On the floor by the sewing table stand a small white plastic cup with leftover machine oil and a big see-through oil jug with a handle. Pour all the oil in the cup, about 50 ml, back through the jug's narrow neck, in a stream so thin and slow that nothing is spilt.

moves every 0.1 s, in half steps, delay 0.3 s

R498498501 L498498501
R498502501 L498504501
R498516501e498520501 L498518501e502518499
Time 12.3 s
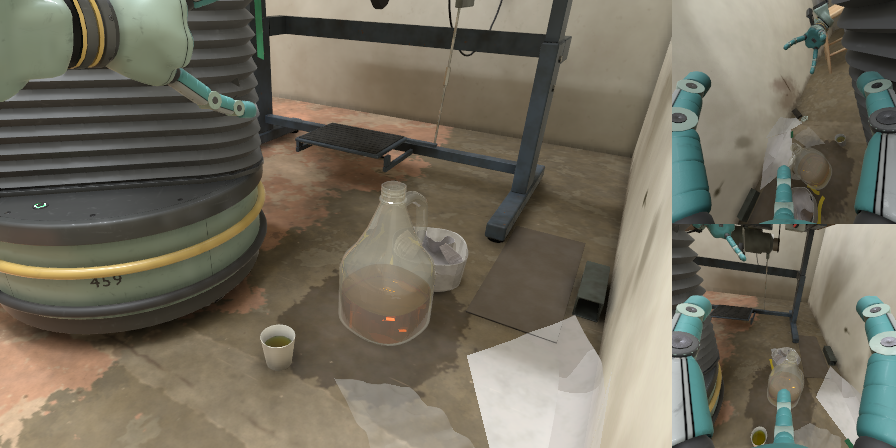C528 R474509379556507582575538446142t500418647i571541647m429541647e432435328 L492485484501515401400500499142t500582647i571459647m429459647e427493564

R498534501e498538501 L498536501e500536497
R498550501e497554500 L497550500e500552497
R500554500e500556500 L498552501e502556499
R500544500e504548499 L498544501e504552502
R500528500e504530499 L498528501e504536502
R498510501
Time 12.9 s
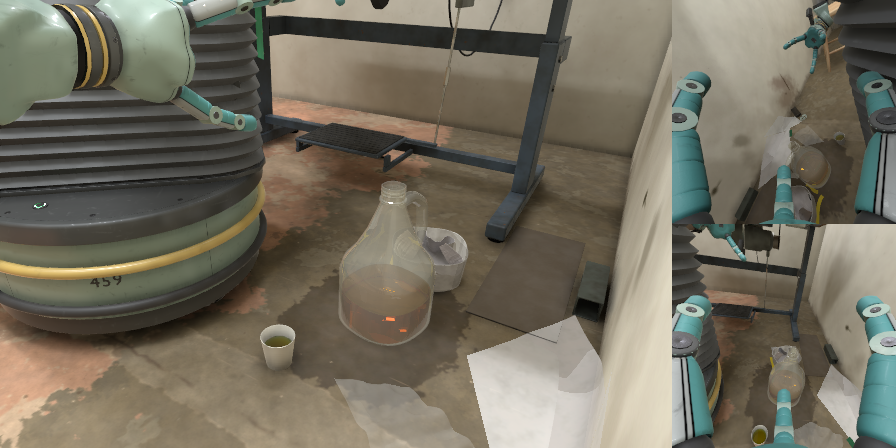C528 R474514379556507583575538446142t500418647i571541647m429541647e432440328 L492490484501515401400499499142t500582647i571459647m429459647e426497564

hold
hold
hold
hold
hold
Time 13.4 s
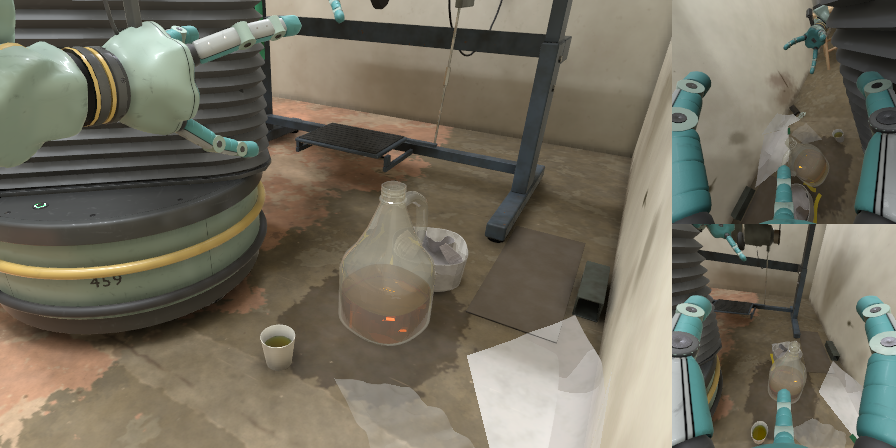C528 R474520379556507583575538446142t500418647i571541647m429541647e432446328 L492496484501515401400499499142t500582647i571459647m429459647e427504564

R498504501494500495500t500507500i494497500m506497500
R500510503488498491500t500512500i490494500m510494500
R499520506479496483500t500511500i490494500m510494500
R500528507473496478500t500509499i491495499m509495499
R500536510466494473500t500506500i491495500m509495500
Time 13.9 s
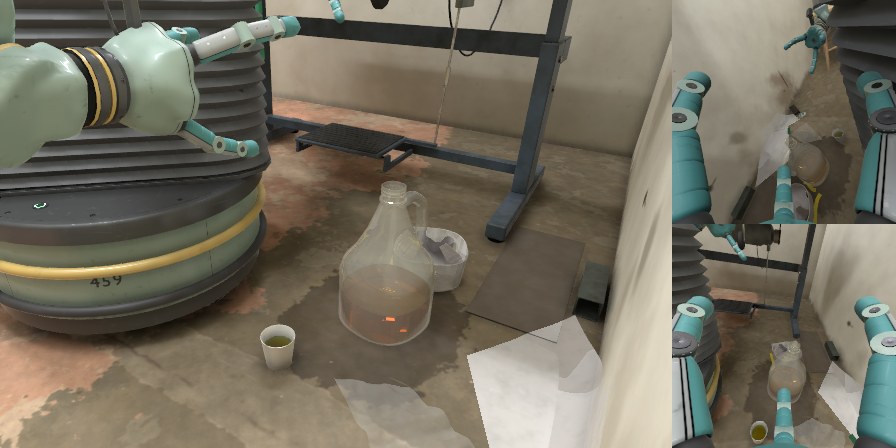C528 R474520379556508582575537445140t500422647i567539647m433539647e432446328 L492496484501515401400499499142t500582647i571459647m429459647e427504564

R500538510464494470500t500505500i490495500m510495500
R499540511461494469500t500505500i490494500m510494500
R499540511461494469500t500507500i490494500m510494500
R499542511460492471500t500508500i490494500m510494500
R500542513460492471500t500508500i496498500m504498500
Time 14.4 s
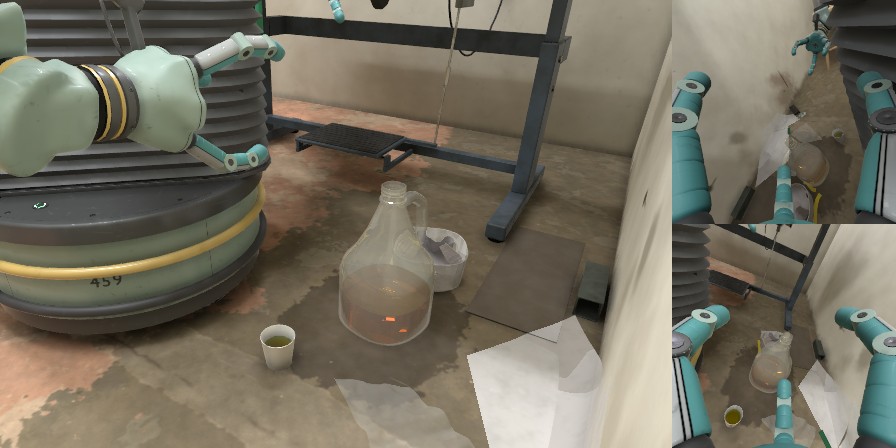C528 R474527381555515582581512443107t500435647i552530647m448530647e431449328 L492496484501515401400499499142t500582647i571459647m429459647e427504564

R501542512458492472500t500508500i496498500m504498500
R501542512459492473500t500508500
R499542511459492473500t500499500i496497500m504497500
R499542511459492473500t500510499i483490497m517490497
R500542513458492475500t500502500i498498500m502498500
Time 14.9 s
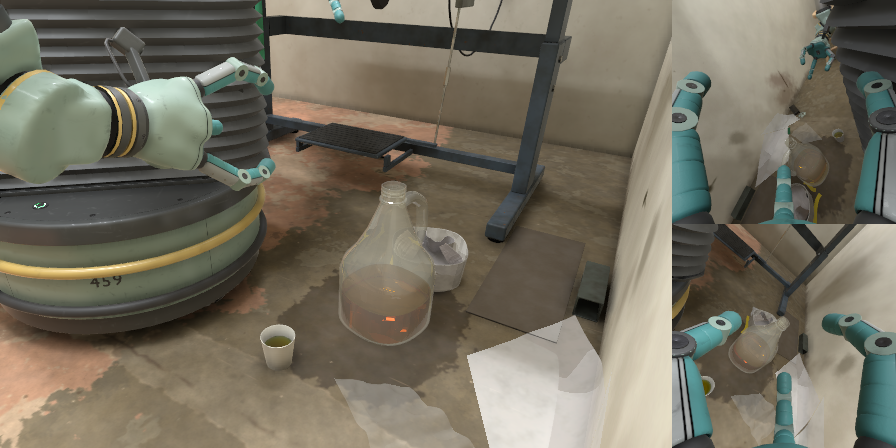C528 R474536383555526579583479449085t500447647i542525647m458525647e428452328 L492496484501515401400499499142t500582647i571459647m429459647e427504564

R500542513456492476500t500514498i489493497m511493497
R500544513457492477500t500499500i508505501m492505501
R497544512456490479500
R498544514456490479500t500495501
R500544513454490480500
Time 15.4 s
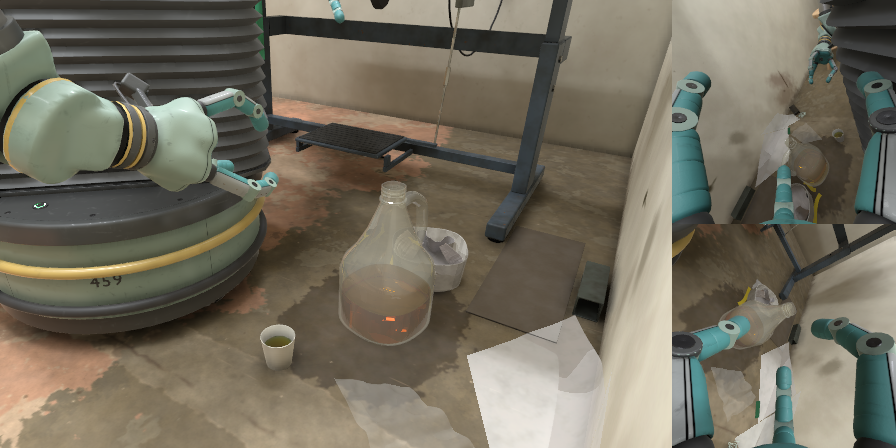C528 R474546385557538573580451464061t500457646i532518645m468518645e425456329 L492496484501515401400499499142t500582647i571459647m429459647e427504564

R500544513455490481500i502501500m498501500
R500546513455488484500
R500546513453488485500
R501546514453488485500
R499546516453488488500
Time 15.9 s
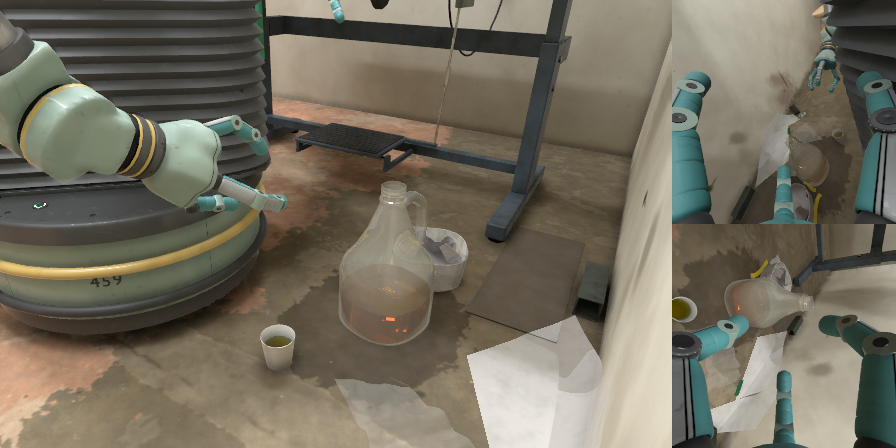C528 R475556387558551563573433487077t500453647i540523647m460523647e419461331 L492496484501515401400499499142t500582647i571459647m429459647e427504564

R498546514454486490500
R501548514454484493500
R500548513452484494500
R501550514454484495500
R501550514452484497500
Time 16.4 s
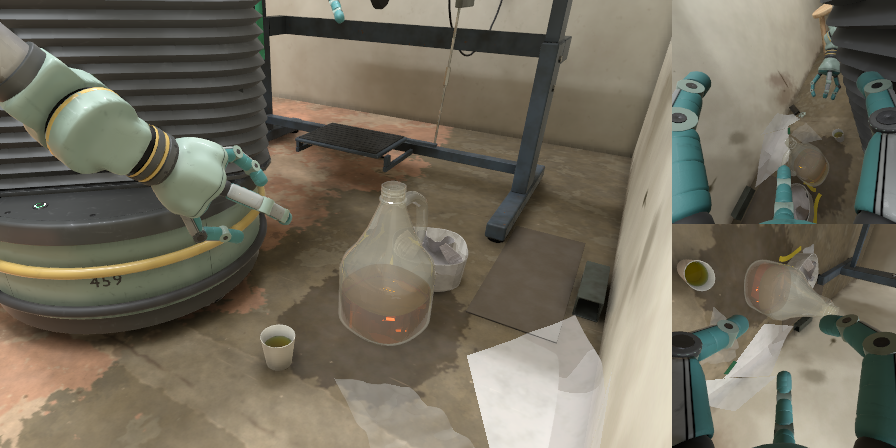C528 R475566390558564550566427517078t500453647i540523647m460523647e408471336 L492496484501515401400499499142t500582647i571459647m429459647e427504564

R502550516453482498500
R501550514453482501500
R502550516454480505500
R501552514455480507500
R502552516456478509500
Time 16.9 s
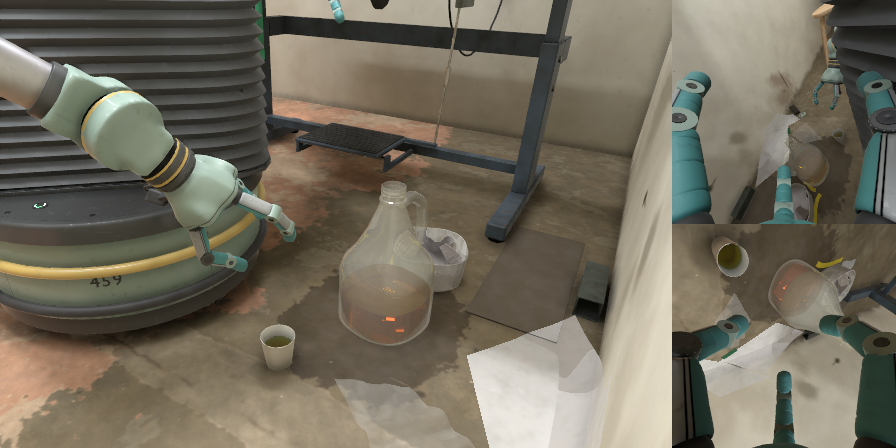C528 R475577392555576534560436547078t500453647i541523647m460523647e396484347 L492496484501515401400499499142t500582647i571459647m429459647e427504564

R502554516459478512500
R502562516458478515500
R502576516461478515500
R501596512470482510500
R500606507480488507500
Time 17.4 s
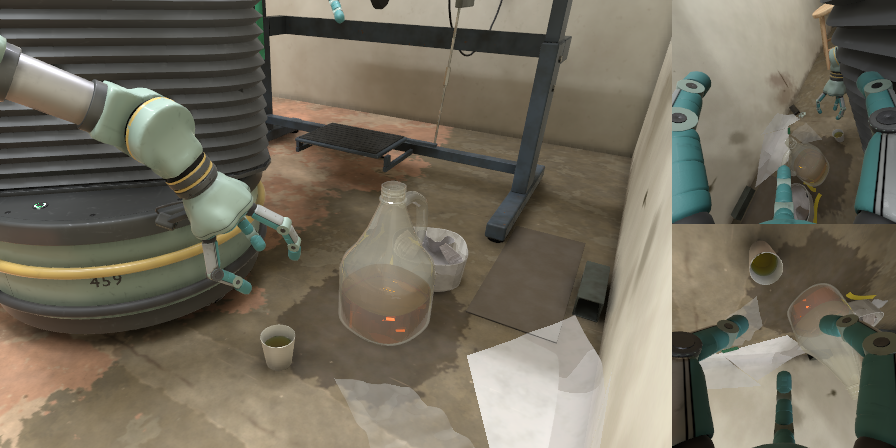C528 R475589395547587516554457573078t500453647i541523647m460523647e396496358 L492496484501515401400499499142t500582647i571459647m429459647e427504564

R500598503
R500576503
R498546501
hold
hold
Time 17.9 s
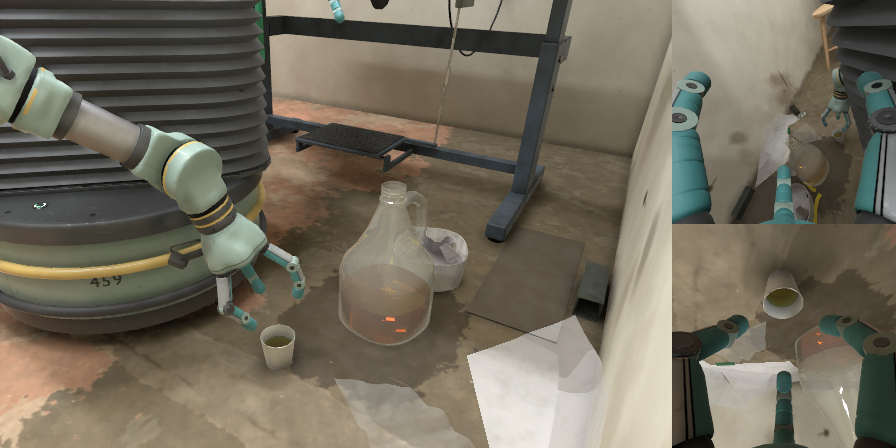C528 R475608396540591505548474584078t500453647i541523647m460523647e404507370 L492496484501515401400499499142t500582647i571459647m429459647e427504564

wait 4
R500496500
hold
hold
R499496498
hold
hold
hold
R506512501
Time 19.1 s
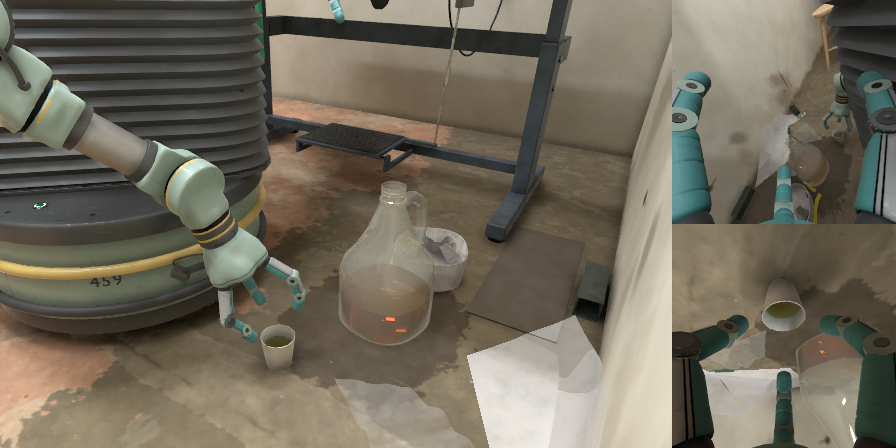C528 R475613397540592505548474584078t500453647i541523647m460523647e407509373 L492496485501515401400499499142t500582647i571459647m429459647e427504564

R510530503
R515554503
R516568505501502502500
R515568503
R510558503
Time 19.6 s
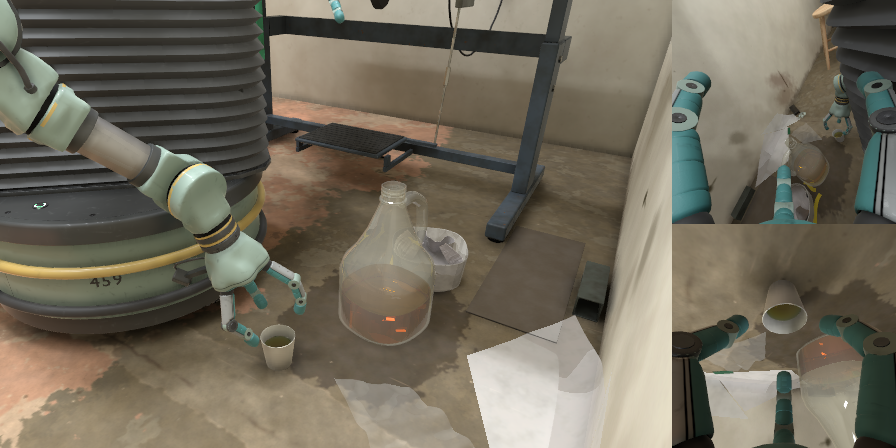C528 R476615396540592505548474584078t500453647i541523647m460523647e408510374 L492496485501515401400499499142t500582647i571459647m429459647e427504564

R506546501
R503536500
R503522500
R500510500
hold
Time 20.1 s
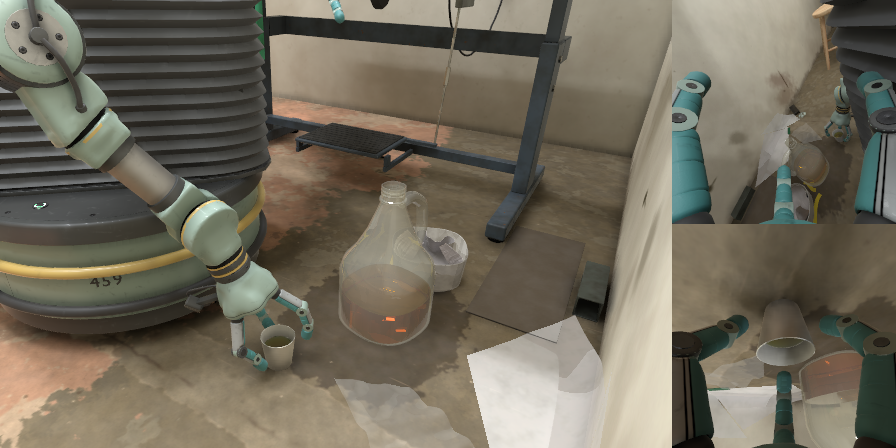C528 R478628397539592505549474583078t500453647i541523647m460523647e418514383 L492496485501515401400499499142t500582647i571459647m429459647e427504564

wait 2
R500498500t500504500i496498500m504498500
Rt500505500m504497500
Rt500505500i496497500m504497500
Rt500505500i496497500m504497500
Rt500505500i496497500m504498500
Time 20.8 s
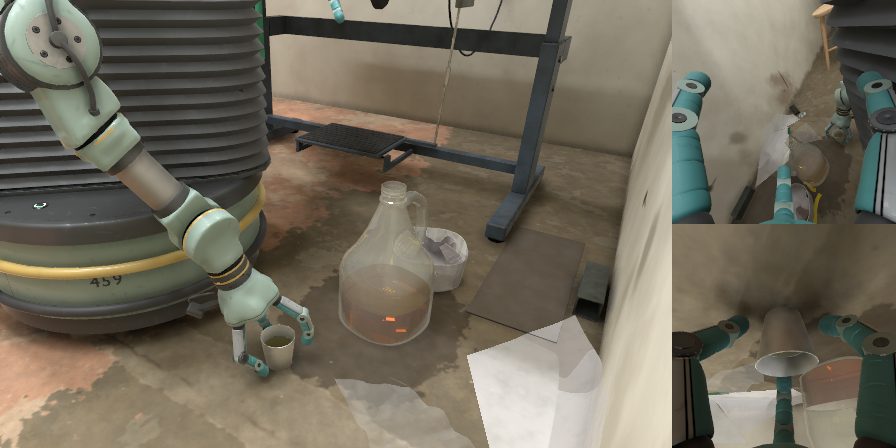C528 R479630397539592505549474583072t500456647i538522647m462522647e421515386 L492496485501515401400499499142t500582647i571459647m429459647e427504564

Rt500505500i496498500m505498500
Rt500505500i495498500m505498500
Rt500505500i495498500m505497500
Rt500505500i495497500m504497500
Rt500505500i496497500m504497500
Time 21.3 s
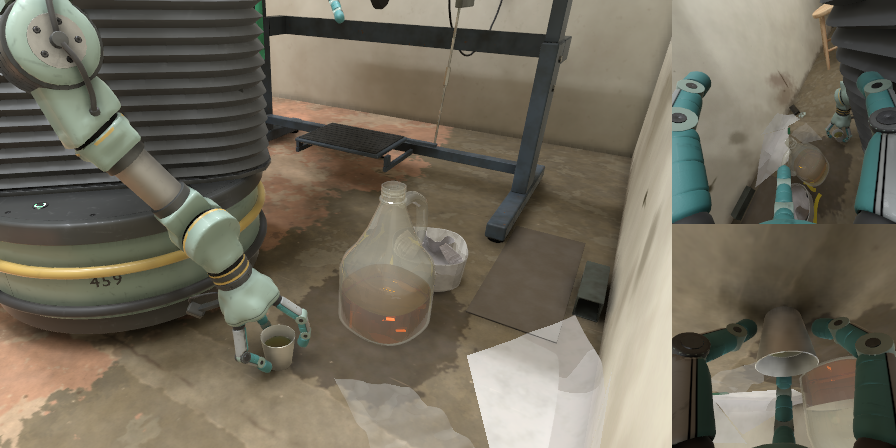C528 R479630397539592505549474583060t500462647i534519647m467519647e421515386 L492496485501515401400499499142t500582647i571459647m429459647e427504564

Rt500505500i496497500m504497500
Rt500501500i500499500m505498500
Rt500503499i496498499m503498499
Rt500505498i493496498m506497498
Rm505497498
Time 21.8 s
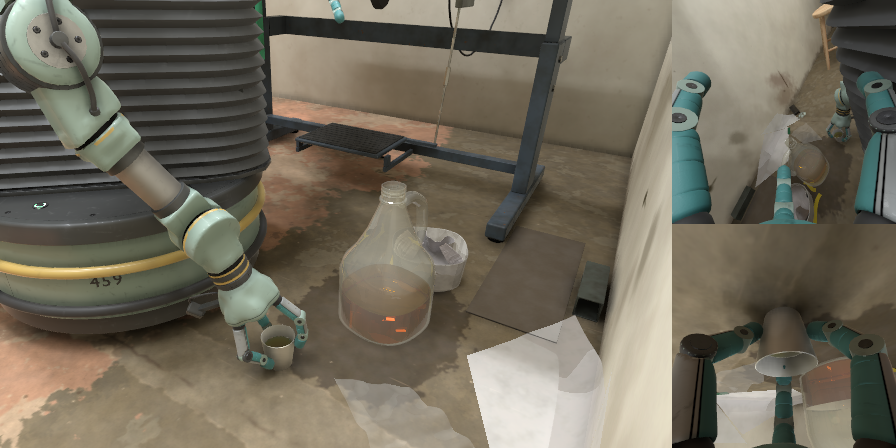C528 R479630397539592505549474583049t500468647i529517647m472516647e421515386 L492496485501515401400499499142t500582647i571459647m429459647e427504564

hold
R500496500
R500486500
R500472500
R503454500499496498500
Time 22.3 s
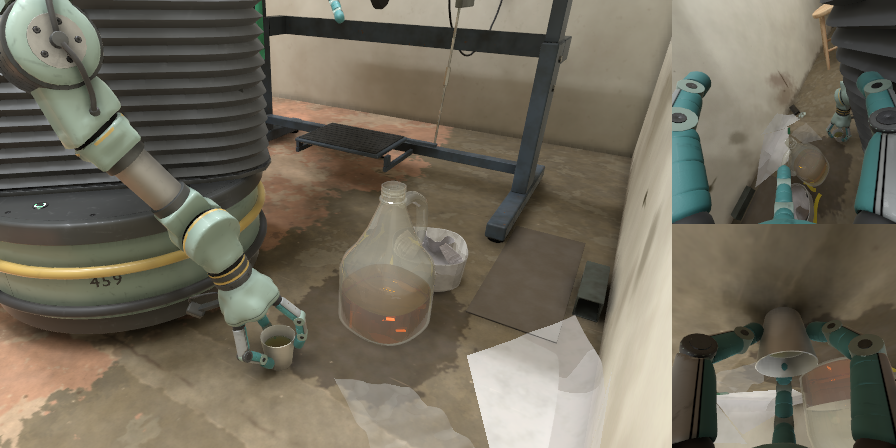C528 R479630397539592505549474583047t500469647i528517647m473516647e421515386 L492496485501515401400499499142t500582647i571459647m429459647e427504564

R504436502499494498500
R507418502500486500500
R510404507498478501500
R517396509498468501500
R518396514498460501500
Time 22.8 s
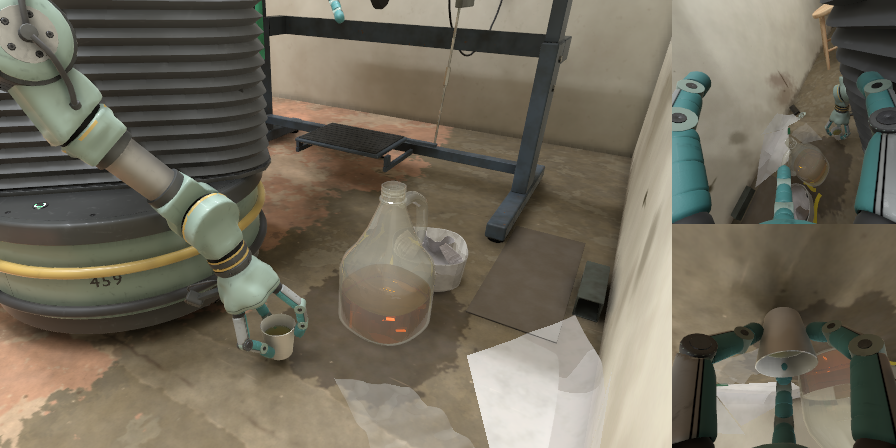C528 R479623397540592505547475584047t500469647i528517647m473515647e417514381 L492496485501515401400499499142t500582647i571459647m429459647e427504564

R521404514498456501500
R522412516498454501500
R524420514498454501500
R524422514498454501500
R524424514500454503500
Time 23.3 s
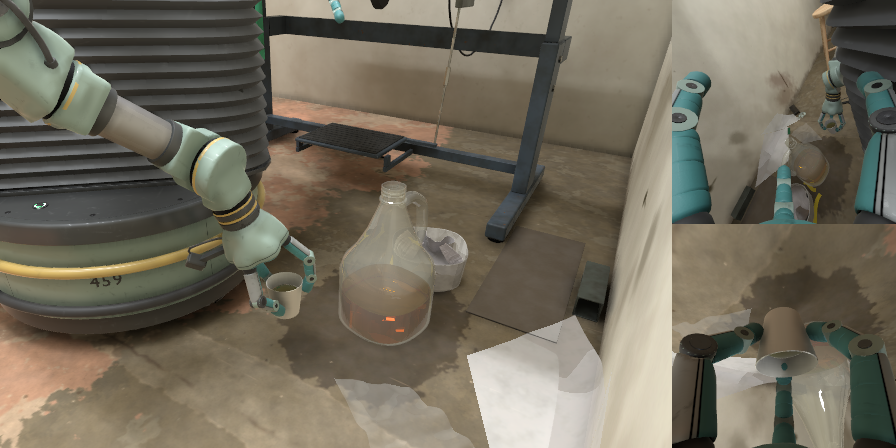C528 R482604399536592513527476593047t500469647i528517647m473515647e417504363 L492496485501515401400499499142t500582647i571459647m429459647e427504564

R524422514500454503500
R525422513498454501500
R523422513498454501500
R524424514497454502500
R524424514497454502500e559446475
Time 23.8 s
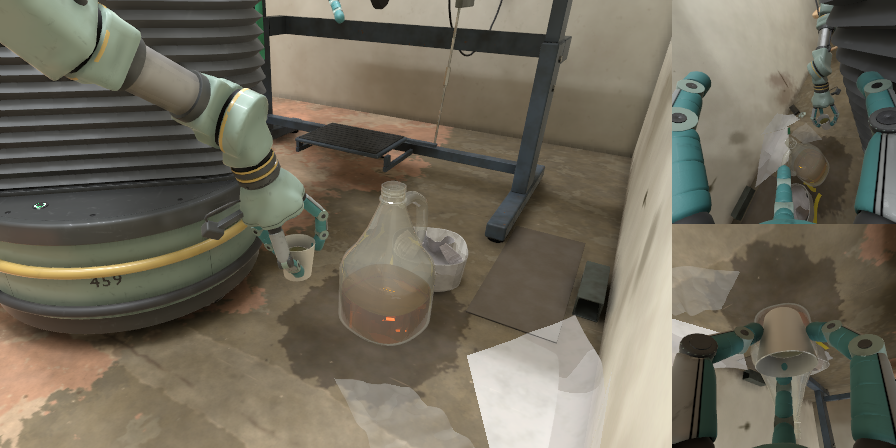C528 R487588403529593523496477597047t500469647i528517647m473515647e430492351 L492496484501515401400499499142t500582647i571459647m429459647e427504564

R525424516498454501500e554450481
R528424516498454501500
R538430524498454501500
R548436533498454501500
R561446544497454502500
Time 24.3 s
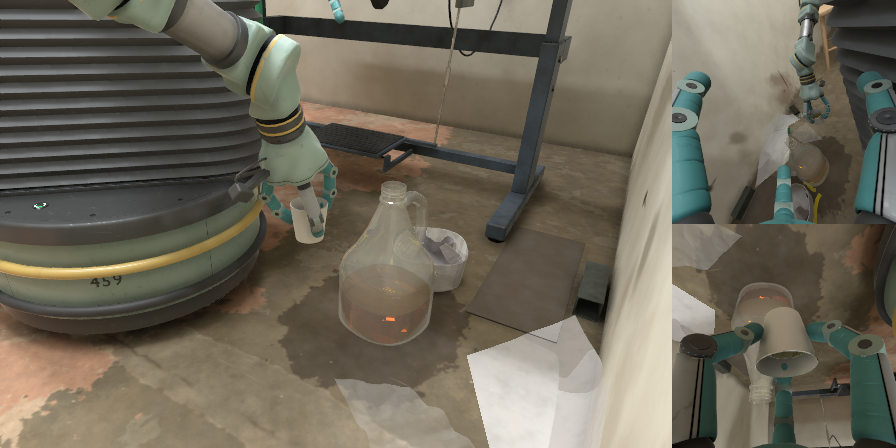C528 R492573406520594529465479591047t500469647i528517647m473515647e442480344 L492496484501515401400499499142t500582647i571459647m429459647e427504564

R571450549497454502500
R577454554498454504500
R578456556500454503500
R577458554498456501500
R572460551498460501500
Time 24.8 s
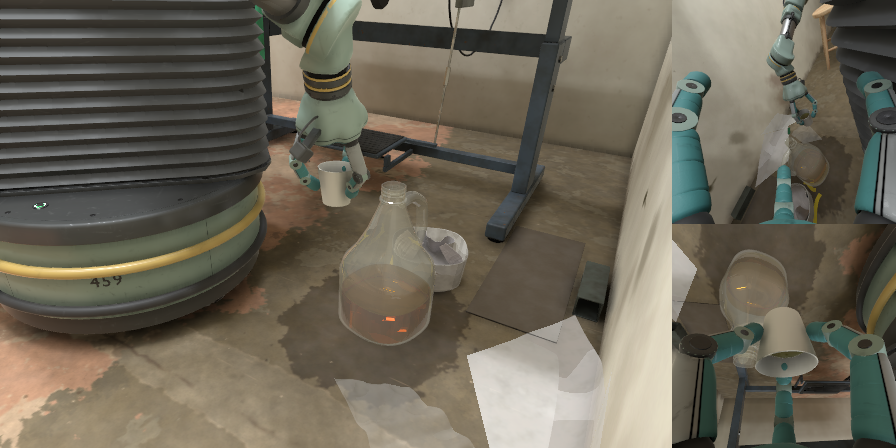C528 R503562413509594532438480576047t500469647i528517647m473515647e454475346 L492496484501515401400499499142t500582647i571459647m429459647e427504564

R563464545498466501500
R552470538498470501500
R540476529500476500500
R530480522499482498500
R518486514
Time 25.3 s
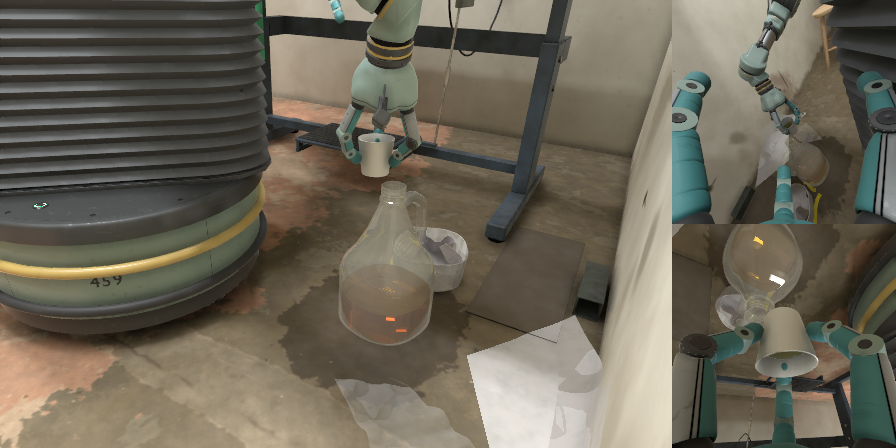C528 R517555423498595532420479556047t500469647i528517647m473515647e469477357 L492496484501515401400499499142t500582647i571459647m429459647e427504564

hold
hold
R500496500500500500500
hold
hold
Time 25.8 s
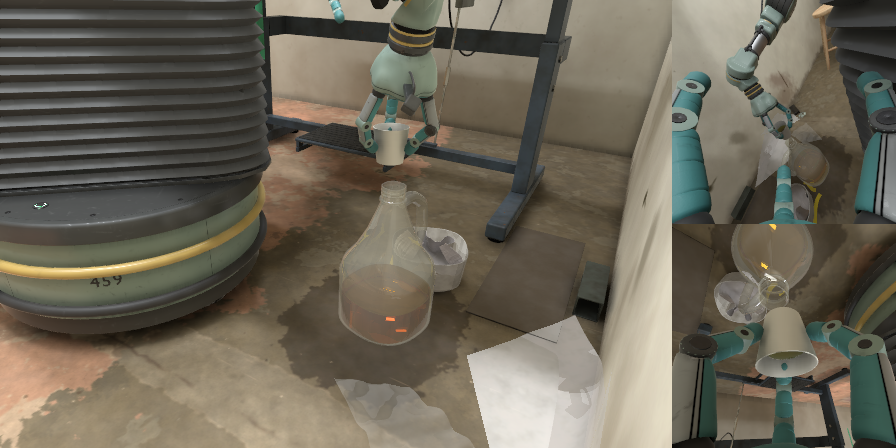C528 R522552427495595531414480547047t500469647i528517647m473515647e475477363 L492496484501515401400499499142t500582647i571459647m429459647e427504564

hold
hold
hold
R506502495499500496500
R513508490498500491500
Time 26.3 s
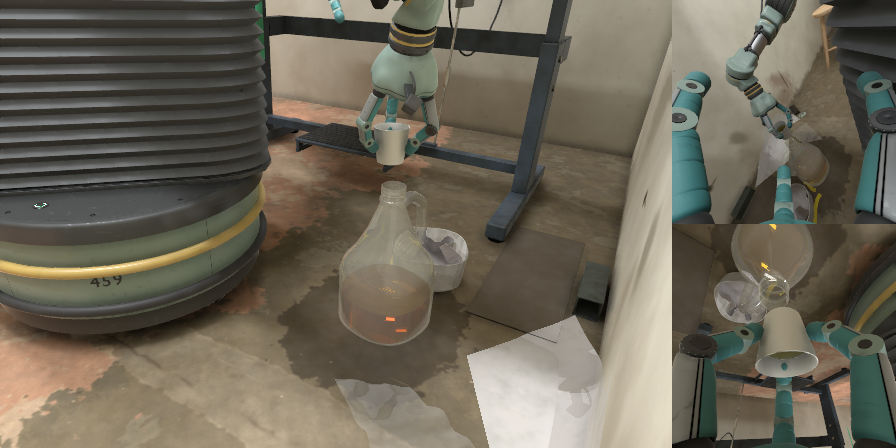C528 R522552427495595531414479547047t500469647i528517647m473515647e475477363 L492496484501515401400499499142t500582647i571459647m429459647e427504564

R525516483498500484500
R534520482497500480500
R534524482493500475500
R531526484490500470500
R523528487487500470500
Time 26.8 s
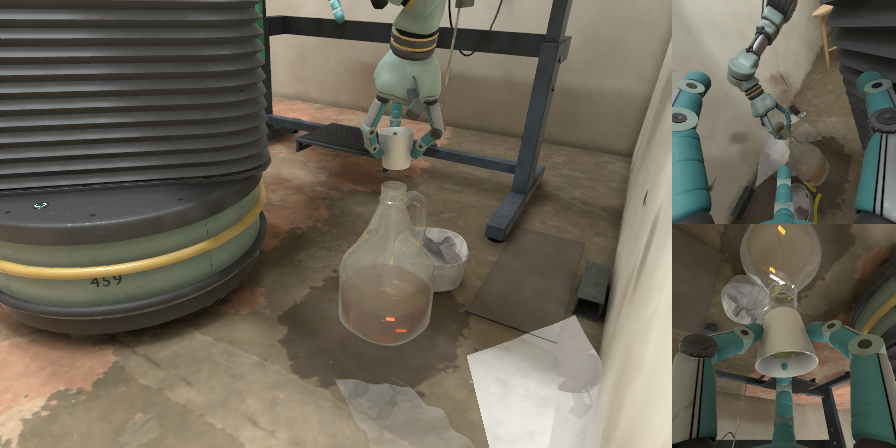C528 R525554425500595531413484547047t500469647i528517647m473515647e475477363 L492496484501515401400499499142t500582647i571459647m429459647e427504564

R515528491486500468500
R509524495484502469500
R505520496484500469500
R503514500485500471500
R500512500486500473500
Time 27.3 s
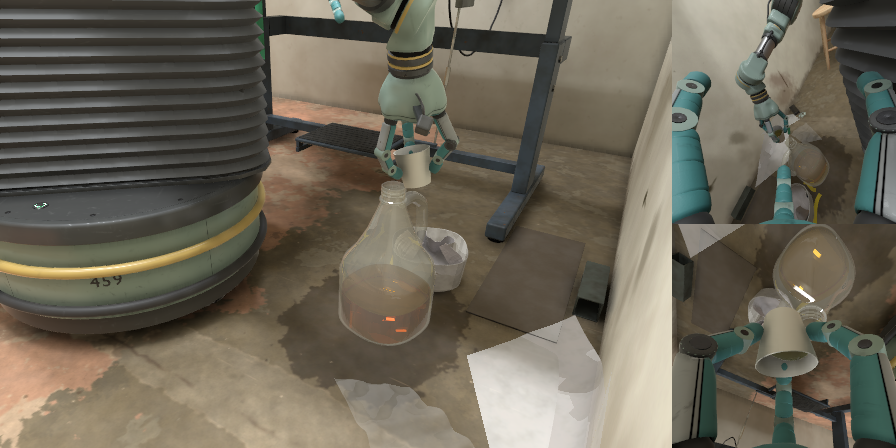C528 R531560422518595523412505548047t500469647i528517647m473515647e472481363 L492496484501515401400499499142t500582647i571459647m429459647e427504564

R498508501487500477500
R498506501489500483500
R498500501494500489500
hold
hold
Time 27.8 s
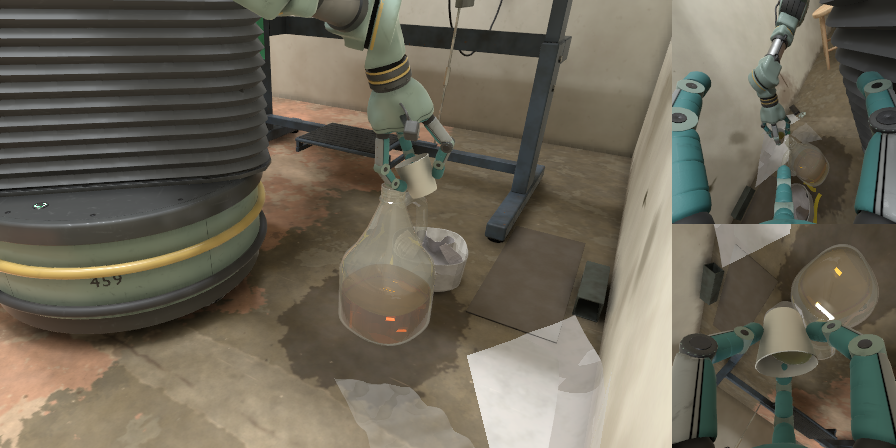C528 R532563421536592514415526546047t500469647i528517647m473515647e467485363 L492496484501515401400499499142t500582647i571459647m429459647e427504564

hold
hold
hold
hold
hold
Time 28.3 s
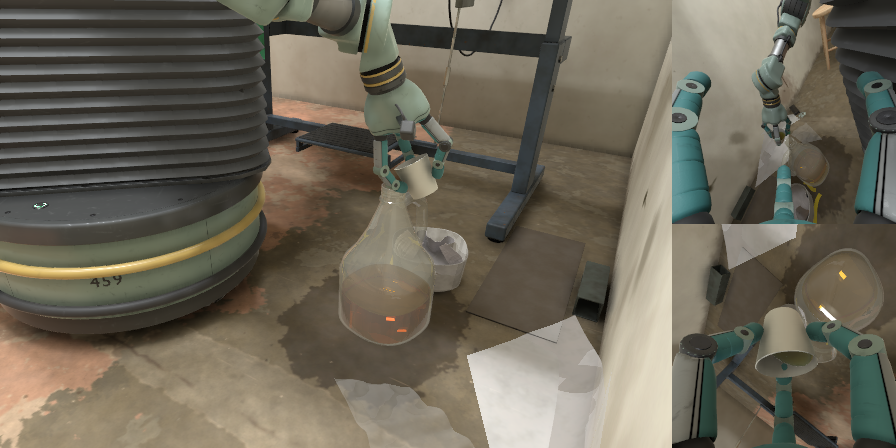C528 R532564421539591512416530546047t500469647i528517647m473515647e466487364 L492496484501515401400499499142t500582647i571459647m429459647e427504564

hold
hold
R500500500498502497500
R500502500494502492500
R498502501493502490500
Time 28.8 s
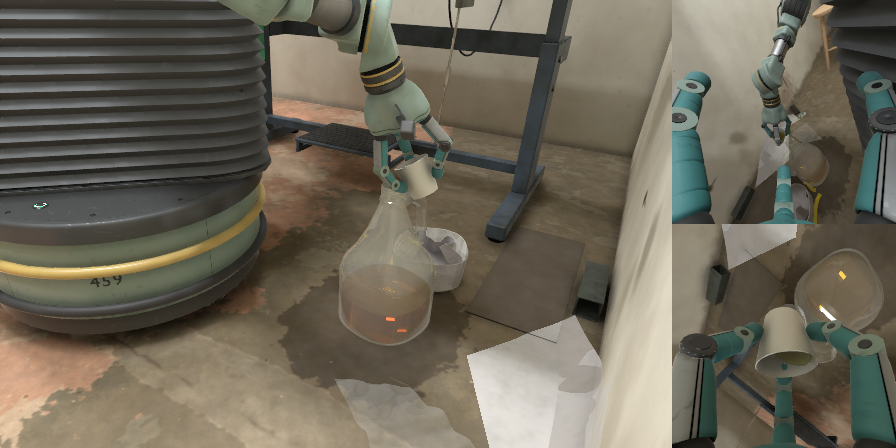C528 R532564421539591512416530546047t500469647i528517647m473515647e466487364 L492496484501515401400499499142t500582647i571459647m429459647e427504564

R498500501491500489500
R497498500493500490500
R497498500494500489500
R497498500494500489500
R498498501495500491500
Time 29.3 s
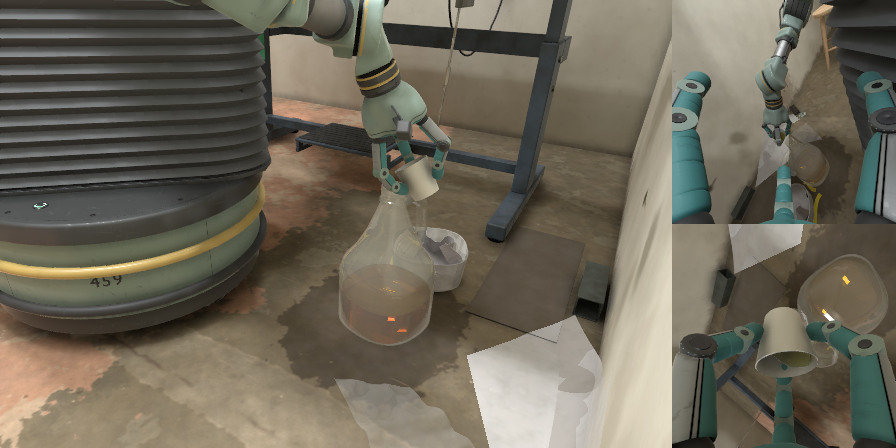C528 R532564421544590509418535545047t500469647i528517647m473515647e465488364 L492496484501515401400499499142t500582647i571459647m429459647e427504564

R498498501497500492500
R498496501497500492500
hold
R498496501495500494500
R498498501495500494500
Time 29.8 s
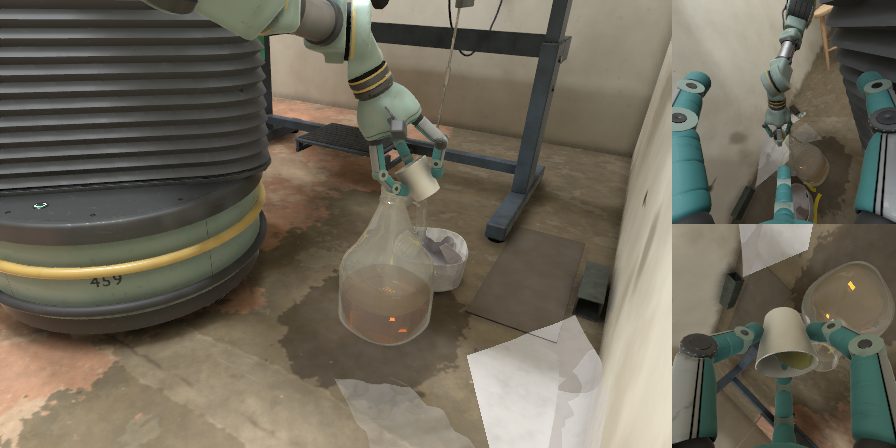C528 R532565421549587506421542544047t500469647i528517647m473515647e463490365 L492496485501515401400499499142t500582647i571459647m429459647e427504564

R498498501495500494500
R498498501497500492500
R498496501498500494500
R497498500498500494500
R499496498497500492500
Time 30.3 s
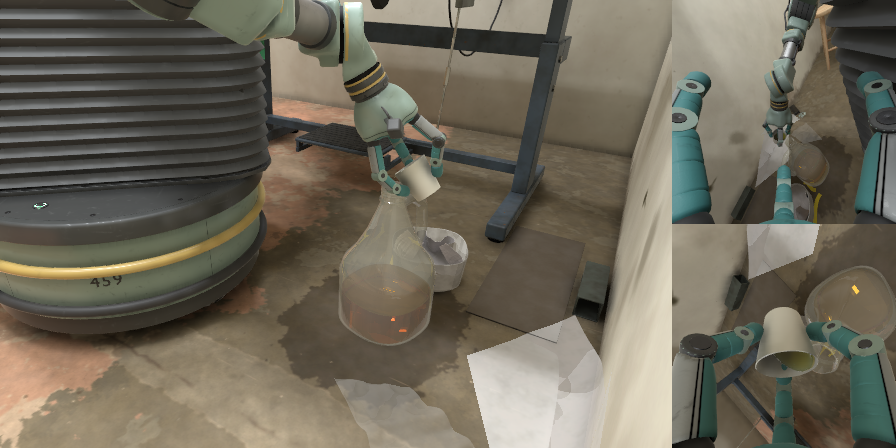C528 R532565421553585503422547543047t500469647i528517647m473515647e462491366 L492496485501515401400499499142t500582647i571459647m429459647e427504564

R499498498495500494500
R498496501495500494500
R498498501495500494500
hold
R498498501497500492500
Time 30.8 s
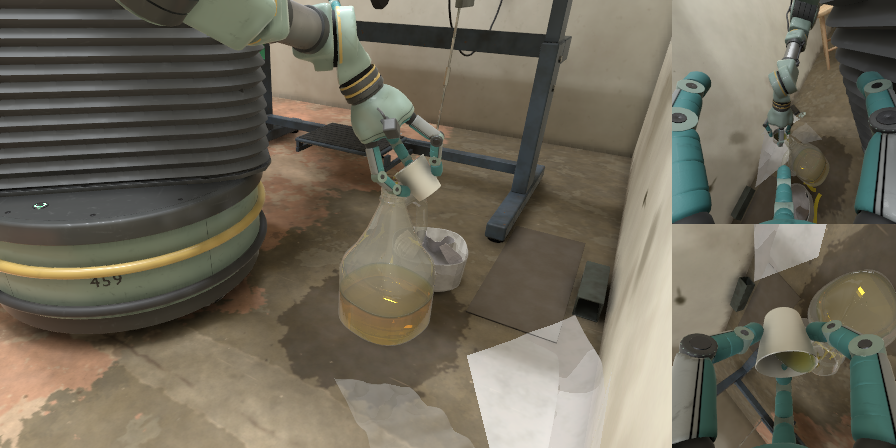C528 R532565421557582501425551541047t500469647i528517647m473515647e461493366 L492496484501515401400499499142t500582647i571459647m429459647e427504564

hold
R498496501497500492500
R500496500497500492500
R498496501497500492500
R498498501497500492500
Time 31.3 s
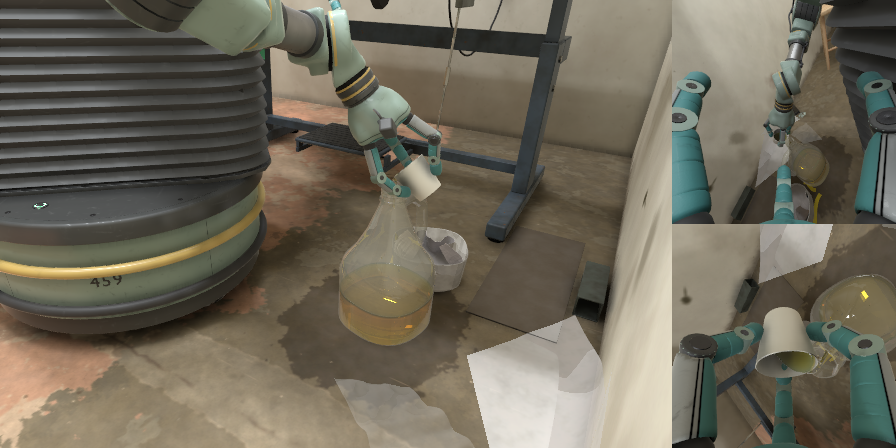C528 R532565421560580499427555540047t500469647i528517647m473515647e460494367 L492496485501515401400499499142t500582647i571459647m429459647e427504564

hold
R497498500496500495500
R499496498495500494500
R497496500495500494500
R498496501497500492500
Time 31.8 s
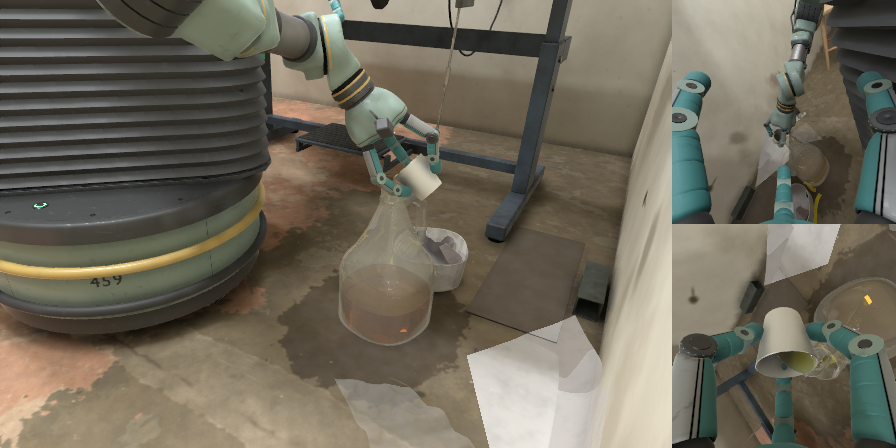C528 R532565421563577498429559539047t500469647i528517647m473515646e458495367 L492496485501515401400499499142t500582647i571459647m429459647e427504564

R498498501497500492500
R498498501497500492500
hold
R497496500496500495500
R497496500496500495500
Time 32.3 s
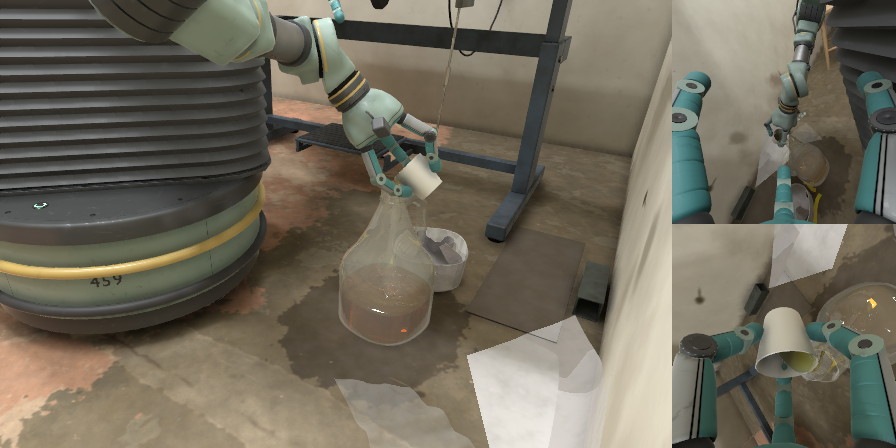C528 R532564421567574496432563537047t500469646i528517647m473515646e457497368 L492496485501515401400499499142t500582647i571459647m429459647e427504564

R498498501497500492500
R498498501497500492500
R498498501497500492500
R500496500495500494500
R499496498495500494500
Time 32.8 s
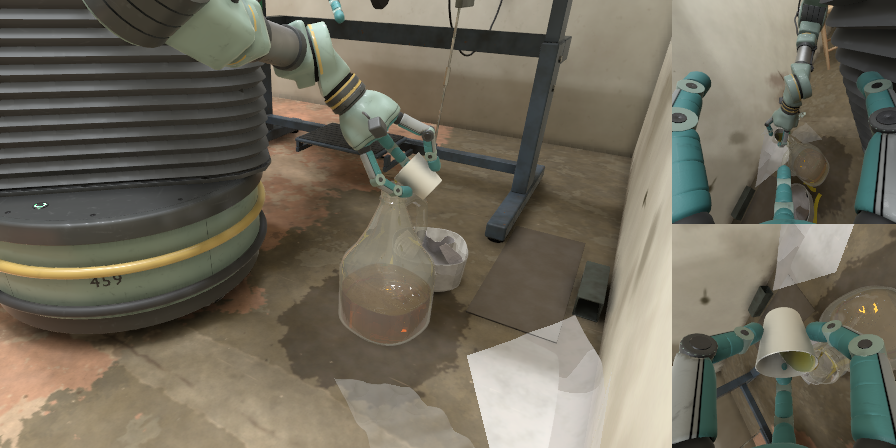C528 R532564421570571494435567536047t500469646i528517647m473515646e456498369 L492496485501515401400499499142t500582647i571459647m429459647e427504564

R497496500497500492500
R497498500497500492500
R497498502497500492500
hold
R498496501496500495500
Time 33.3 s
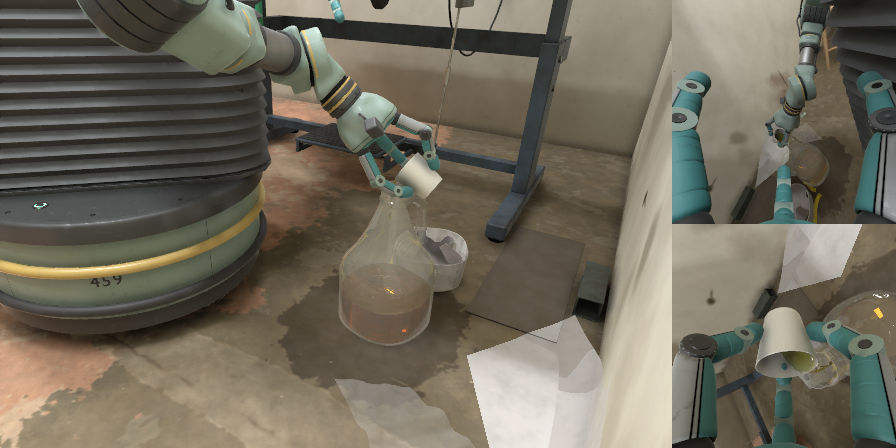C528 R532564421573568492438571534047t500469646i528517647m473515646e455499370 L492496485501515401400499499142t500582647i571459647m429459647e427504564

R498496501498500494500
R498496501497500492500
R498498501497500492500
R498496501495500494500
R497498500495500494500
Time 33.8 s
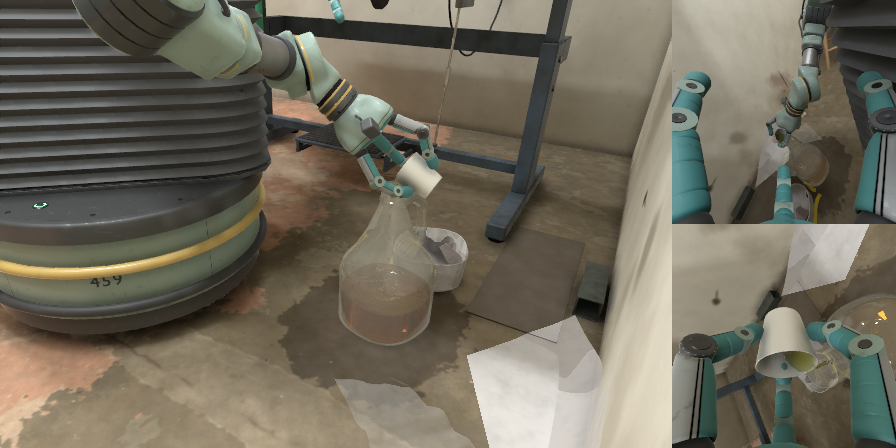C528 R532564421576565491441574532047t500469646i528517647m473515646e454500371 L492496485501515401400499499142t500582647i571459647m429459647e427504564

R497496500495500494500
R497498500497500492500
R498496501497500492500
R498498501
R498498501498500494500
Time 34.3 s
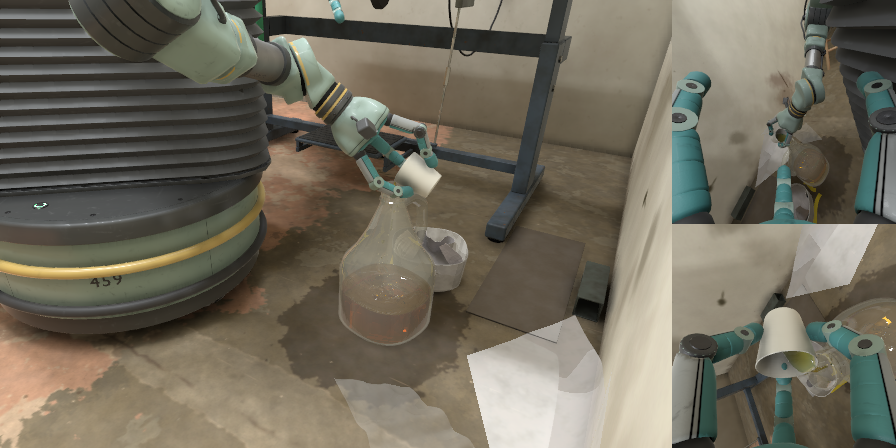C528 R532564421579561489444577530047t500469646i528517647m473515646e453501372 L492496485501515401400499499142t500582647i571459647m429459647e427504564

R498498501498500494500
R497498502497500492500
R497496502495500494500
R497496500495500494500
R497496500495500494500
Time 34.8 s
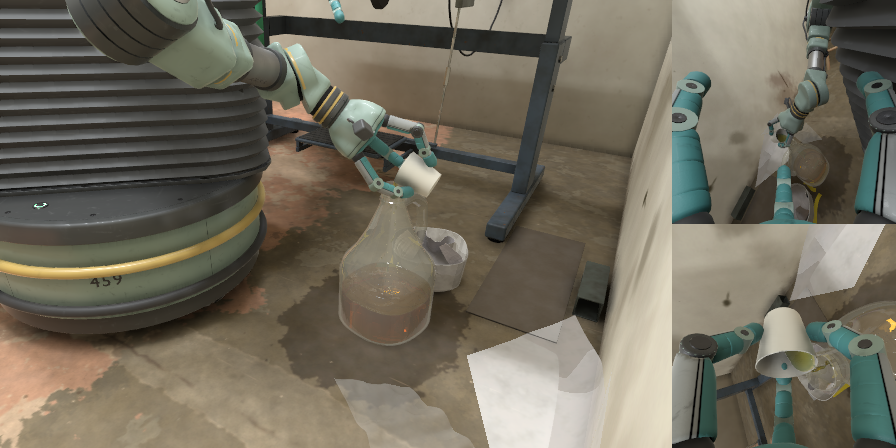C528 R532564422581557488448580529047t500469646i528517647m473515646e451503373 L492496485501515401400499499142t500582647i571459647m429459647e427504564

R497498500497500492500
R498498501497500492500
R498498501497500492500
hold
R497498502496500495500
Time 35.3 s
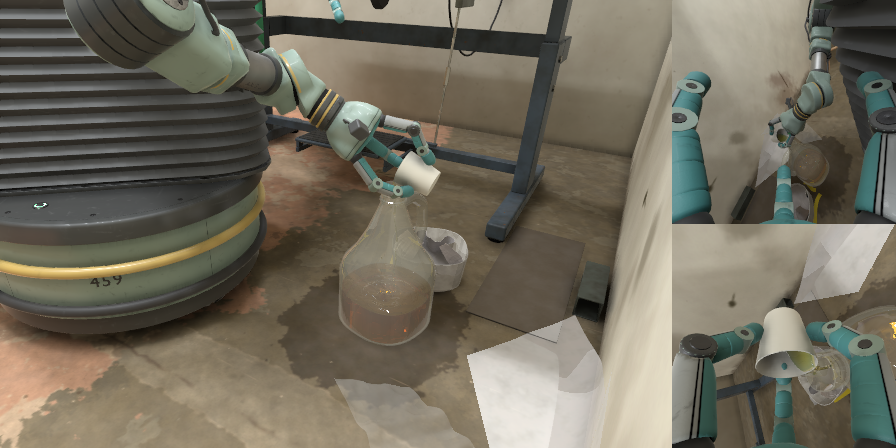C528 R531564422584553486451583526047t500469646i528517647m473515646e450504374 L492496485501515401400499499142t500582647i571459647m429459647e427504564

R497496500496500495500
R497498500497500492500
R497498500497500492500
R498498501497500492500
R498496501
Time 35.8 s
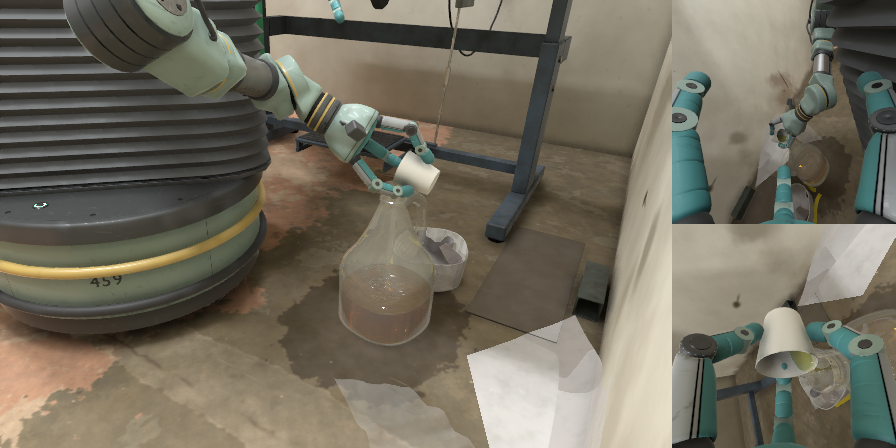C528 R531564422586549485455586524047t500469646i528517647m473515646e449505375 L492496485501515401400499499142t500582647i571459647m429459647e427504564

hold
hold
hold
hold
Rt500505499i494495498m506498499
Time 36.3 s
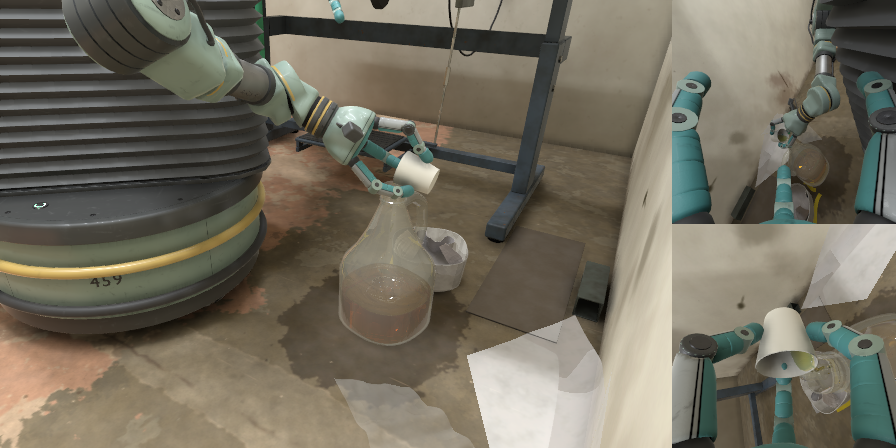C528 R531564422587546484458588523047t500469646i528517647m473515646e449506376 L492496485501515401400499499142t500582647i571459647m429459647e427504564

hold
R500498503499500498500
R498498504498500494500
R498498504497500492500
R497498502497500492500
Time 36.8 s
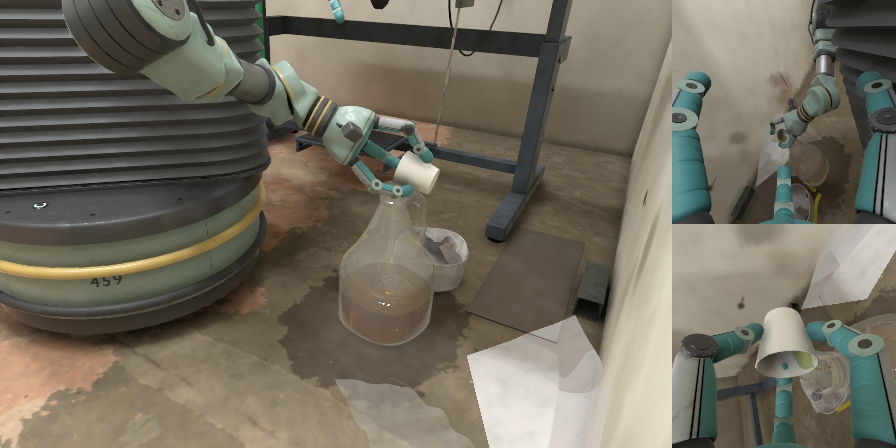C528 R531564422587546484458588523047t500469647i528516647m474516647e449506376 L492496485501515401400499499142t500582647i571459647m429459647e427504564

R497496500497502492500m505497498
R497496500497500492500
R497496500495500494500
R498498501495500494500
R498498501495500494500
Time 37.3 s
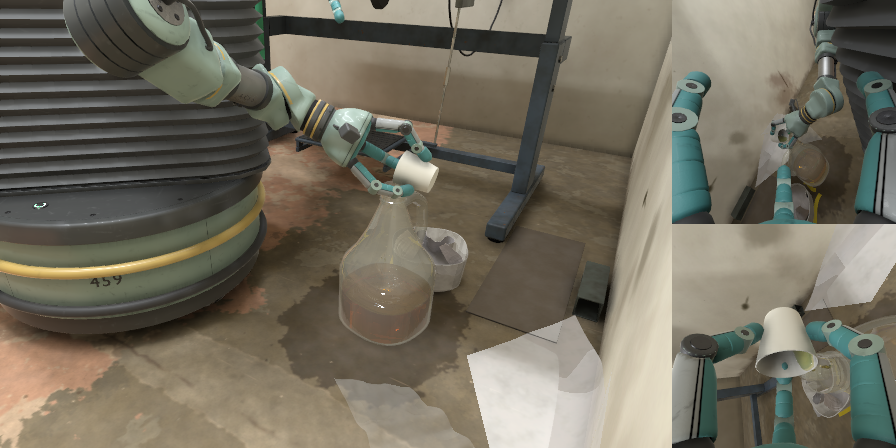C528 R531564422589542483462590521047t500469647i528516647m474516647e448507378 L492496485501515401400499499142t500582647i571459647m429459647e427504564

R497498502497500492500
R497496502497500492500
R496496501497500492500
R497496500497500492500
R497498500497500492500
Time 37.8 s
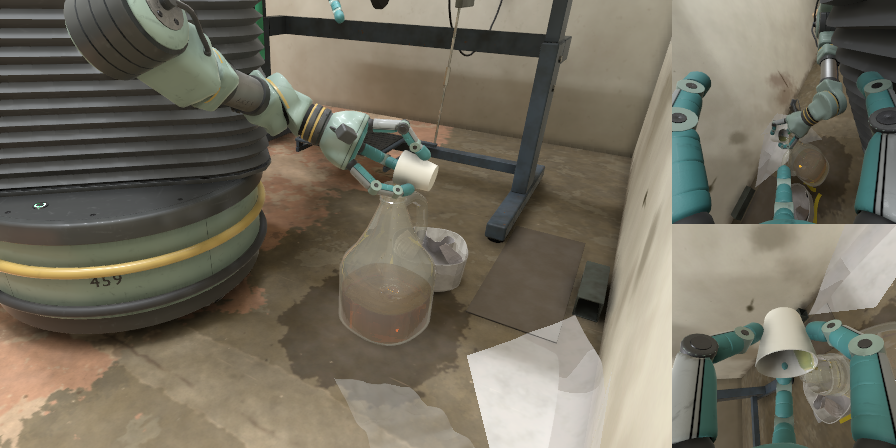C528 R531563423591537482466592519047t500469647i528516647m474515646e447508379 L492496485501515401400499499142t500582647i571459647m429459647e427504564

R498498501495500494500
R497498502495500494500i493496498m504497499
R497496502495500494500
R496496501497500492500
R496496501497500492500
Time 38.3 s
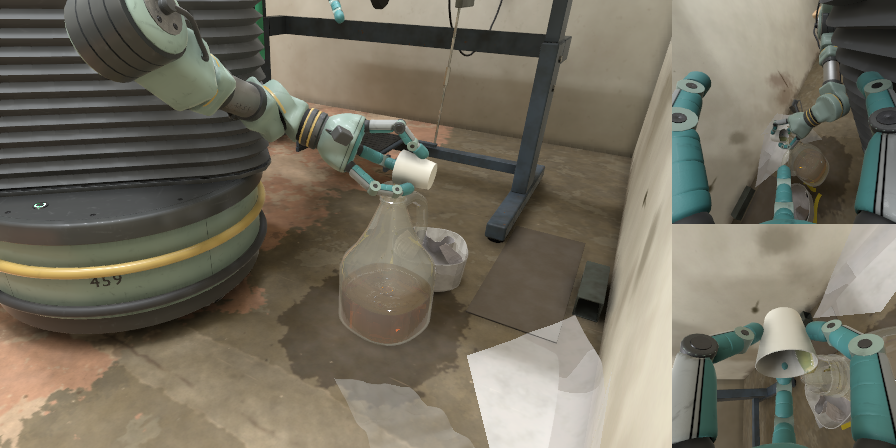C528 R530563423593532481471594516047t500469647i528516647m474515646e446509381 L492496485501515401400499499142t500582647i571459647m429459647e427504564

R497496500495500491500
R497496502494500489500
R497496502494500489500
R497496502493500488500
R496496501493500488500
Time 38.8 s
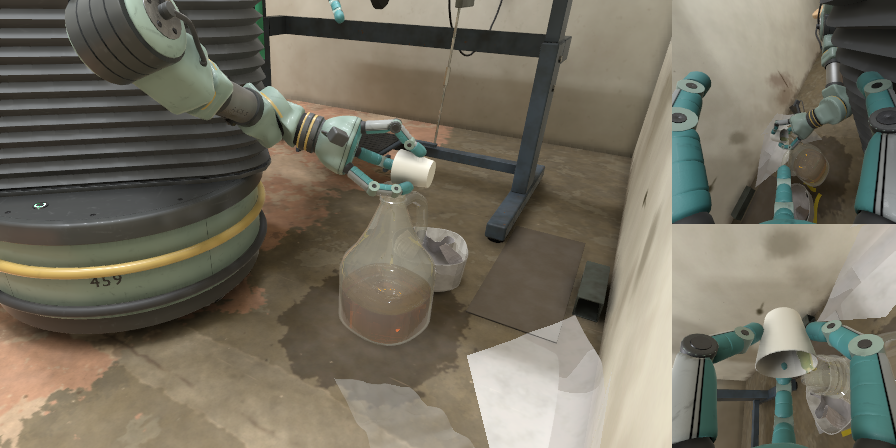C528 R530563423594527480476596513047t500469647i528517647m473515646e445510382 L492496485501515401400499499142t500582647i571459647m429459647e427504564

R496496501492500486500
R494498502492500483500
R495498504492500483500
R495498504492500483500
R494496502491500485500
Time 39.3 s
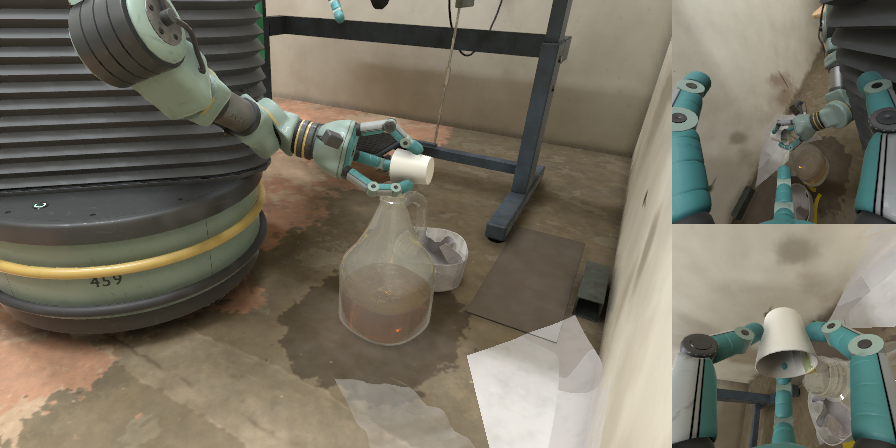C528 R529562423596517479484598508047t500469647i528517647m473515646e444511385 L492496485501515401400499499142t500582647i571459647m429459647e427504564

R494496502492500486500
R494496502493500488500
R495498504494500489500
R497498502494500489500
hold
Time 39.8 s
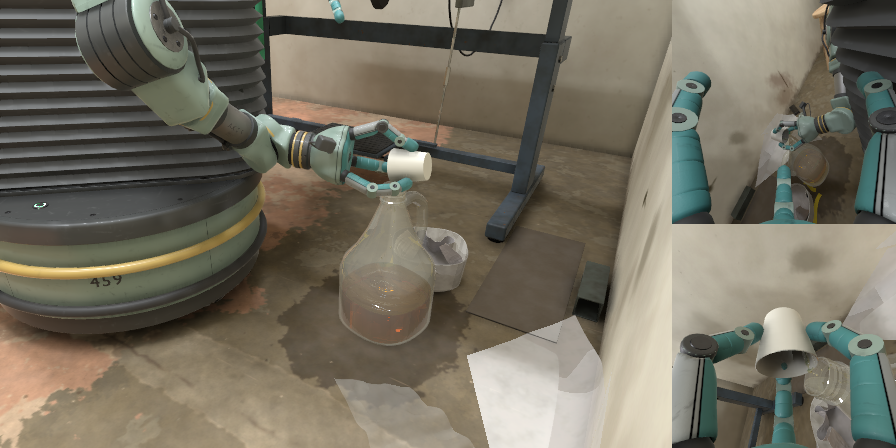C528 R528562424598505479495600503047t500469647i528517647m473515646e443513390 L492496485501515401400499499142t500582647i571459647m429459647e427504564

R498496501498500494500
R499496498
R499496498498500497500
R499498498
hold
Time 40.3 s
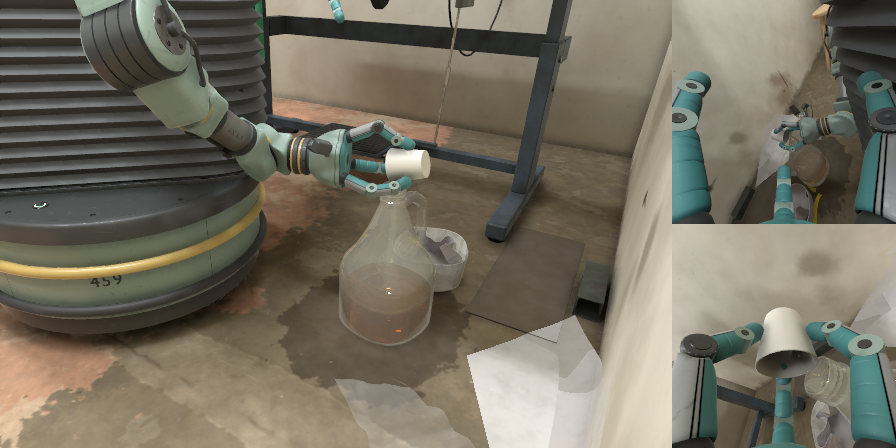C528 R528562424598499479501600500047t500469647i528517647m473515646e443514393 L492496485501515401400499499142t500582647i571459647m429459647e427504564

hold
hold
hold
hold
hold
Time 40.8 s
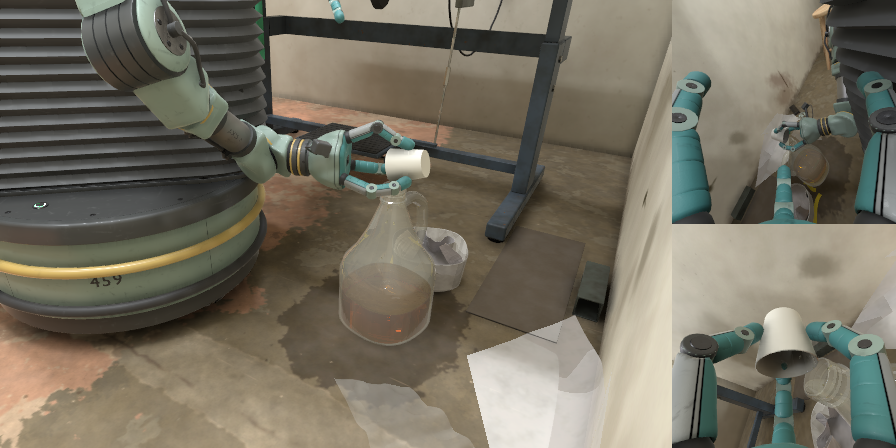C528 R528562424598498479502600499047t500469647i528517647m473515646e443514394 L492496485501515401400499499142t500582647i571459647m429459647e427504564

hold
hold
hold
hold
hold
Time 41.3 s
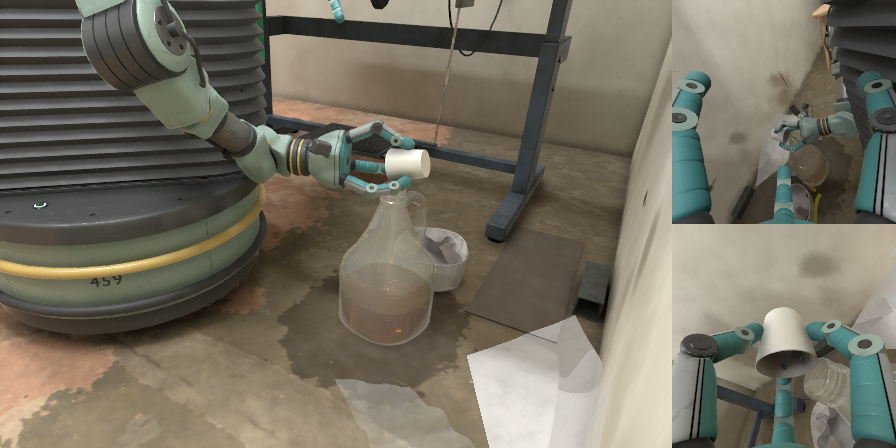C528 R528562424598498479502600499047t500469647i528517647m473515646e443514394 L492496485501515401400499499142t500582647i571459647m429459647e427504564

hold
hold
hold
hold
hold
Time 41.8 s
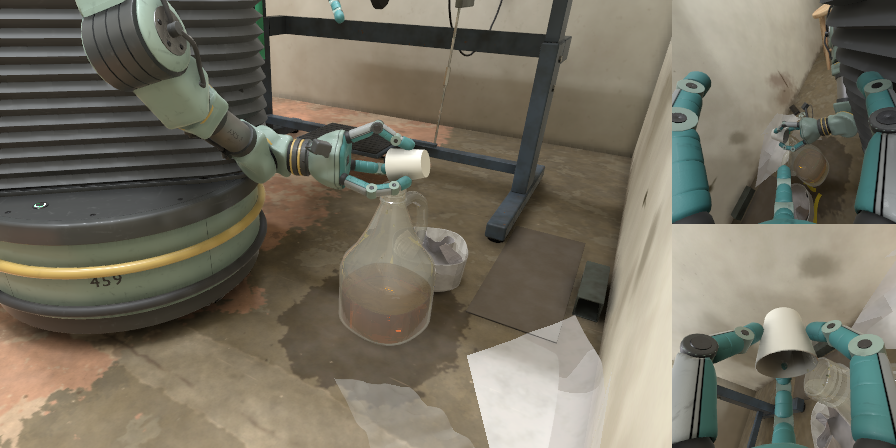C528 R528562424598498479502600499047t500469647i528517647m473515646e443514394 L492496485501515401400499499142t500582647i571459647m429459647e427504564

hold
hold
hold
hold
hold
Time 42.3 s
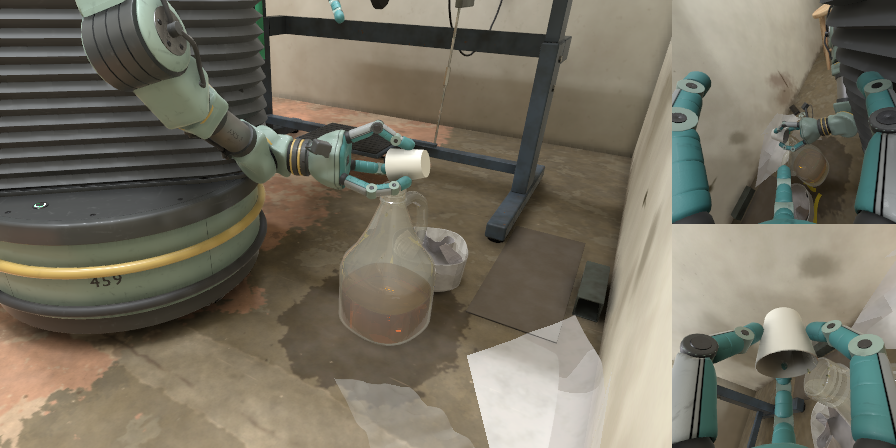C528 R528562424598498479502600499047t500469647i528517647m473515646e443514394 L492496485501515401400499499142t500582647i571459647m429459647e427504564

hold
hold
hold
hold
hold
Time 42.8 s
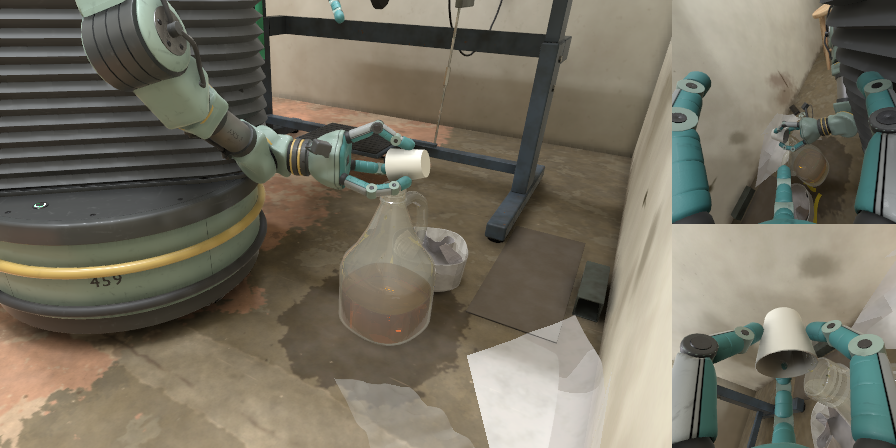C528 R528562424598498479502600499047t500469647i528517647m473515646e443514394 L492496485501515401400499499142t500582647i571459647m429459647e427504564

hold
hold
hold
hold
hold
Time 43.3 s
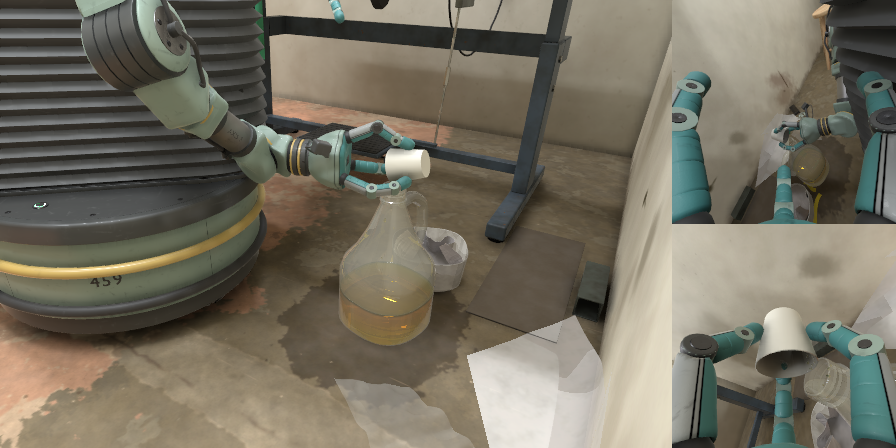C528 R528562424598498479502600499047t500469647i528517647m473515646e443514394 L492496485501515401400499499142t500582647i571459647m429459647e427504564

R500496500504500505500
R502496499506502511500
R505494496511502521500
R508494494516502531500
R510492493522500539500
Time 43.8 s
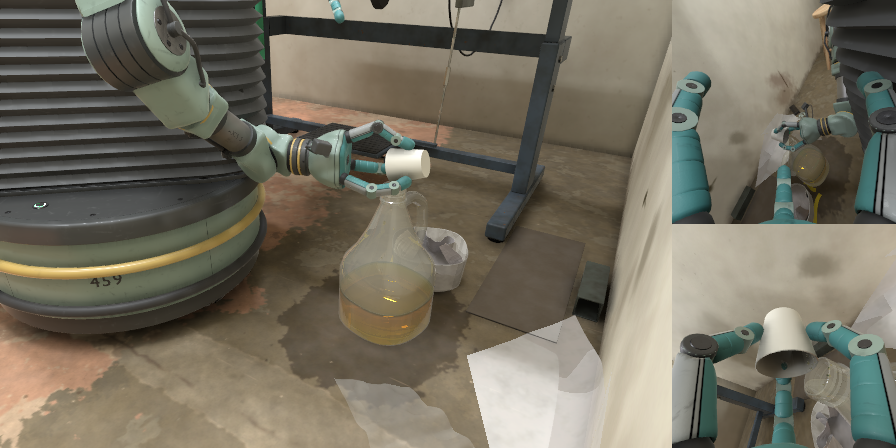C528 R528562424598499479501600499047t500469647i528517647m473515646e443514393 L492496485501515401400499499142t500582647i571459647m429459647e427504564

R511492494525500542500
R511492494526500543500
R511492494526500543500
R511492494526500543500
R511490494523500543500
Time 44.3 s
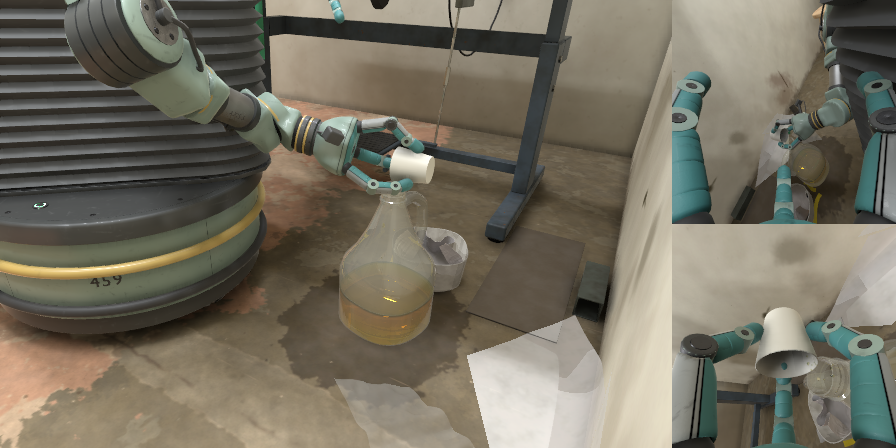C528 R529562423595524479478597512047t500469647i528517647m473515646e444511384 L492496485501515401400499499142t500582647i571459647m429459647e427504564

R509488495523500543500e537464459
R509486495523500543500
R506486498524500544500
R506486498526500543500
R506486498526498543500
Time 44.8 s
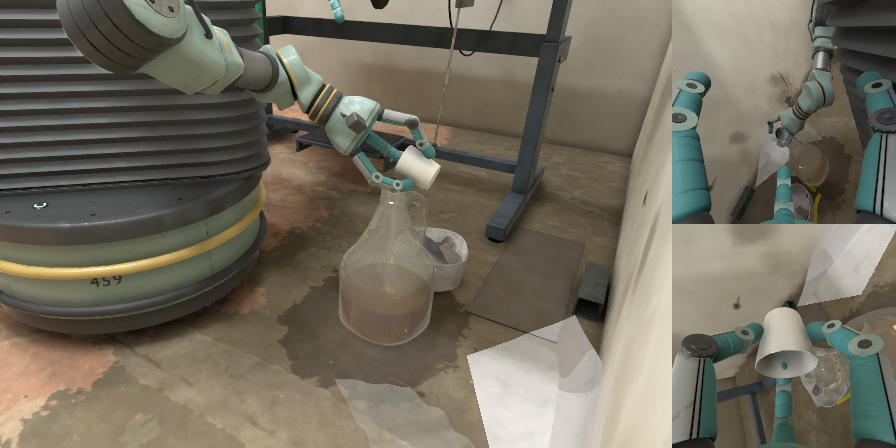C528 R531561422583554485451582528047t500469647i528517647m473515646e448505375 L492496485501515401400499499142t500582647i571459647m429459647e427504564

R505486496524498544500
R505484496524500544500
R502484499525500546500
R496480501525500546500
R489476506525500546500
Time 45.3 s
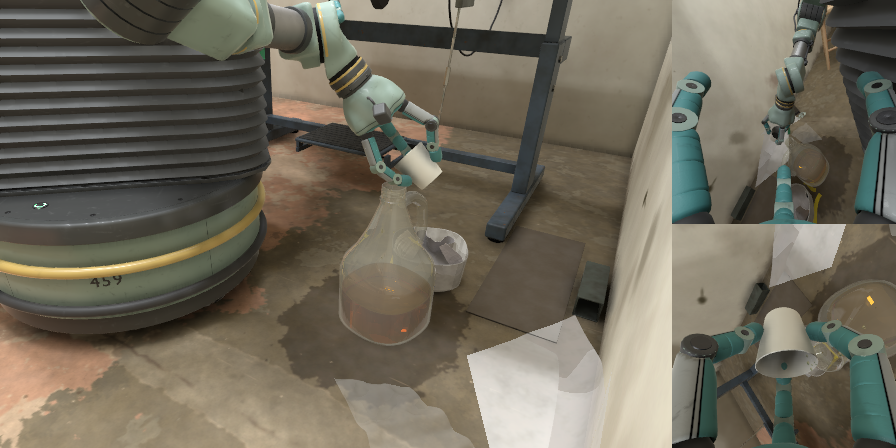C528 R532560421562578497429558539047t500469647i528517647m473515646e456497367 L492496485501515401400499499142t500582647i571459647m429459647e427504564

R485472509524500544500
R480472510524500544500
R475474510526502543500
R467480503525506542500
R450496488524518534500
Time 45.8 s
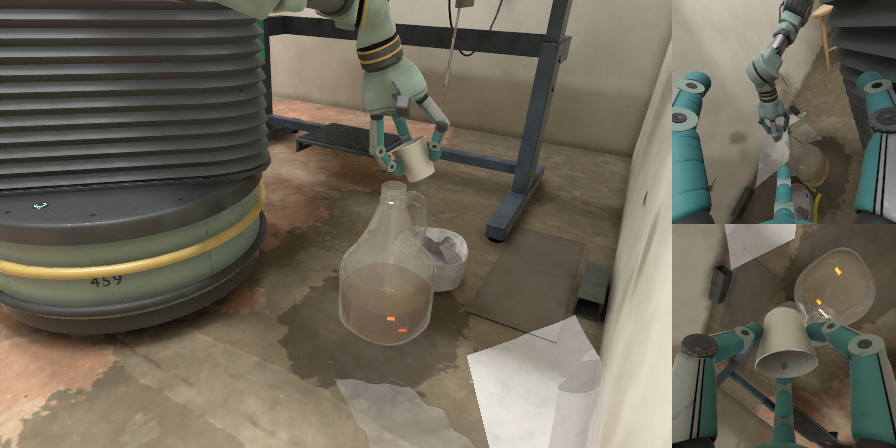C528 R530556423535593512416526547047t500469647i528517647m473515646e464488363 L492496484501515401400499499142t500582647i571459647m429459647e427504564

R432512471521530527500
R416526456517540519500
R411532453517544515500
R409534451517544515500
R411536450517544515500
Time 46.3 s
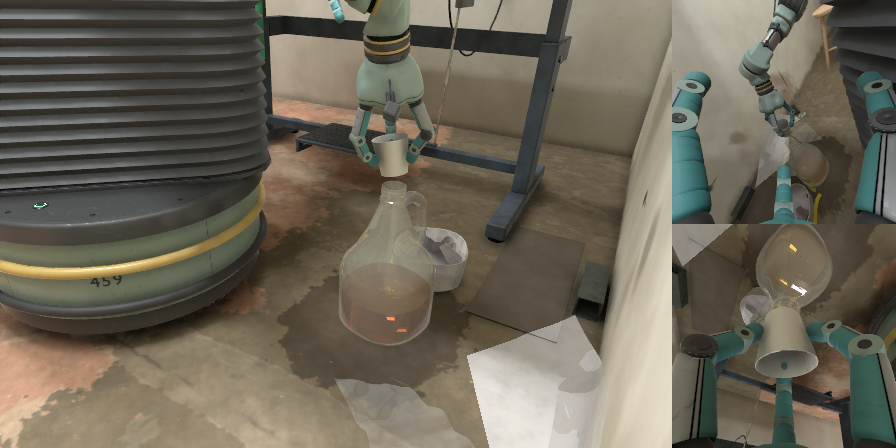C528 R521556421514596526418496558047t500469647i528517647m473515646e466482358 L492496484501515401400499499142t500582647i571459647m429459647e427504564

R411538450514546515500
R414540450513546513500
R424548457510548510500
R439558466508548507500
R453568475505548504500e438536505
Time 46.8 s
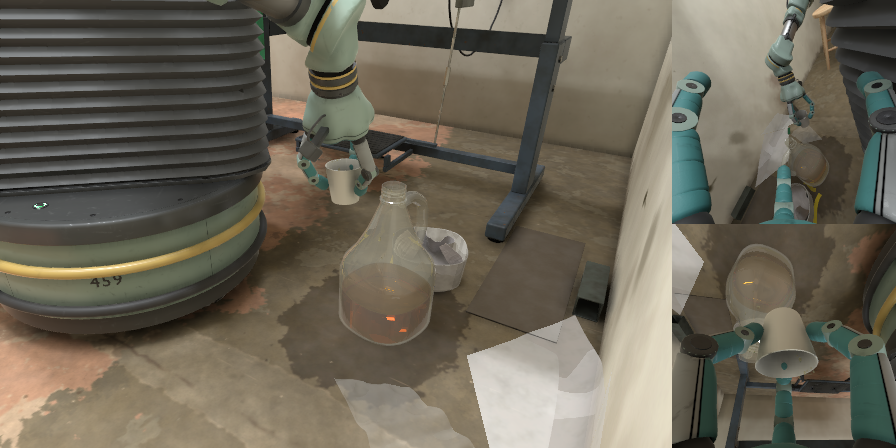C528 R502563411513594532441481579047t500469647i528517647m473515646e452479347 L492496484501515401400499499142t500582647i571459647m429459647e427504564

R463576481501550502500
R467578483500550500500
R469580483500550500500
R471580485500550500500
R471580485500550500500t500506498i494495498m504499499
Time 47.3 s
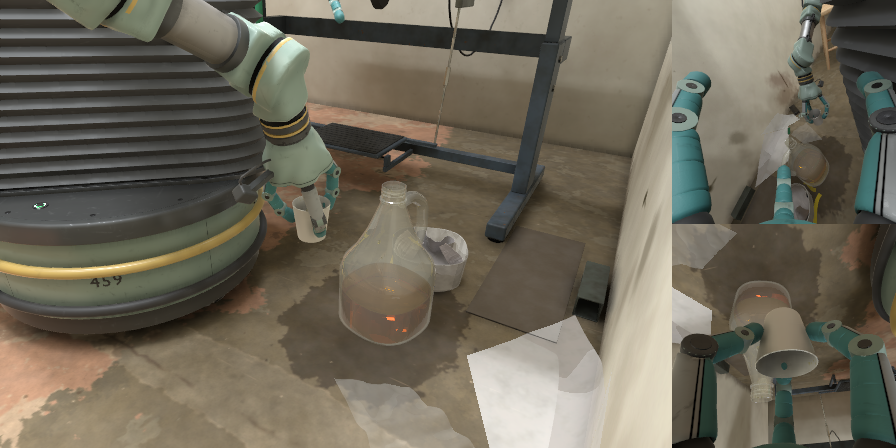C528 R492576405520593531472475593047t500469647i528517647m473515646e439482345 L492496484501515401400499499142t500582647i571459647m429459647e427504564

R471580485499550498500
R471578485499550498500
R471580485499550498500
R471582485499550498500
R472592484500550500500
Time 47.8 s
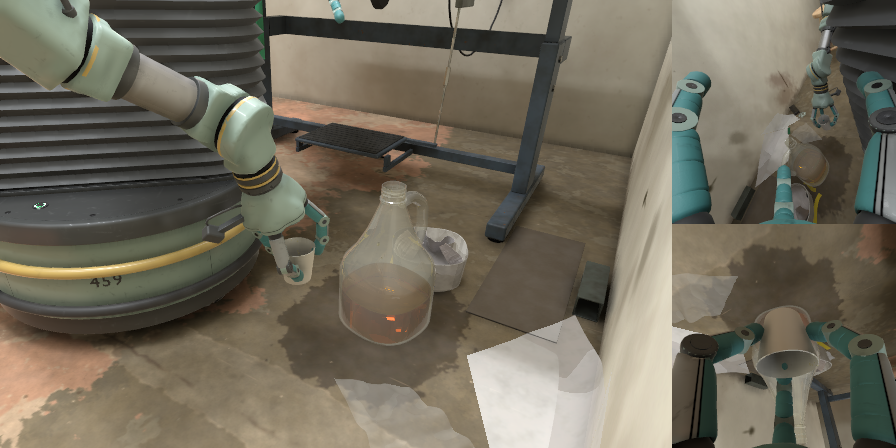C528 R486593402529593523506475597047t500470646i528517647m473516646e426494353 L492496484501515401400499499142t500582647i571459647m429459647e427504564

R471602485500550500500
R476608488500542500500
R480608493500534500500
R488592494499522498500
R492572496
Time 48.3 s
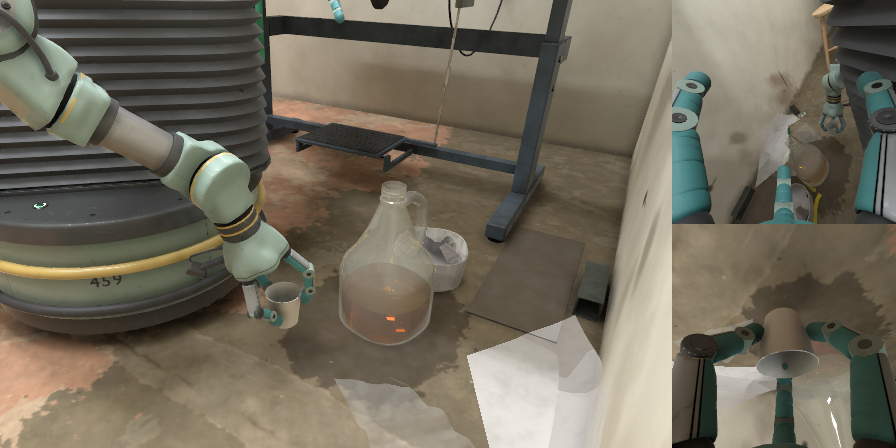C528 R481612398535593511539475589047t500470646i528517647m473516646e415507368 L492496484501515401400499499142t500582647i571459647m429459647e427504564

R496548498
R499532498i494496498m504497499
R500518500
hold
R500502500
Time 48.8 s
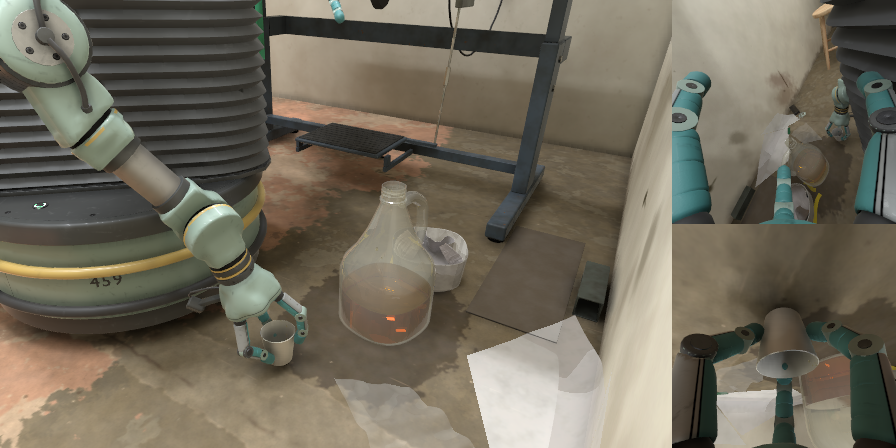C528 R479629397537593507549474583047t500470646i528517647m473516646e420515383 L492496485501515401400499499142t500582647i571459647m429459647e427504564

hold
hold
hold
Rt500502499i497498499m502499499
Rt500499500i500499500m501500500
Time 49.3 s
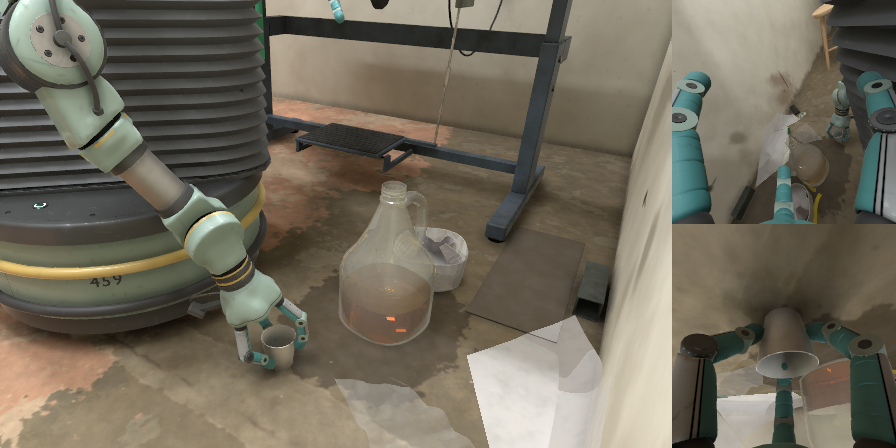C528 R479631397537593506549475583047t500470646i528517647m473516647e422515386 L492496485501515401400499499142t500582647i571459647m429459647e427504564

Rt500498500i501501500m499501500
Rt500497500i503501500m498501500
Rt500496500i503502500m496502500
Rt500492500i507504500m493504500
Rt500487500i511506500m488507500
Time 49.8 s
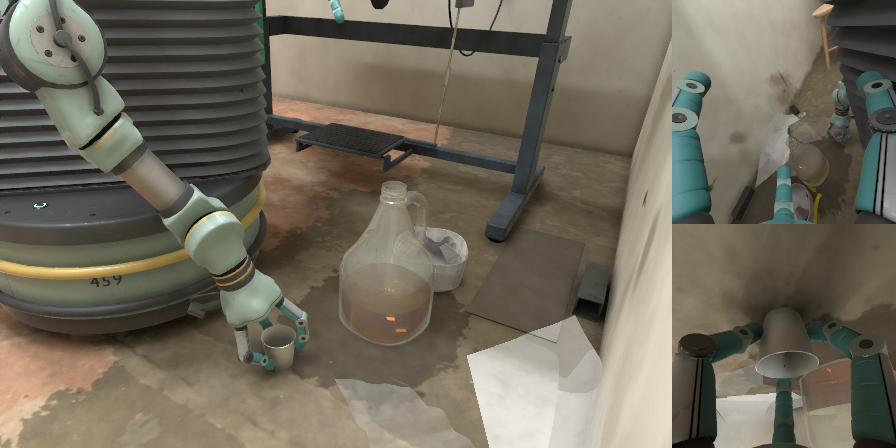C528 R479631397537593506549475583050t500468646i529518647m472516647e422515386 L492496485501515401400499499142t500582647i571459647m429459647e427504564

hold
Ri506503500
hold
hold
hold
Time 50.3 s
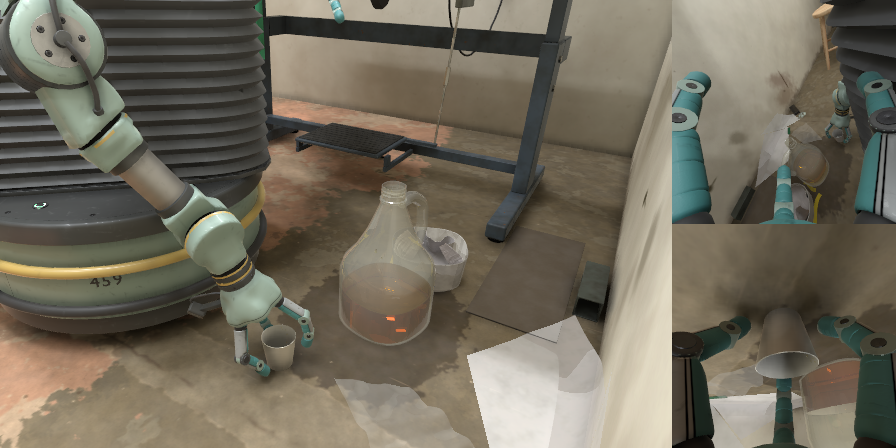C528 R479631397537593506549475583075t500454646i540523647m461523647e422515386 L492496485501515401400499499142t500582647i571459647m429459647e427504564

R498490501
R497476500
R494452499
R493428498
R493402498500500500500
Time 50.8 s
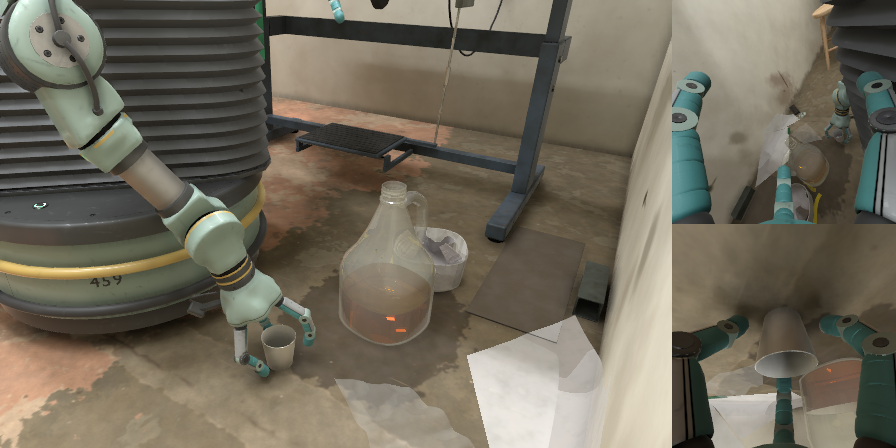C528 R479630397537593506549475583078t500453646i541524647m459524647e422515386 L492496485501515401400499499142t500582647i571459647m429459647e427504564

R494384499e424466440
R494376499
R496380501
R497396500
R497418500
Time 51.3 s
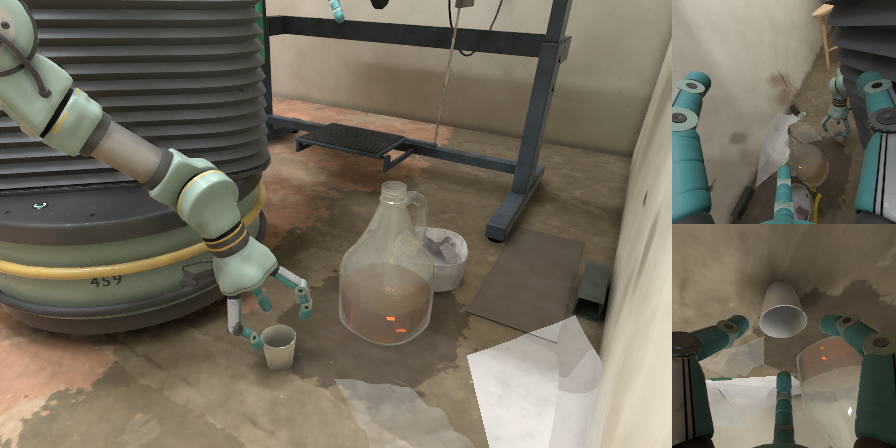C528 R478614397537593506550475583078t500453646i541524647m459524647e410511376 L492496485501515401400499499142t500582647i571459647m429459647e427504564

R500446500
R500470500
hold
hold
hold
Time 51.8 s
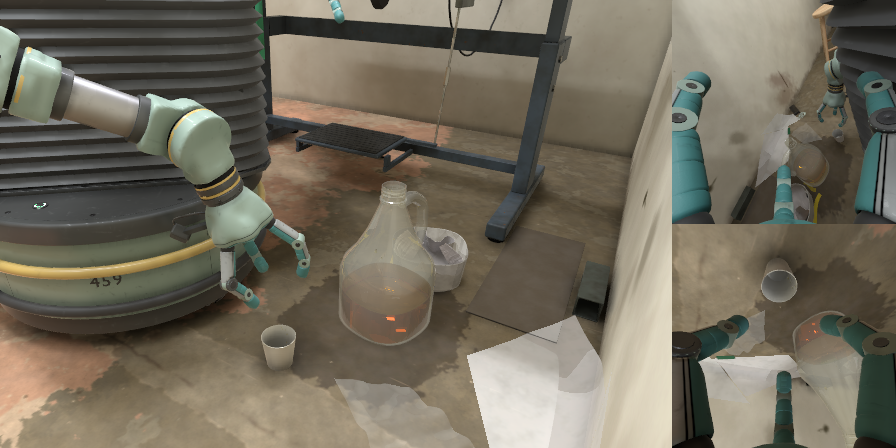C528 R477596397537593506549475583078t500453646i541524647m459524647e401505368 L492496485501515401400499499142t500582647i571459647m429459647e427504564

hold
hold
hold
hold
hold
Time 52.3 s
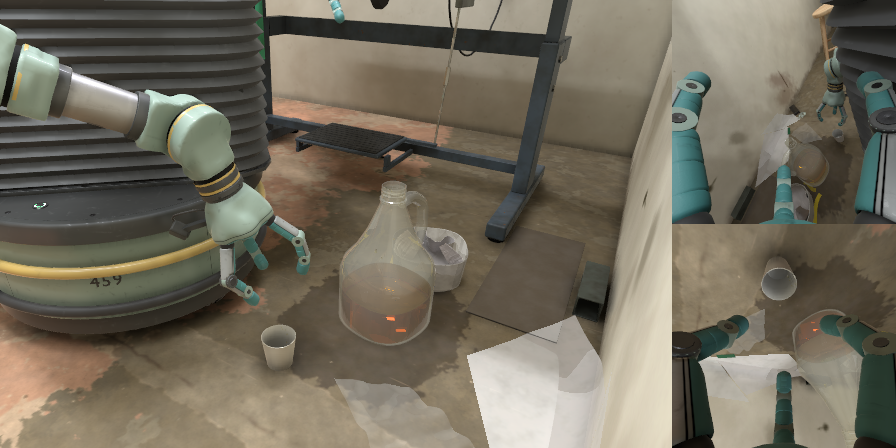C528 R477596397537593506549475583078t500453646i541524647m459524647e401504367 L492496484501515401400499499142t500582647i571459647m429459647e427504564

hold
hold
hold
hold
hold
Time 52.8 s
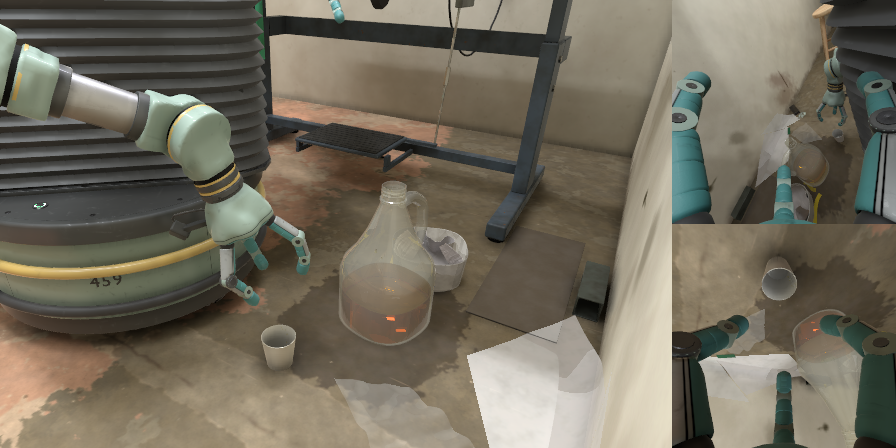C528 R477596397537593506549475583078t500453646i541524647m459524647e401504367 L492496485501515401400499499142t500582647i571459647m429459647e427504564

hold
hold
hold
hold
hold
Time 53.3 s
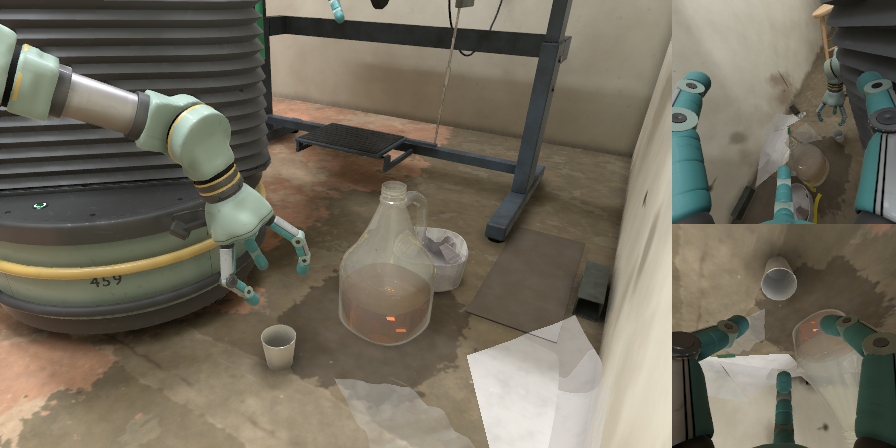C528 R477596397537593506549475583078t500453646i541524647m459524647e401504367 L492496485501515401400499499142t500582647i571459647m429459647e427504564

done
